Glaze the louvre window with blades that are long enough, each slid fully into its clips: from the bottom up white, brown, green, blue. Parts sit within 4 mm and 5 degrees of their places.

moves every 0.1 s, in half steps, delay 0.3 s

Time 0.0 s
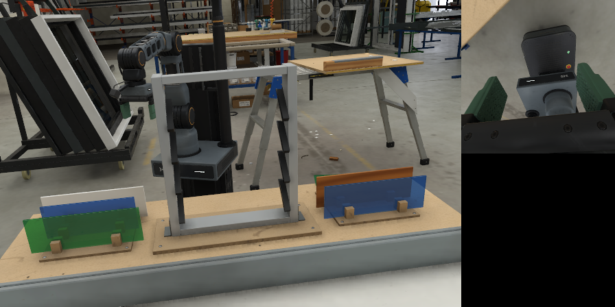C520 R422583580499600500405499531094e439528663

hold
B500500504
B501500514
B501500528
R502500499 B502500542
B503500553
B503500563
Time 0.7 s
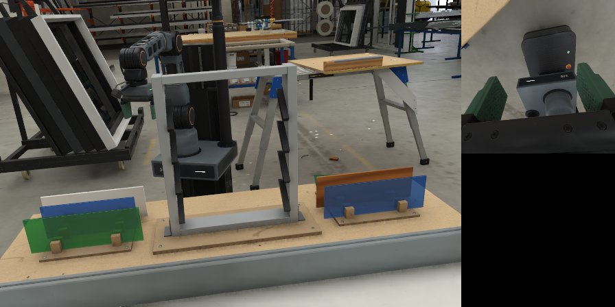C520 R426583579499600500404499527094e440528663

B503500570
B503500574
R502500499 B504500576
B504500575
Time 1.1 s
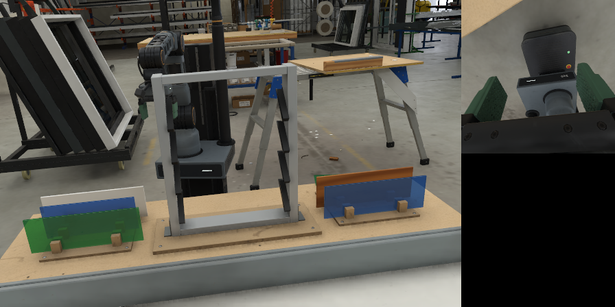C520 R445583576499600500400499509094e444528661

B503500572
B503500566
B503500557
B503500546
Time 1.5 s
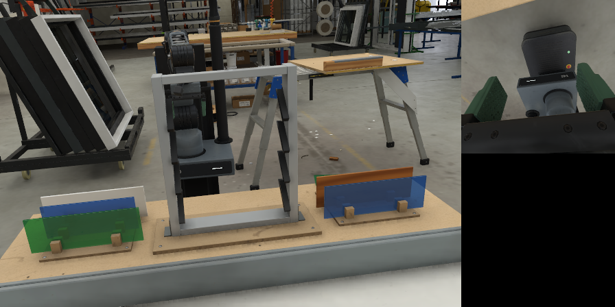C520 R469583577499600500401499487094e450528660

R498500499 B502500534
B501500520
B501500509
R498500501 B509500510
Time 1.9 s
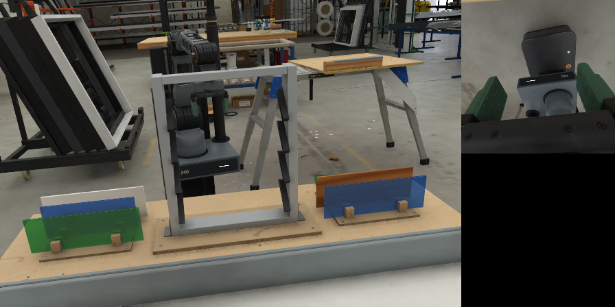C520 R485583581499600500404499473094e453528659

B521500522
B534501537
B545502551
R502500499 B554503561
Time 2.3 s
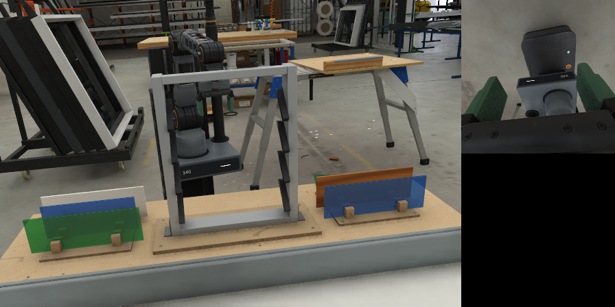C520 R490583578500600499405499469094e455528656

R504500499 B560504567
B563504569
B564504568
B561504564
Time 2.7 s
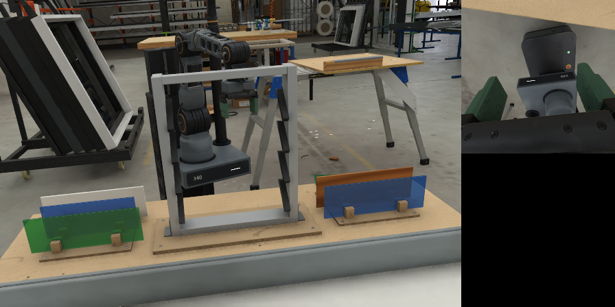C520 R519583566500600500413499451094e468528637

B554503559
B545502548
B534502536
R498500501 B522501523
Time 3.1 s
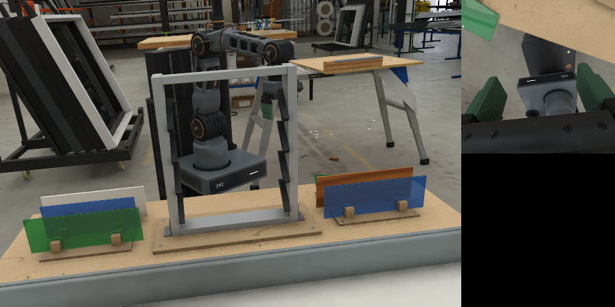C520 R549583558500600500423499436094e486528619

hold
R496498499
hold
hold
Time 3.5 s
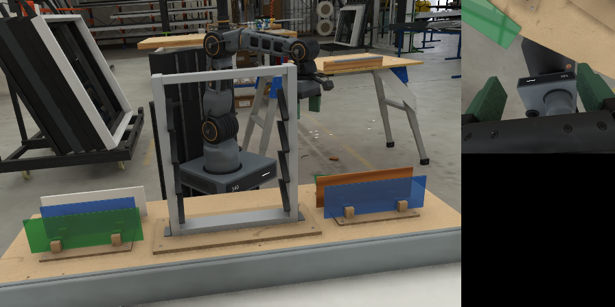C520 R558583557499600500427499431094e494528612

hold
R500500500
hold
hold
R480504496502508499460
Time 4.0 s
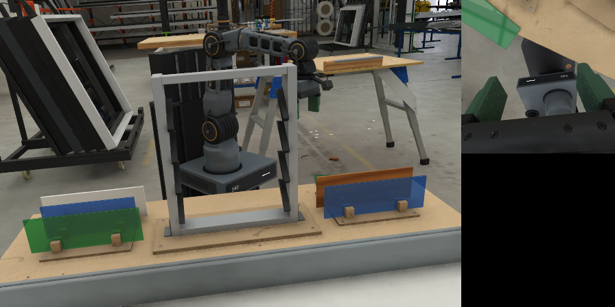C520 R557583557500600499427499432094e494528612

R457508490502516499460
R431514486504526499460
R415518482504534499500
R406520479504536499460
R404520479506536498460
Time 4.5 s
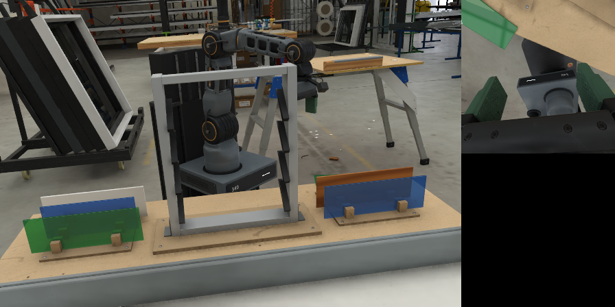C520 R551584555500600501422501438094e490527615

R403520477506538498465
R403520477504538499500
R404520479504538501500
R401518478504538501500
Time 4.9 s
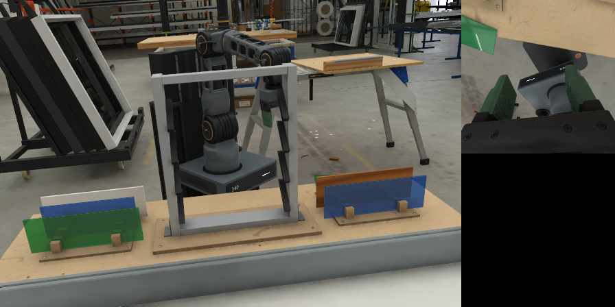C520 R531589551503600504408504461058e485527621

R401520478506536498500
R401520478506536498500
R403520477504538501500
R403520477504538501500
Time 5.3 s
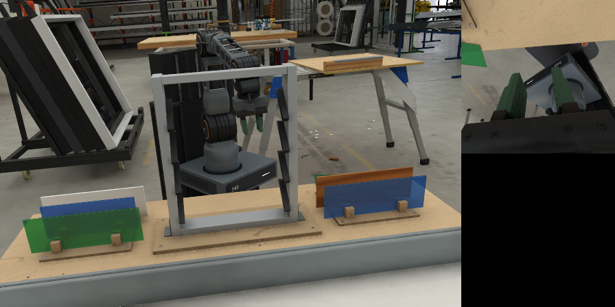C520 R510593547506600507401507488036e485527624

R403520477506536500500
R403520477506536498500
R403522475504538499500
R403520475504538501500
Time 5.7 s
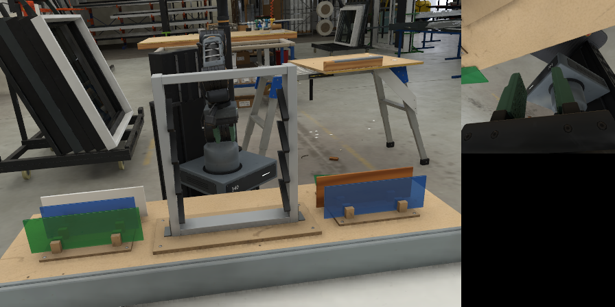C520 R490597542510599509402508516036e486527619

R403520475506536500500
R403520477506536500500
R401522478504538501500
R401520476504538501500
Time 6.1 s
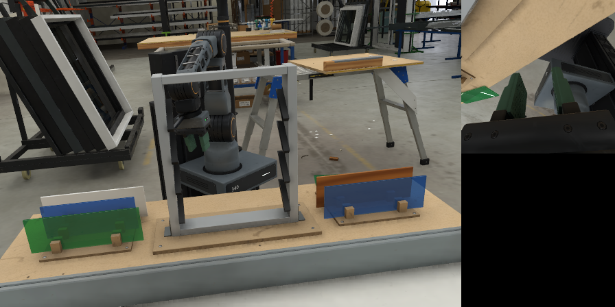C520 R467602537514599510411508546036e484528610

R403520475504538499500
R403522475506538498500
R403522475506538498500
R403520475504536501500
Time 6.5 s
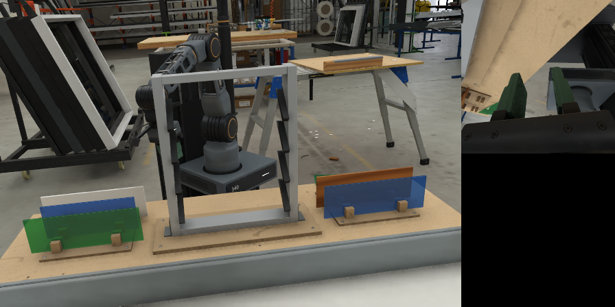C520 R448606533517598509425507566036e475530599

R401520478504536501500
R401520476506538498500
R403522475506538498500
R403522475504536501500
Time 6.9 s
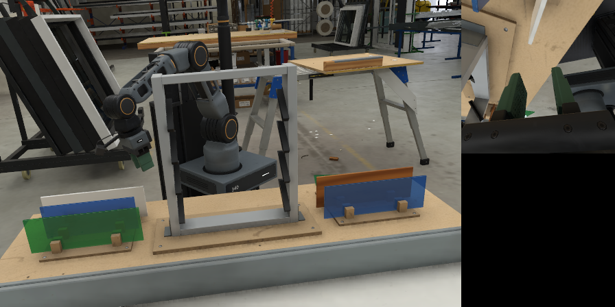C520 R425610528521597507449505586036e463537589

R405520477504536501500
R412520479504534499500
R432516483504526499500
R457510488502516499500
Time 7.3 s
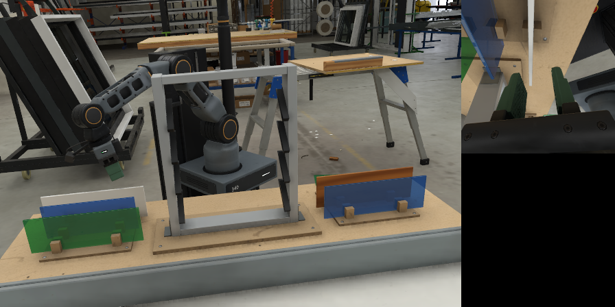C520 R407614523524597505471502596036e449548581

R479506494500508500500
hold
hold
hold
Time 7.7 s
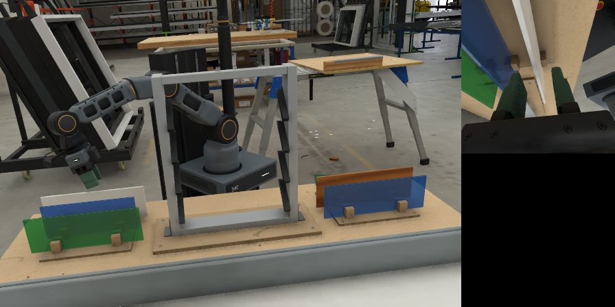C520 R394617521526597503488500599036e442556577

R503518497501500502484
R505536494
R503548495
R499548498
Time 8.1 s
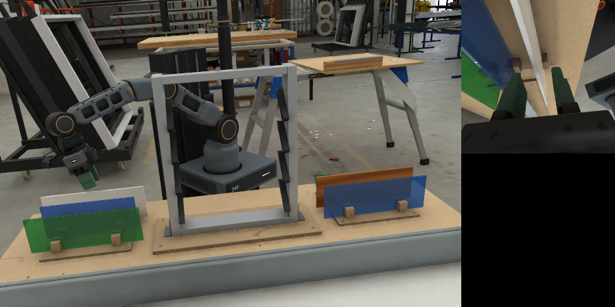C520 R394618520525597503488500599036e442556577

R499542498
R500534500
R500520500
R500506500
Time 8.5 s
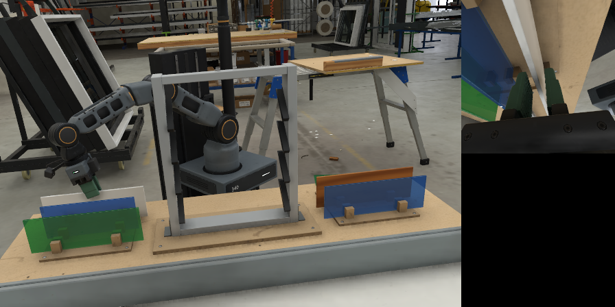C520 R394627520525597503488500599020e441559575

hold
R500498500501500502480
R500500500
hold
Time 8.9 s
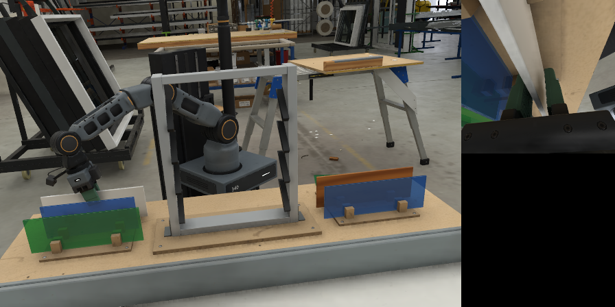C520 R394631520525597503488500599020e440559575

hold
hold
hold
R500496500
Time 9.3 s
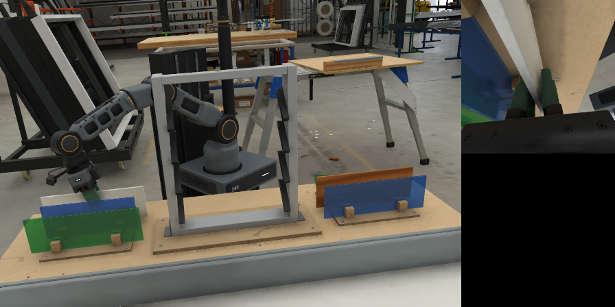C520 R394631520524597503488499599006e441559575

R500480500
R500458500
R499436504493500498500
R499424511486500496500
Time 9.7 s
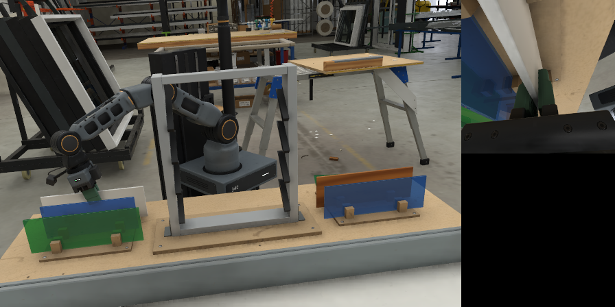C520 R394630520524597504488499599006e441559575

R500412519474500497500
R503408524468500497500
R520412525467500495500
R544428520470498497500
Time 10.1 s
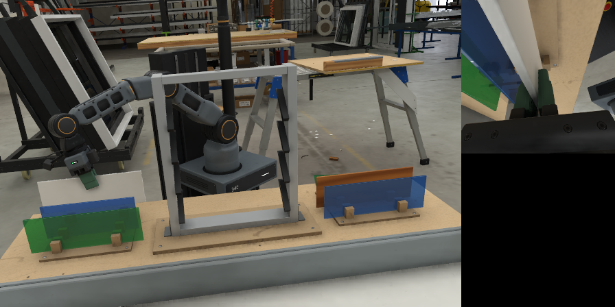C520 R394614522526596493489510599006e443552581

R575452513478498496500
R594474507484500496500
R603488502489500497500
R606490503491500499500
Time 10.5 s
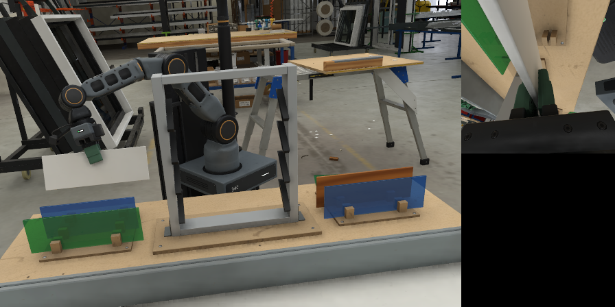C520 R403599526528592473489531594006e454539592

R606490503491500499500
R606492503491500499500
R607492501491500497500
R607492501491498497500
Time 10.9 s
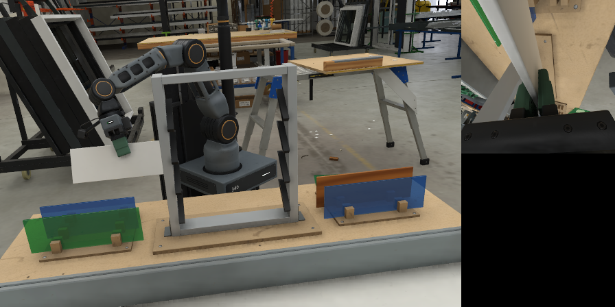C520 R428597527529589465489540591006e469531602

R607492503491498499500
R607492503491500499500
R607492501489500497500
R605496501489498497500
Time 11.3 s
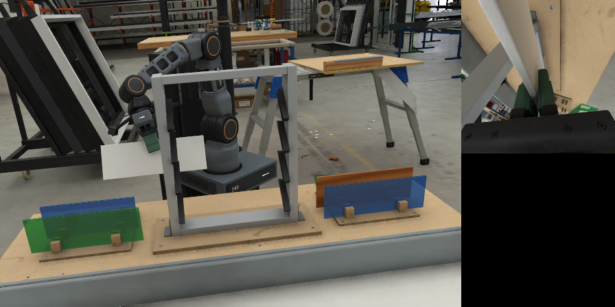C520 R448596527530586460489545589006e482528612

R603500502489498497500
R601504501486500496500
R594508499484500496500
R589512496484498496500
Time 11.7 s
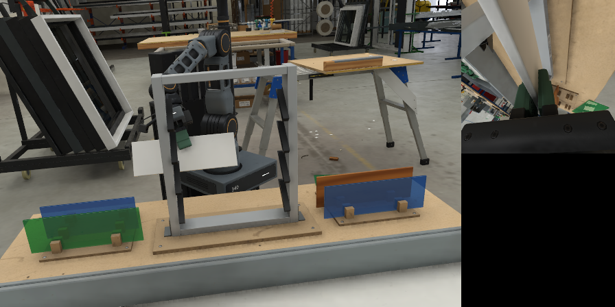C520 R474595527531582452490553584006e489527624

R582518494482498497500
R573524492480500496500
R550524493480500496500
R524522490485500498500
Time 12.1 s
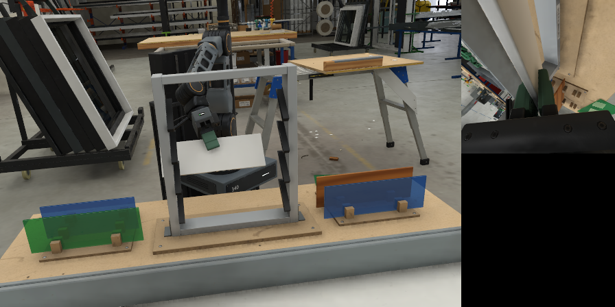C520 R490598526532576443490562578006e489528632

R508514493491500499500
R501504498
hold
hold
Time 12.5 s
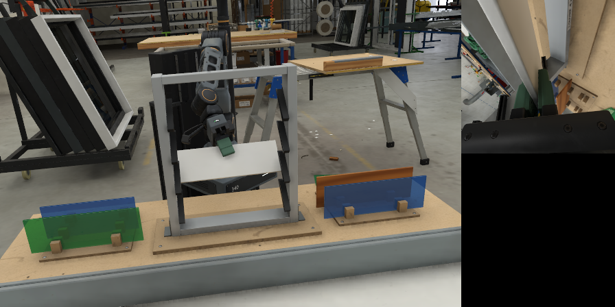C520 R497603525534568435492571570006e488528632

hold
hold
R501508496501500502500
R501516489501502502500
R501520483
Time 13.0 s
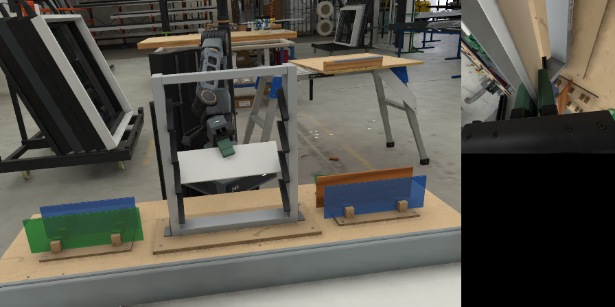C520 R497603525533568435492571570006e488528632

R502520480
R502526472
R504534465
R504540459498500501500
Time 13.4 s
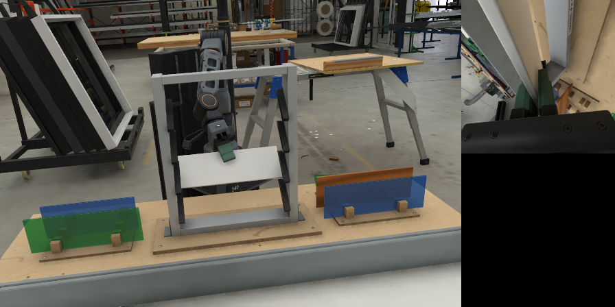C520 R497607522532569435492570571006e487528626

R505542455
R506540456
R505534461
R503526470
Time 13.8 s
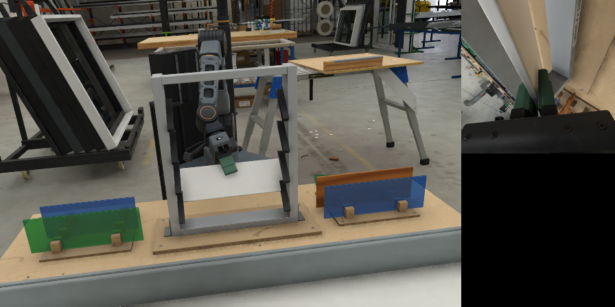C520 R498616514532569435492570571006e486528612

R501518477
R501512483
R502508487
R501504491
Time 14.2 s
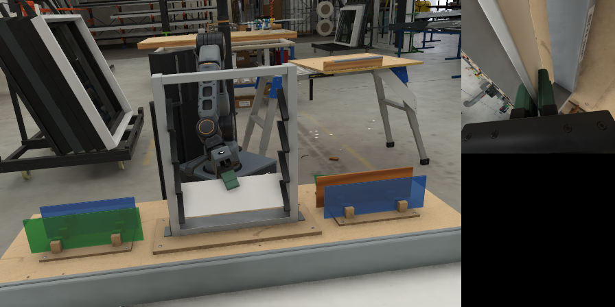C520 R499623507532570436491570571006e485529601

hold
hold
R500504492498500501510
hold
hold
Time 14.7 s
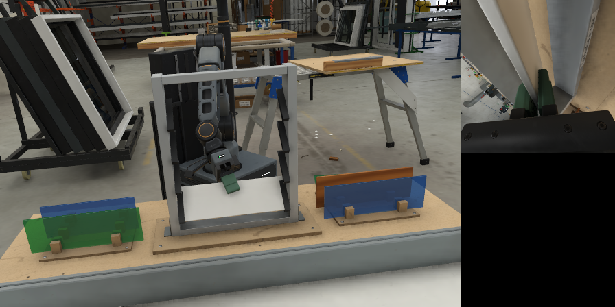C520 R499623506532569436491570571006e485530599

hold
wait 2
R499496504500500500520
R500482519504500499500
R498468536508500500500
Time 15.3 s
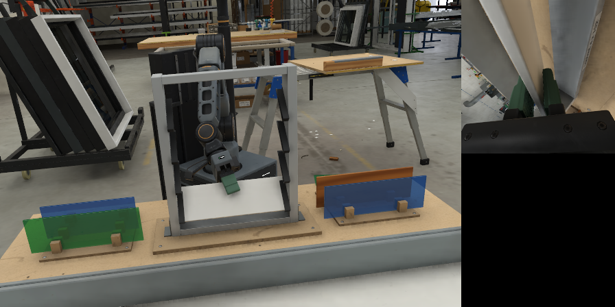C520 R499624505532569435491570571016e485530598

R498458547511500501500
R496454549513498502500
R500452554516498504500
R509454558518500503500
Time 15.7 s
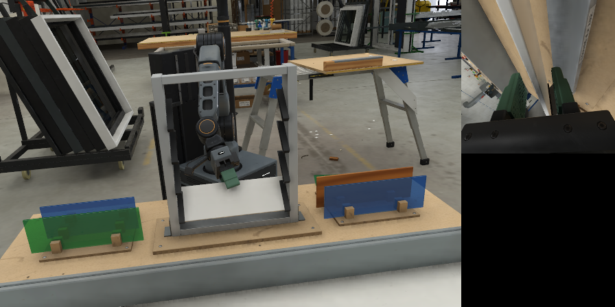C520 R499619510532571438492568573036e486528607

R535466554520502502500
R562482544520502504500
R586496534520500504500
R600506526518500505500
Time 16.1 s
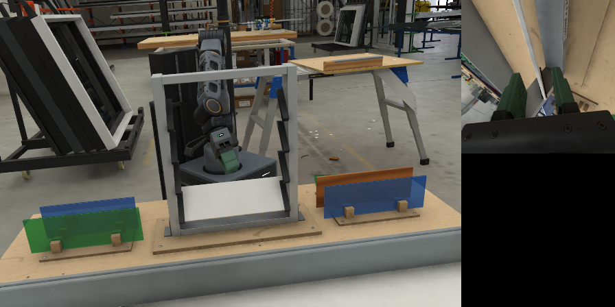C520 R500609521531578446490560580036e486527623

R605510522518502505500
R605510522518502503500
R606510524518500503500
R607512522518500503500
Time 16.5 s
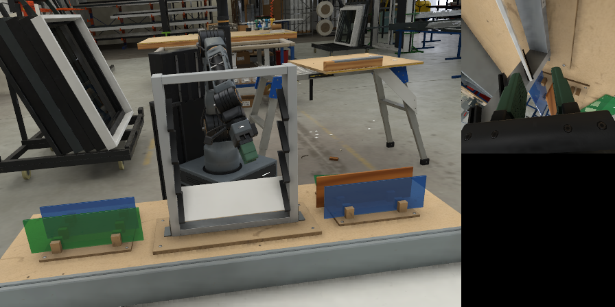C520 R519609528528585456489548587036e485527622

R610512517518500503500
R608512513518500503500
R607512509520500504500
R608514505520500504500
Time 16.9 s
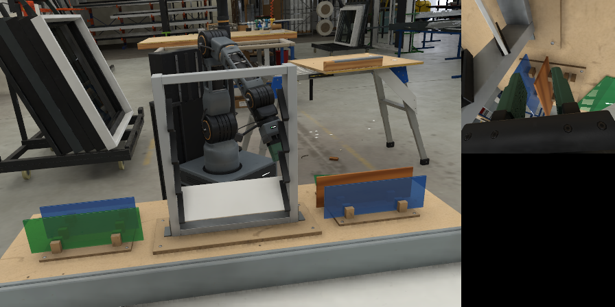C520 R541611532525591467489537592036e490528612

R608514498520500502500
R608514492520500502500
R607516486520500502500
R605516482520500502500
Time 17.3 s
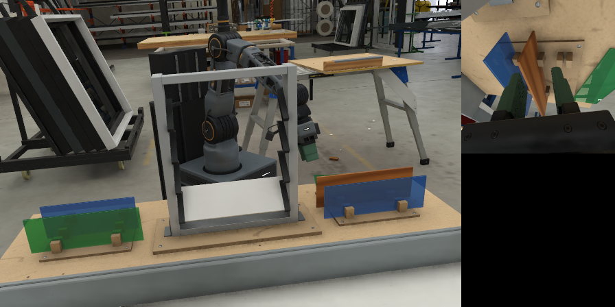C520 R564613534521596480488523596036e503531600

R600516478520500502500
R589514477518500503500
R568512481513500502500
R543508489509500501500
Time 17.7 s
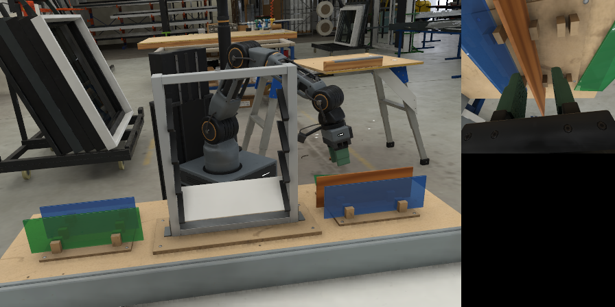C520 R586616530518598493488509599036e520542587

R519504494
hold
hold
R500498500
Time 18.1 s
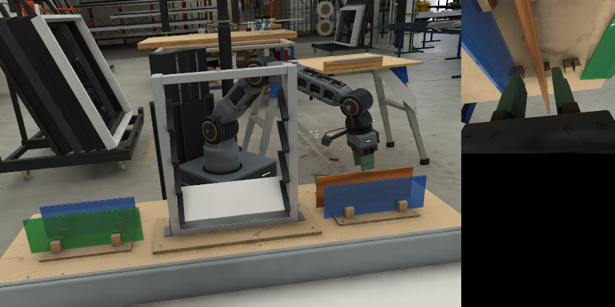C520 R599618527516599502488500599036e529551581

hold
hold
R501498498
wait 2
R498500499
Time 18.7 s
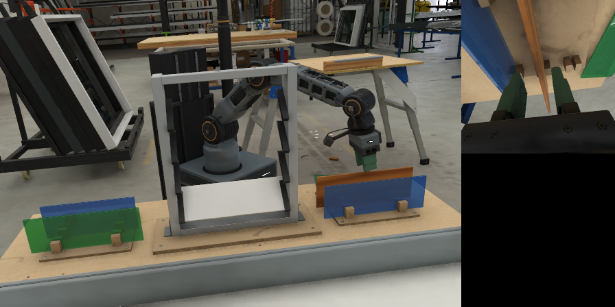C520 R599618527516599502488500599036e529551581

hold
R498510501502500499484
R499526504
R499540504
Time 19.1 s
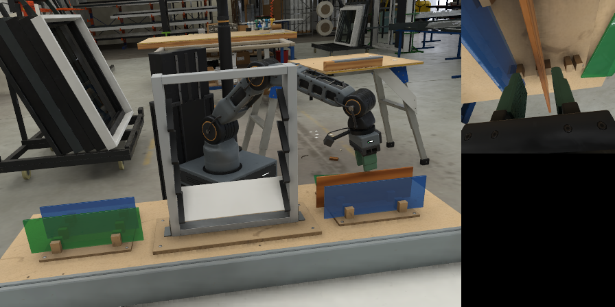C520 R599618527516599502488500599036e529552580

R501546504499500498500
R501546502
R500538500
R500524500
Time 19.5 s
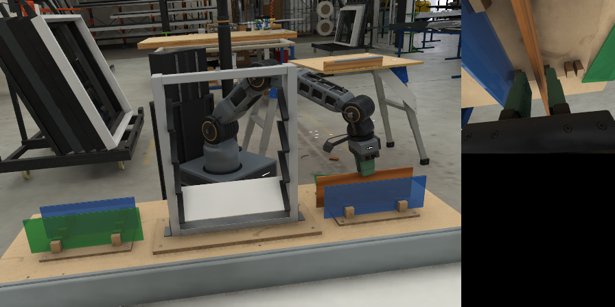C520 R599625527517599502488500599020e529553580

hold
hold
R500500500
R500500500500500500480
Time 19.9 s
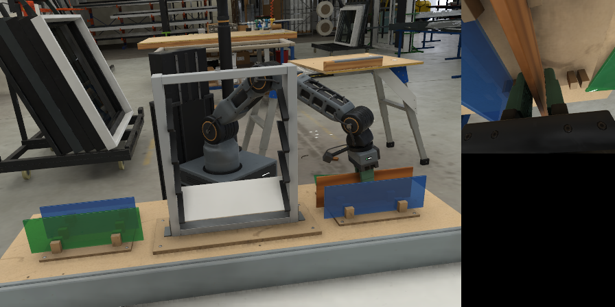C520 R599631527517598502488500599020e530554579

hold
hold
hold
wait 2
R500488500
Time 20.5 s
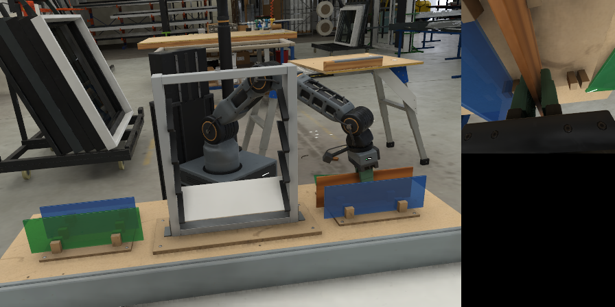C520 R599631527517598502488500599006e530554579

R498470501
R497448505496500499500
R498432515489500499500
R497420530481500500500
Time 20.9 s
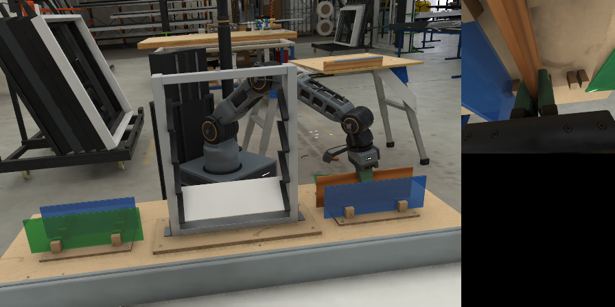C520 R599629527517598502488500599006e530553580

R495412545474500497500
R484410549470500497500
R468412545468500497500
R447422531474500497500
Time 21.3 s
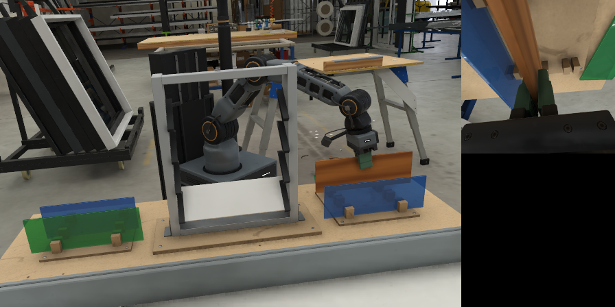C520 R599615532518598492488510599006e524543589

R422440513482500497500
R405454498487502500500
R397462490490502501500
R396468488490500501500
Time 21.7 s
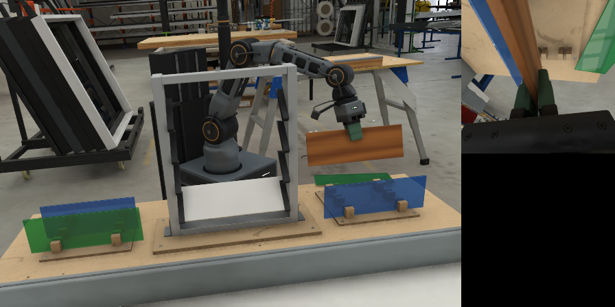C520 R590597540521594472488531594006e509532602

R393472487492500500500
R396472488492500500500
R395472486492500500500
R393472487489500499500
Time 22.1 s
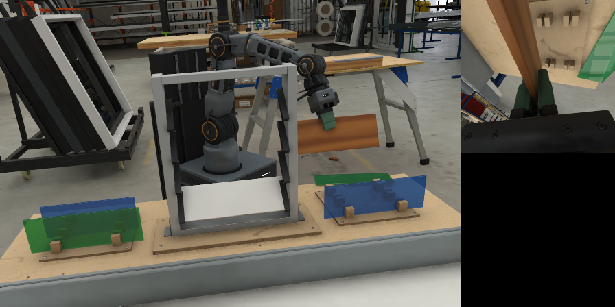C520 R568589538522591464489539591006e493528613

R393472487489500499500
R395472486492500500500
R395474484492500500500
R394478482489502499500
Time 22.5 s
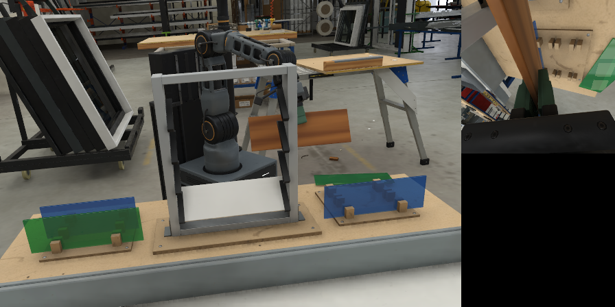C520 R546583536523588458489546588006e482528625

R394482482487502500500
R400488480485500500500
R406492479483500499500
R413500474483500499500
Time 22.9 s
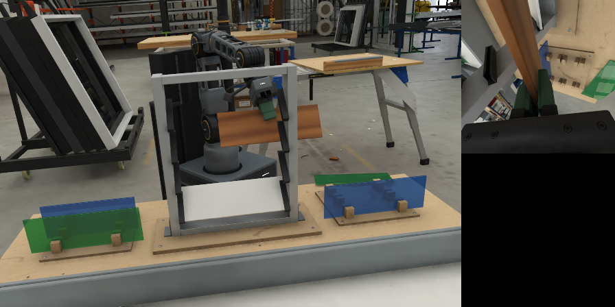C520 R521578532523584450490553584006e480530637

R418510473480500498500
R435516474479500498500
R460520479481500500500
R483516484487500500500
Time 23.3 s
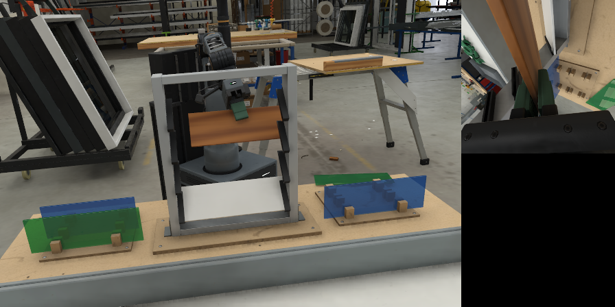C520 R504577528524578442491562578006e485531642

R496510493
hold
hold
hold
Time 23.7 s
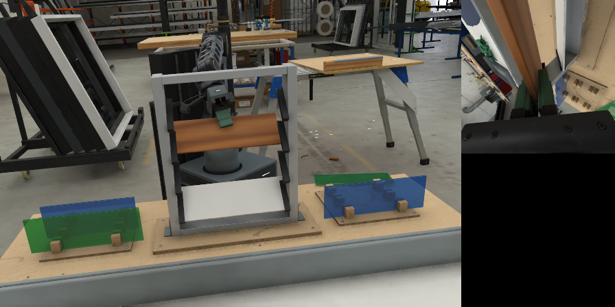C520 R496581525525570433491570571006e488531642

hold
hold
hold
R498500501
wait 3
R500506494498502499500
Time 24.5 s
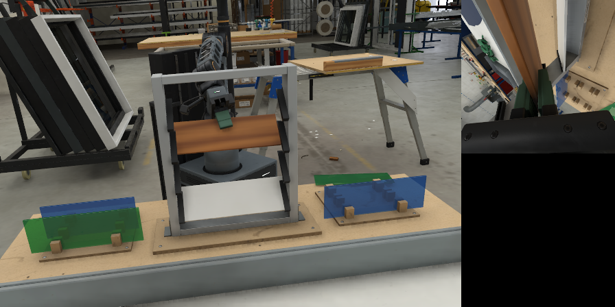C520 R496581525525570433491570571006e488531642

R500514487
R503518482499500498500
R504520478
R504528472
R504534465
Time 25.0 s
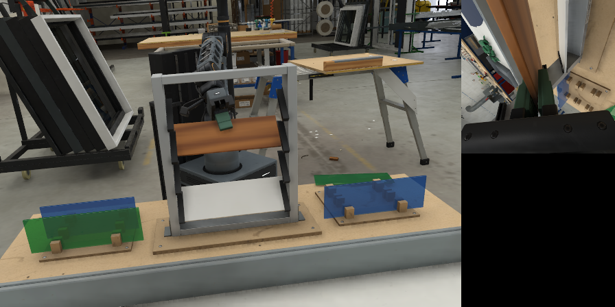C520 R496584523525569433492571570006e487530639

R504540459
R505542455
R506542456
R505536461
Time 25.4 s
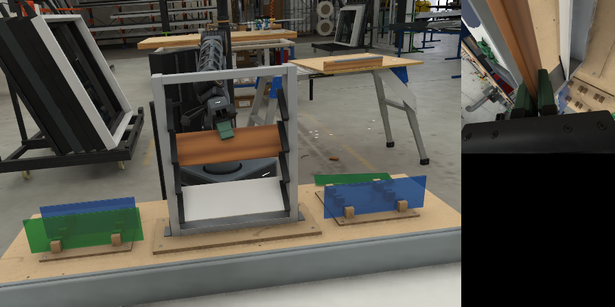C520 R497590517526570433492571570006e487528629

R503528470
R501520477
R501514483
R500510487
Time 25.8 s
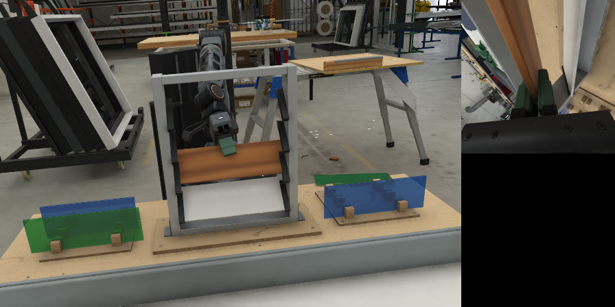C520 R498599508525570433492571570006e486527617

R502506493
hold
hold
R500504494499500498510
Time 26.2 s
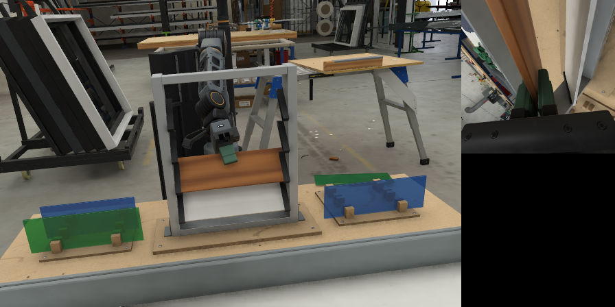C520 R498601506525570433492571570006e486527614

hold
hold
hold
hold
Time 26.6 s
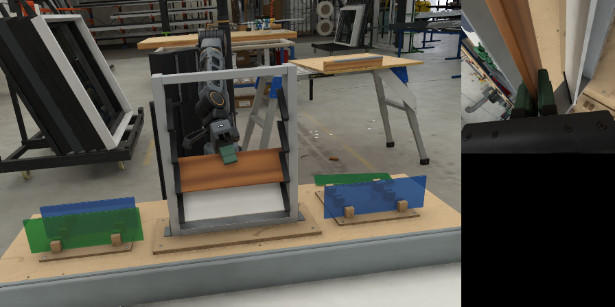C520 R498601505525570433492571570007e486527614

hold
R500490513502500501520
R498470534507500502500
R493450552513500502500
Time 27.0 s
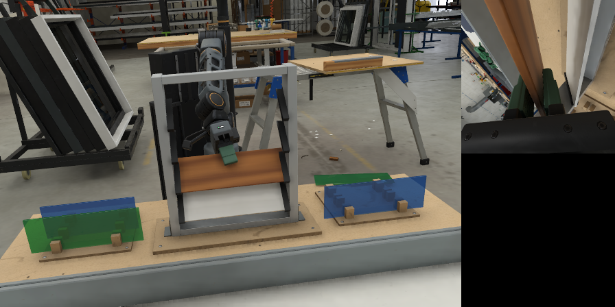C520 R498602505526569433493571570016e486527613

R490442564518500503500
R478444563518500505500
R457456557519500507500
R433478539520502511500
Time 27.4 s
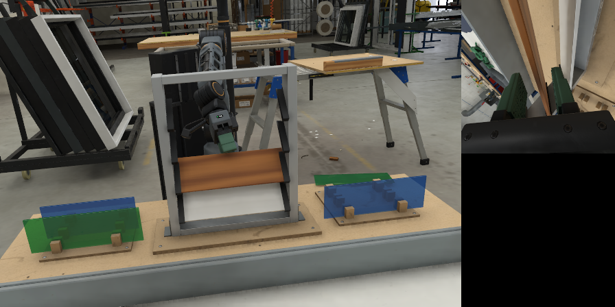C520 R497593514525575439491565576036e487527625

R409504517521504513500
R394520501519504513500
R388528495517504514500
R386528495515504514500
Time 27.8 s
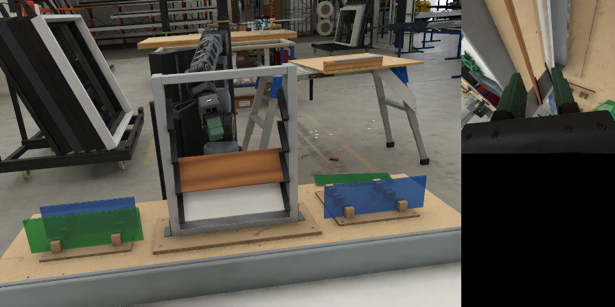C520 R484587523519584449489554584036e488528630

R386530495517504516500
R387530493517504516500
R388532488517504516500
R390532481515504516500
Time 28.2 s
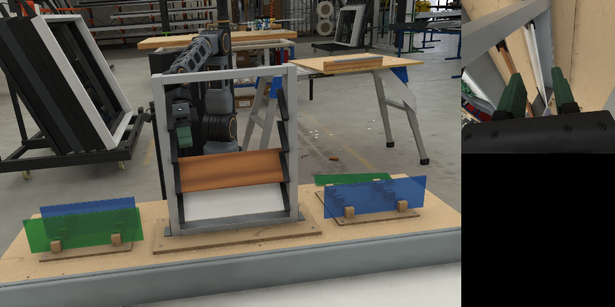C520 R460593522509591459486542590036e486527619

R393534472515504516500
R397536463517506516500
R401536455517506516500
R408538445515504516500
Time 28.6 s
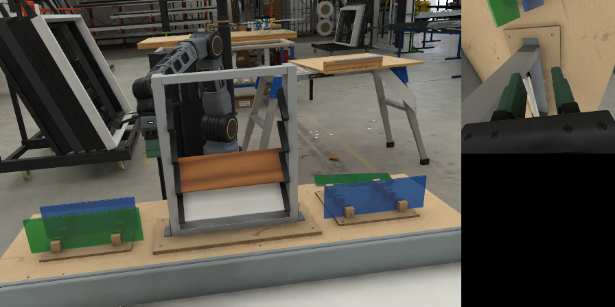C520 R437600518499595470485529594036e478529604

R414538436515504516500
R420540428515504514500
R427538424515504514500
R435536424515504514500
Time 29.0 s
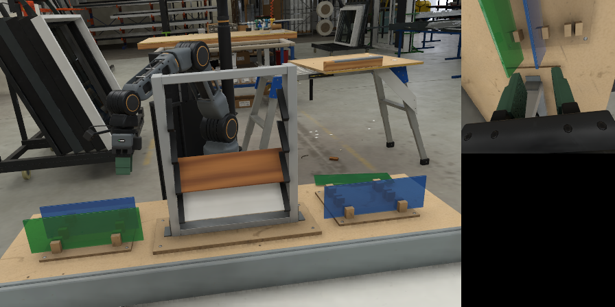C520 R418607507487598482486516598036e466537586

R442534426512504513500
R452530439509502510500
R466522458507500508500
R482514474504500505500
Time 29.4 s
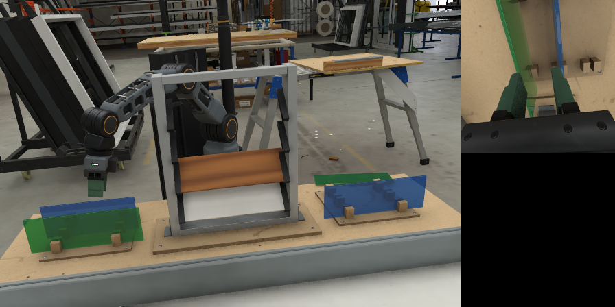C520 R403615491478597493488504599036e456554568

hold
hold
hold
hold
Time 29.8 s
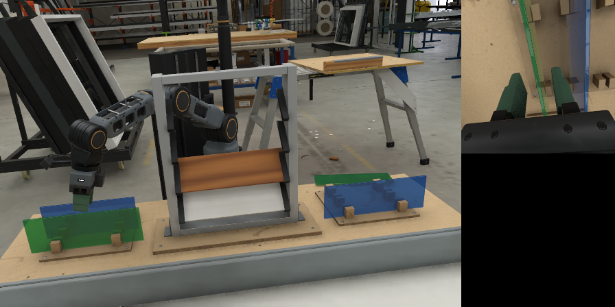C520 R398618485475597497488500599036e453565561

R497516497500500500484
R499534496
R499546496501500502500
R500546500
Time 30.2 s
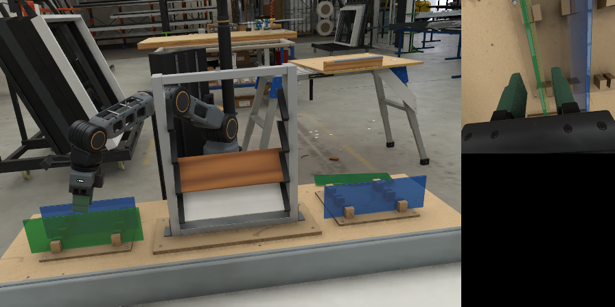C520 R398619485475597497488500599036e452565560

R500540500
R500530500
R500516500
R500506500
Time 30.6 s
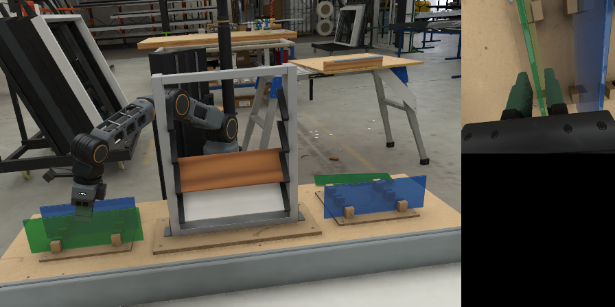C520 R398629485474597497488500599020e452567559

hold
R500500500500500500480
hold
hold
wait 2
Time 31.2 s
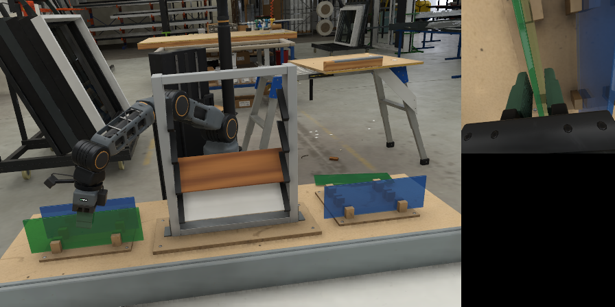C520 R398631485474596497488500599020e452568559

hold
R500496500
R502478499
R501454502498500499500
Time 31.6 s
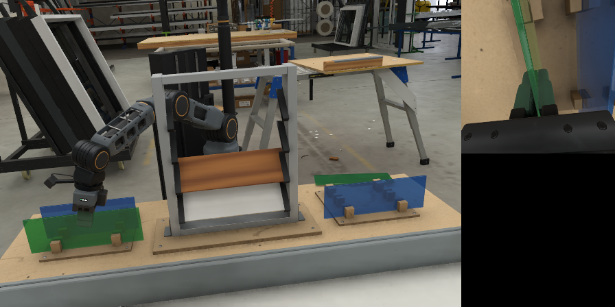C520 R398631485474596497488500599006e452568559

R499430511491500499500
R497418524483500499500
R496410541475500499500
R497404553470500497500
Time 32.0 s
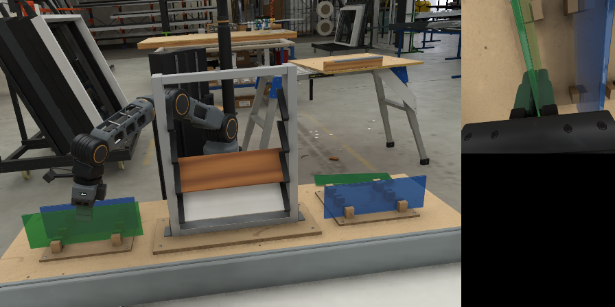C520 R398623485475597495488502599006e452564561

R505408563470500497500
R517416570474500497500
R534428575480500498500
R547438578487500498500
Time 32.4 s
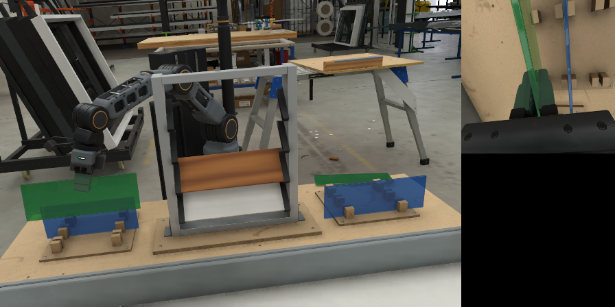C520 R398604496477594475488523597006e457545578

R561446576491500499500
R573448568493500498500
R583448552493500498500
R591446537493500498500
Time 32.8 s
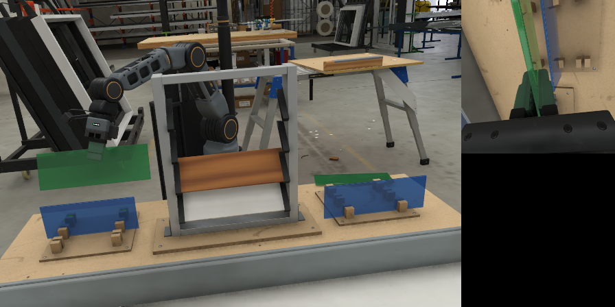C520 R407591512478591464488534593006e469532597

R595446523493500498500
R599446516491500499500
R600446511491500499500
R600446511491500499500
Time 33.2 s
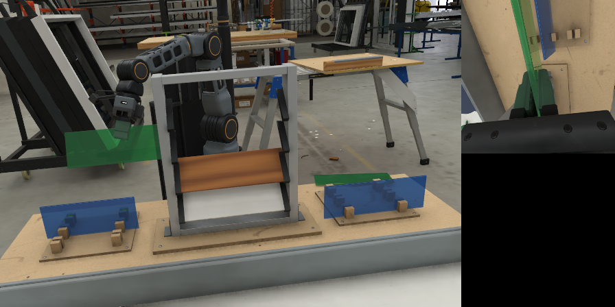C520 R426580521479589459489540591006e482528612

R600446511491498499500
R600444513491498499500
R600446511491500499500
R602448511491500499500
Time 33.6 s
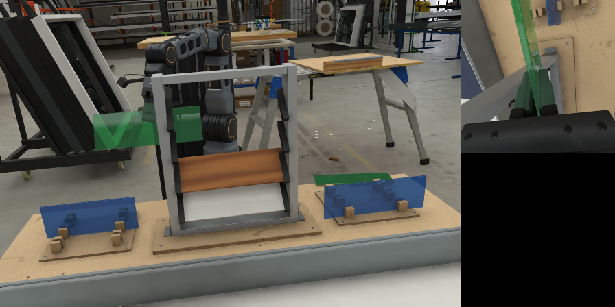C520 R447569524479586453489546588006e489528626

R603454508489500497500
R603460508487500498500
R600472505487498498500
R595482502484498496500
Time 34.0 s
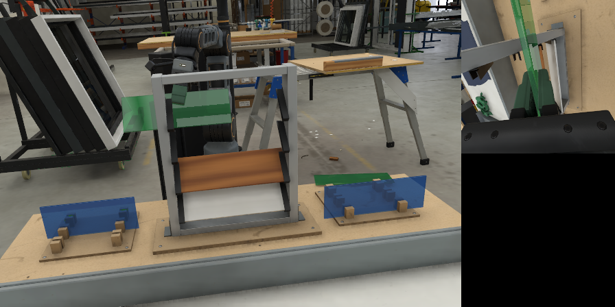C520 R469559526480582447490552585006e489529636

R589496498480500498500
R582508494479500498500
R558516491480500496500
R531518491482500497500
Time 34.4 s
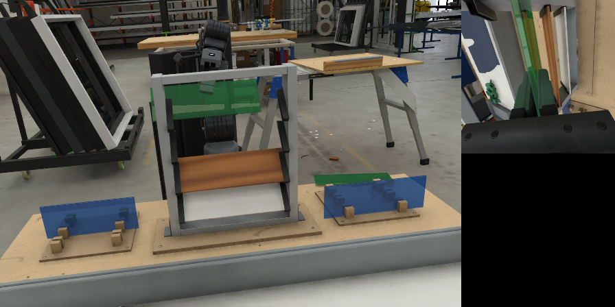C520 R489556527481576438491561578006e482530640

R512510492489498499500
R505502496496498499500
hold
hold
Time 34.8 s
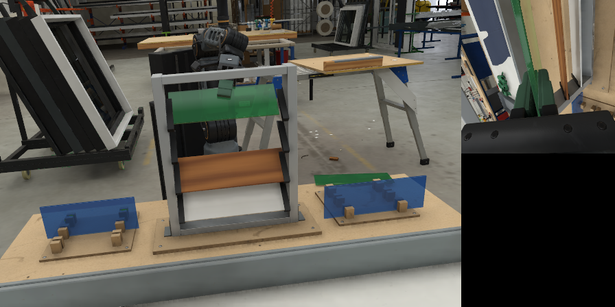C520 R497559525483569429491570571006e479531641

R502500493498500501500
R504506486
R504514480498500501500
R504518478
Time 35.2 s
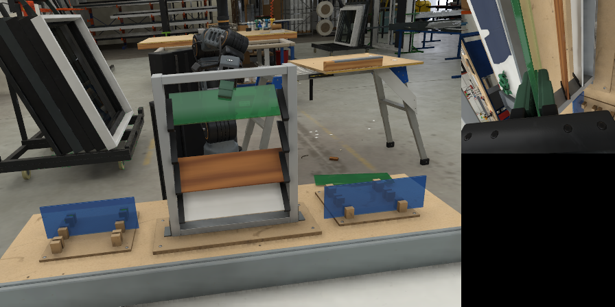C520 R497560525483568429491571570006e479531641

R502526472
R504532465
R507538460
R508540458
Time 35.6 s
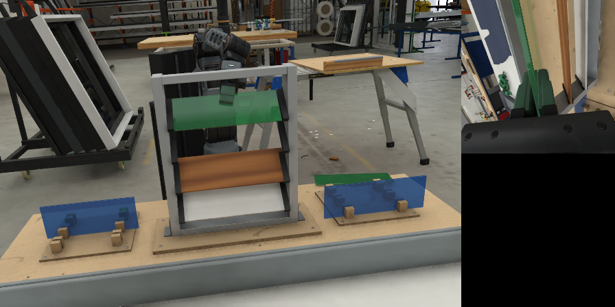C520 R498564520483568429491571570006e481529636

R506538458
R507536460498500501500
R505526469
R504518478
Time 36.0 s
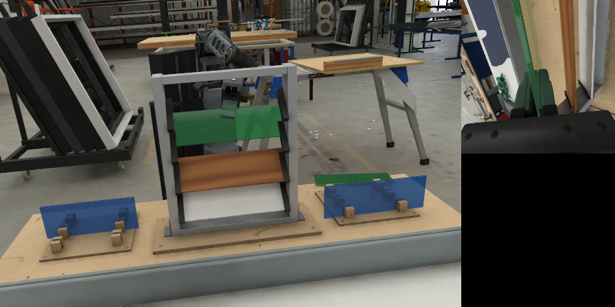C520 R499574510483568429491571570006e484528627

R504510484
R502508487
R502502493
hold
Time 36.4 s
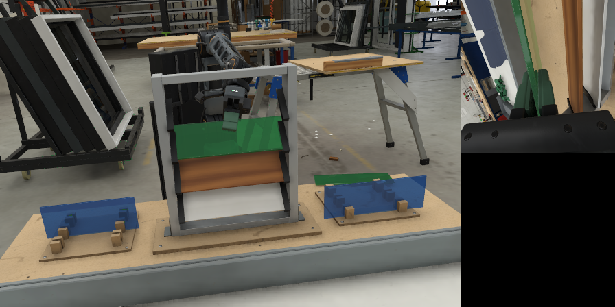C520 R499579506483568429491571570006e486527621

hold
R502502493498500501510
hold
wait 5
R499504498
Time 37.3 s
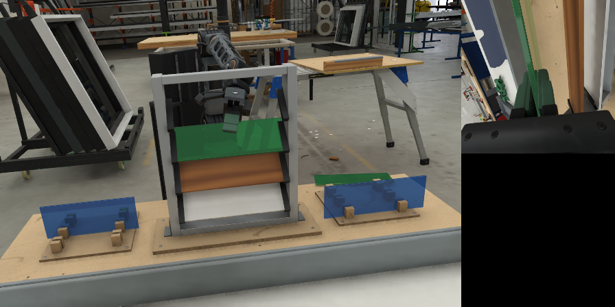C520 R499579505483568429491571570006e486527621

R496492514502500501520
R495474533508500500500
R495456552513500500500
R494444562517500501500
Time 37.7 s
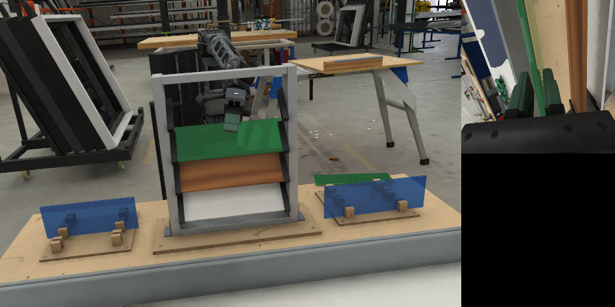C520 R500578505483568429491571570025e486527621

R501446566519500500500
R517458564520498498500
R544484554520498496500
R572512539521496494500
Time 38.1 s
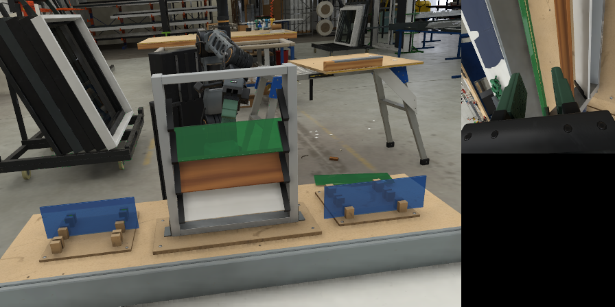C520 R498569516482574435491564576036e483528630

R592532528520496492500
R599542522520496490500
R601546522519496488500
R601546522519496488500
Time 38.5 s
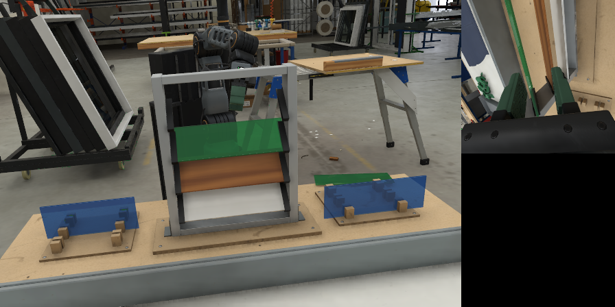C520 R512568527487584447491552585036e481528629

R601546522519494488500
R602546519519494486500
R602548513519496486500
R600550507519496488500
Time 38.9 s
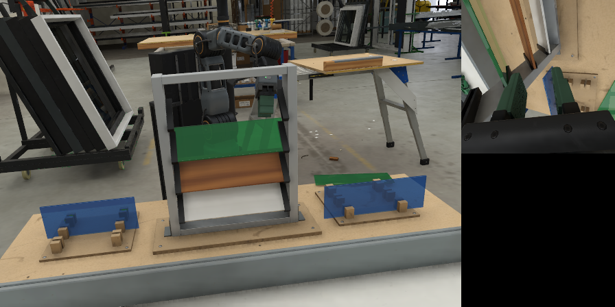C520 R531577531494590457493542590036e485527620

R600552499519494488500
R597552489517494488500
R595554482517496488500
R592556474517496487500
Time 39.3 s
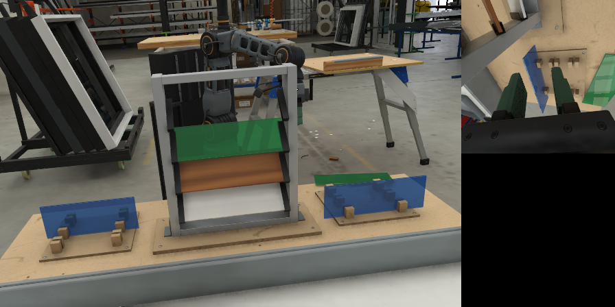C520 R552587533503595470493530595036e495528609

R589556464517496487500
R583556458517496488500
R579556451517496488500
R575556446515496489500
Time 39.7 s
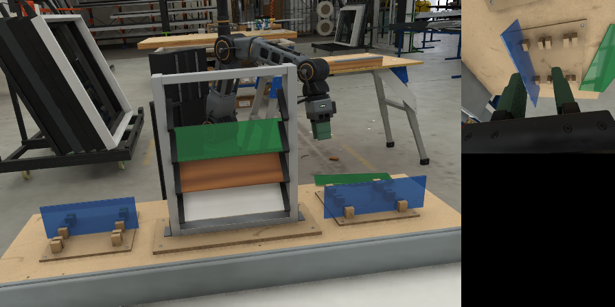C520 R571598528512598482492519598036e509534595

R573556444514496490500
R570554447514496490500
R558544457512496490500
R541532469508498493500
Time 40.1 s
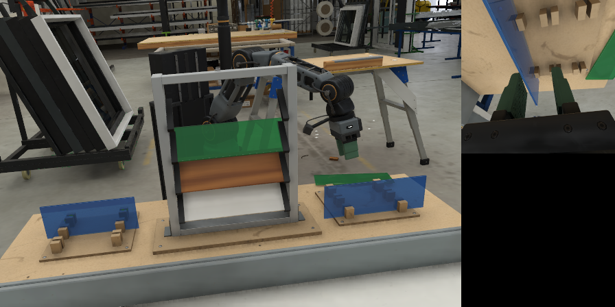C520 R588609518520598495490507599036e522548579

R522518483
R508508493501500498500
hold
hold
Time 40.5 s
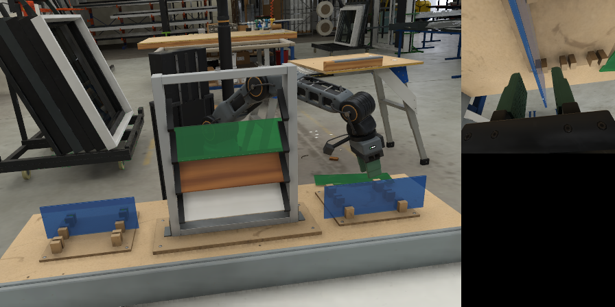C520 R599617510524597503488500599036e529561570

hold
R500518500499500498484
R500536500
R500546500
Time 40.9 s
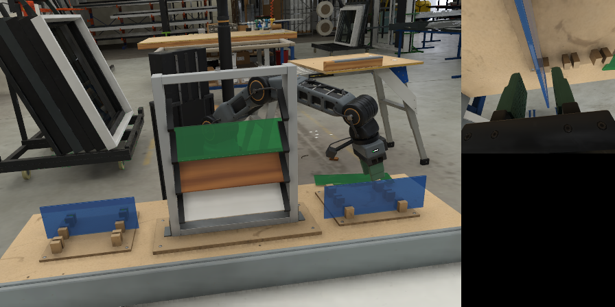C520 R599618510525597503488500599036e529561570

R500544500
R502540499
R499532498500502500500
R499518498
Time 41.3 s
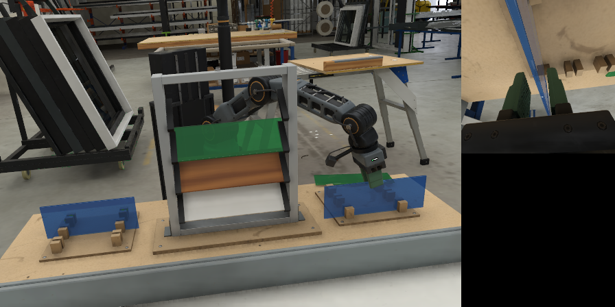C520 R599626510526596503488500599020e530562569

hold
hold
R501498502500500500480
hold
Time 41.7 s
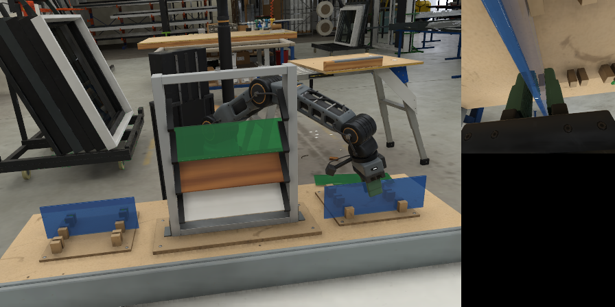C520 R599631509526597503489500599020e530564569

hold
hold
hold
hold
R500496500
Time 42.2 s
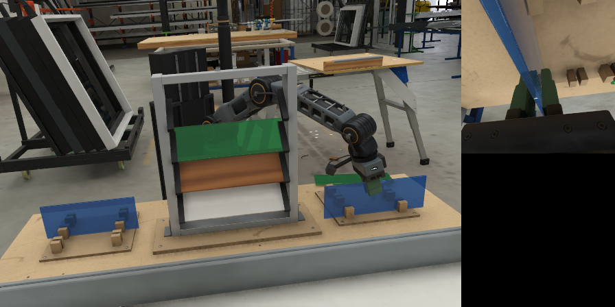C520 R599631510526597503489500599006e530563569

R500480500
R501456502498500501500
R499432511491500499500
R496418522484500496500
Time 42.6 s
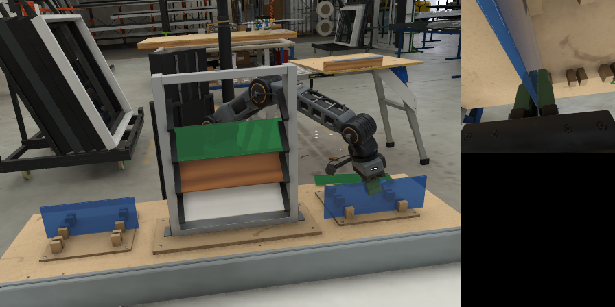C520 R599629510526597503489500599006e530563569

R493410540476500497500
R490406551470500497500
R483408560470500497500
R471412561474500497500
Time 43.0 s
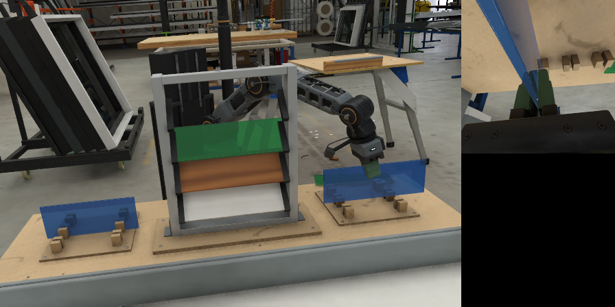C520 R598612515527596489489514598006e526552577

R454420560482500497500
R439428560489500497500
R430434557492500500500
R423436551494500500500
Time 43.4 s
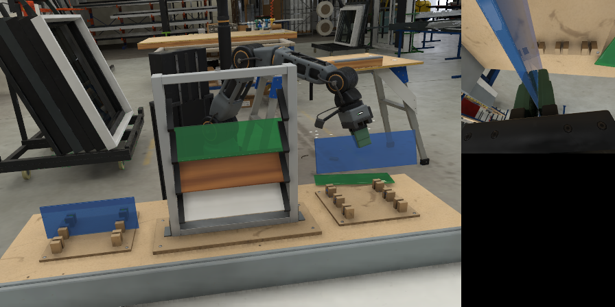C520 R591594528530592473490531594006e514536594

R419434535494500500500
R414432520494500500500
R414430505494500500500
R413430495492500500500
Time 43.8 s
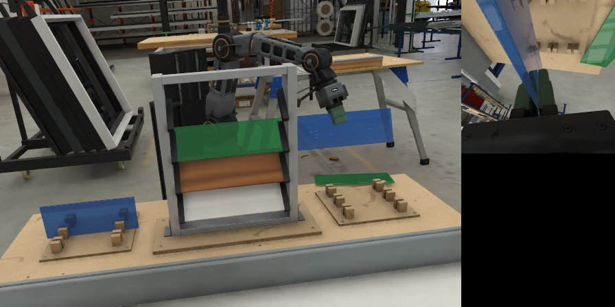C520 R577582537530590469489536593006e498529608

R414428491492500500500
R413428489493500498500
R412428487493500498500
R412428487492500500500
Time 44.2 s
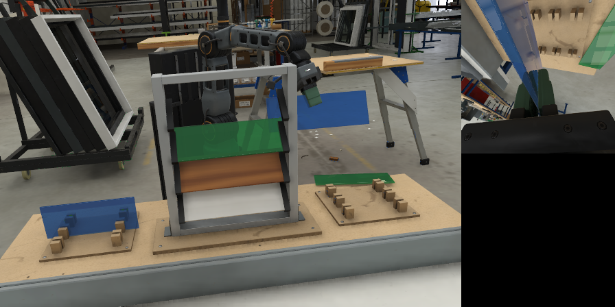C520 R558568538530588464489541591006e486527619

R413428489492500500500
R413426489491500499500
R412428487491500499500
R410430488491500499500
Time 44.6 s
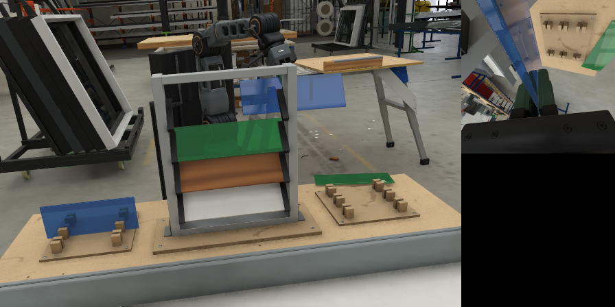C520 R537551535531586459489546588006e482528627

R407438484489500499500
R405446483487500500500
R408458480485500498500
R411472477483500499500
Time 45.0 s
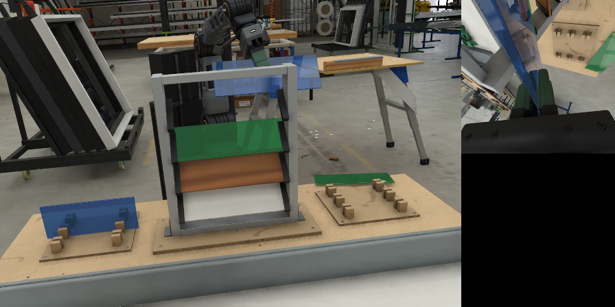C520 R521539533532583454490552585006e483528632

R415490474479502498500
R423506473479502498500
R445516479480500498500
R471518482483500499500
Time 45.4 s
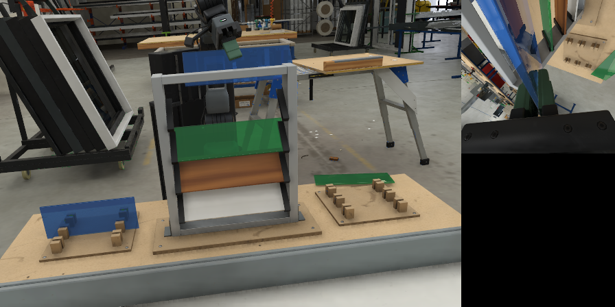C520 R502533528533576444491562578006e487529634

R490512488489500499500
hold
hold
hold
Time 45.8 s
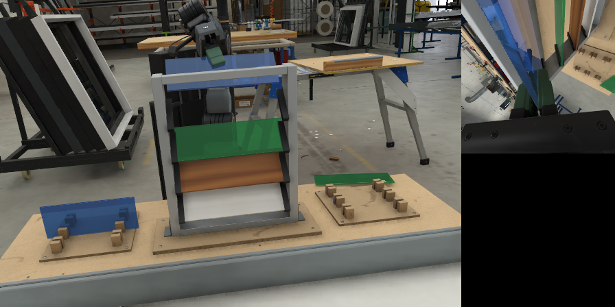C520 R494537525533569436491570571006e489529637

R500502494498502499500
R500510485497502497500
R502516480
R502518479
R503524474
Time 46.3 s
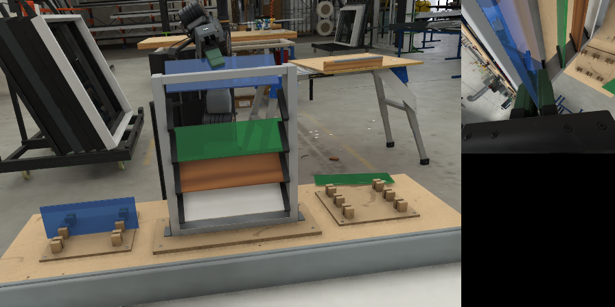C520 R494538523534568435492571570006e489529636

R504532465
R504540459
R506542456
R504538459
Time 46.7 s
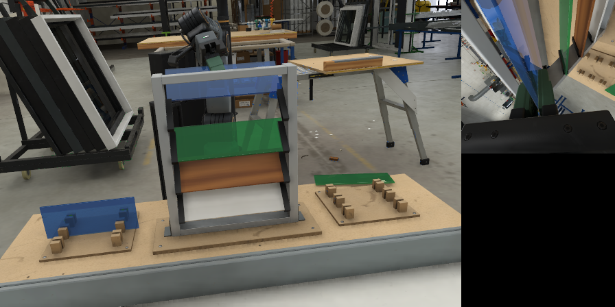C520 R495544517534568435492571570006e488528632

R503534463
R503526470
R504520478
R502512485
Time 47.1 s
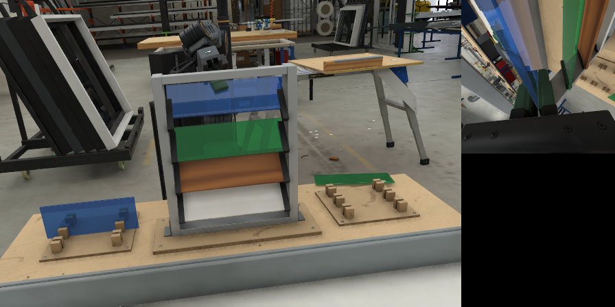C520 R496553509534568435492571570006e487527625

R501508489498500499500
R500502494
hold
hold
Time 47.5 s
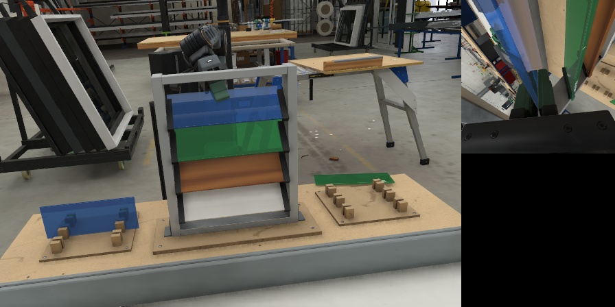C520 R496557505534568435492571570006e487527622

R500504494498502501510
hold
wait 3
R499502498
R498488513500500500520
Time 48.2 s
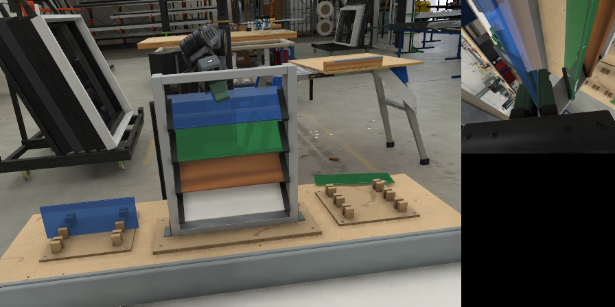C520 R496557505534568435492571570009e487527621

R495470533
R495450552500498500500
R494440562
R491436567
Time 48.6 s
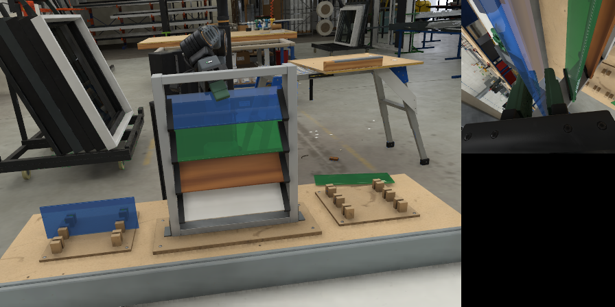C520 R496556506534568435493571570029e487527624

R491434567
R493442559
R496460541
R499476523
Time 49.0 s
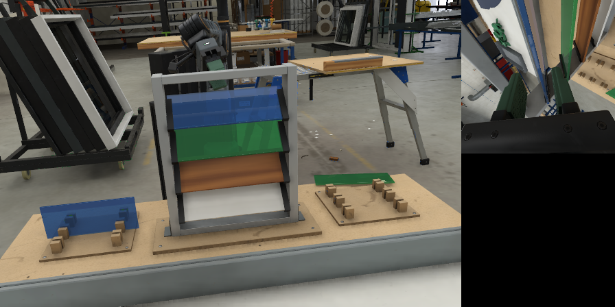C520 R494543519534568435492571570036e489529635

R499490509
hold
R500500500501500502500
hold
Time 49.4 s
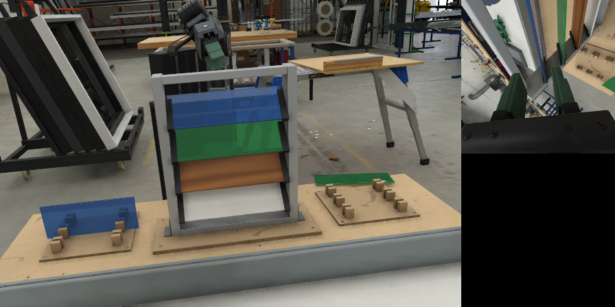C520 R494535527534568435492571570036e490530638

hold
hold
hold
hold
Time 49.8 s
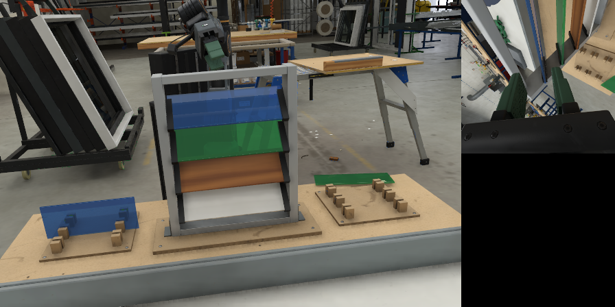C520 R494535527534568435492571570036e490530638

hold
hold
hold
hold
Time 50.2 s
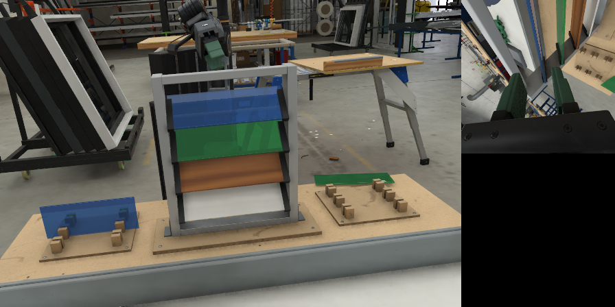C520 R494535527534568435492571570036e490530638

hold
hold
hold
hold
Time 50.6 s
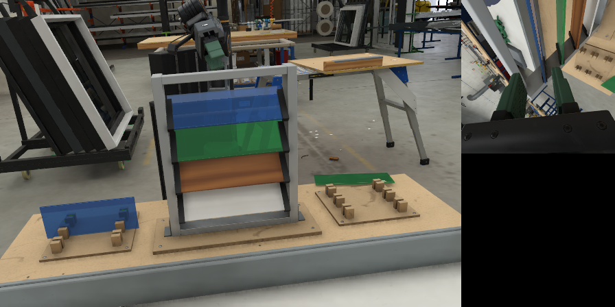C520 R494535527534568435492571570036e490530638

done
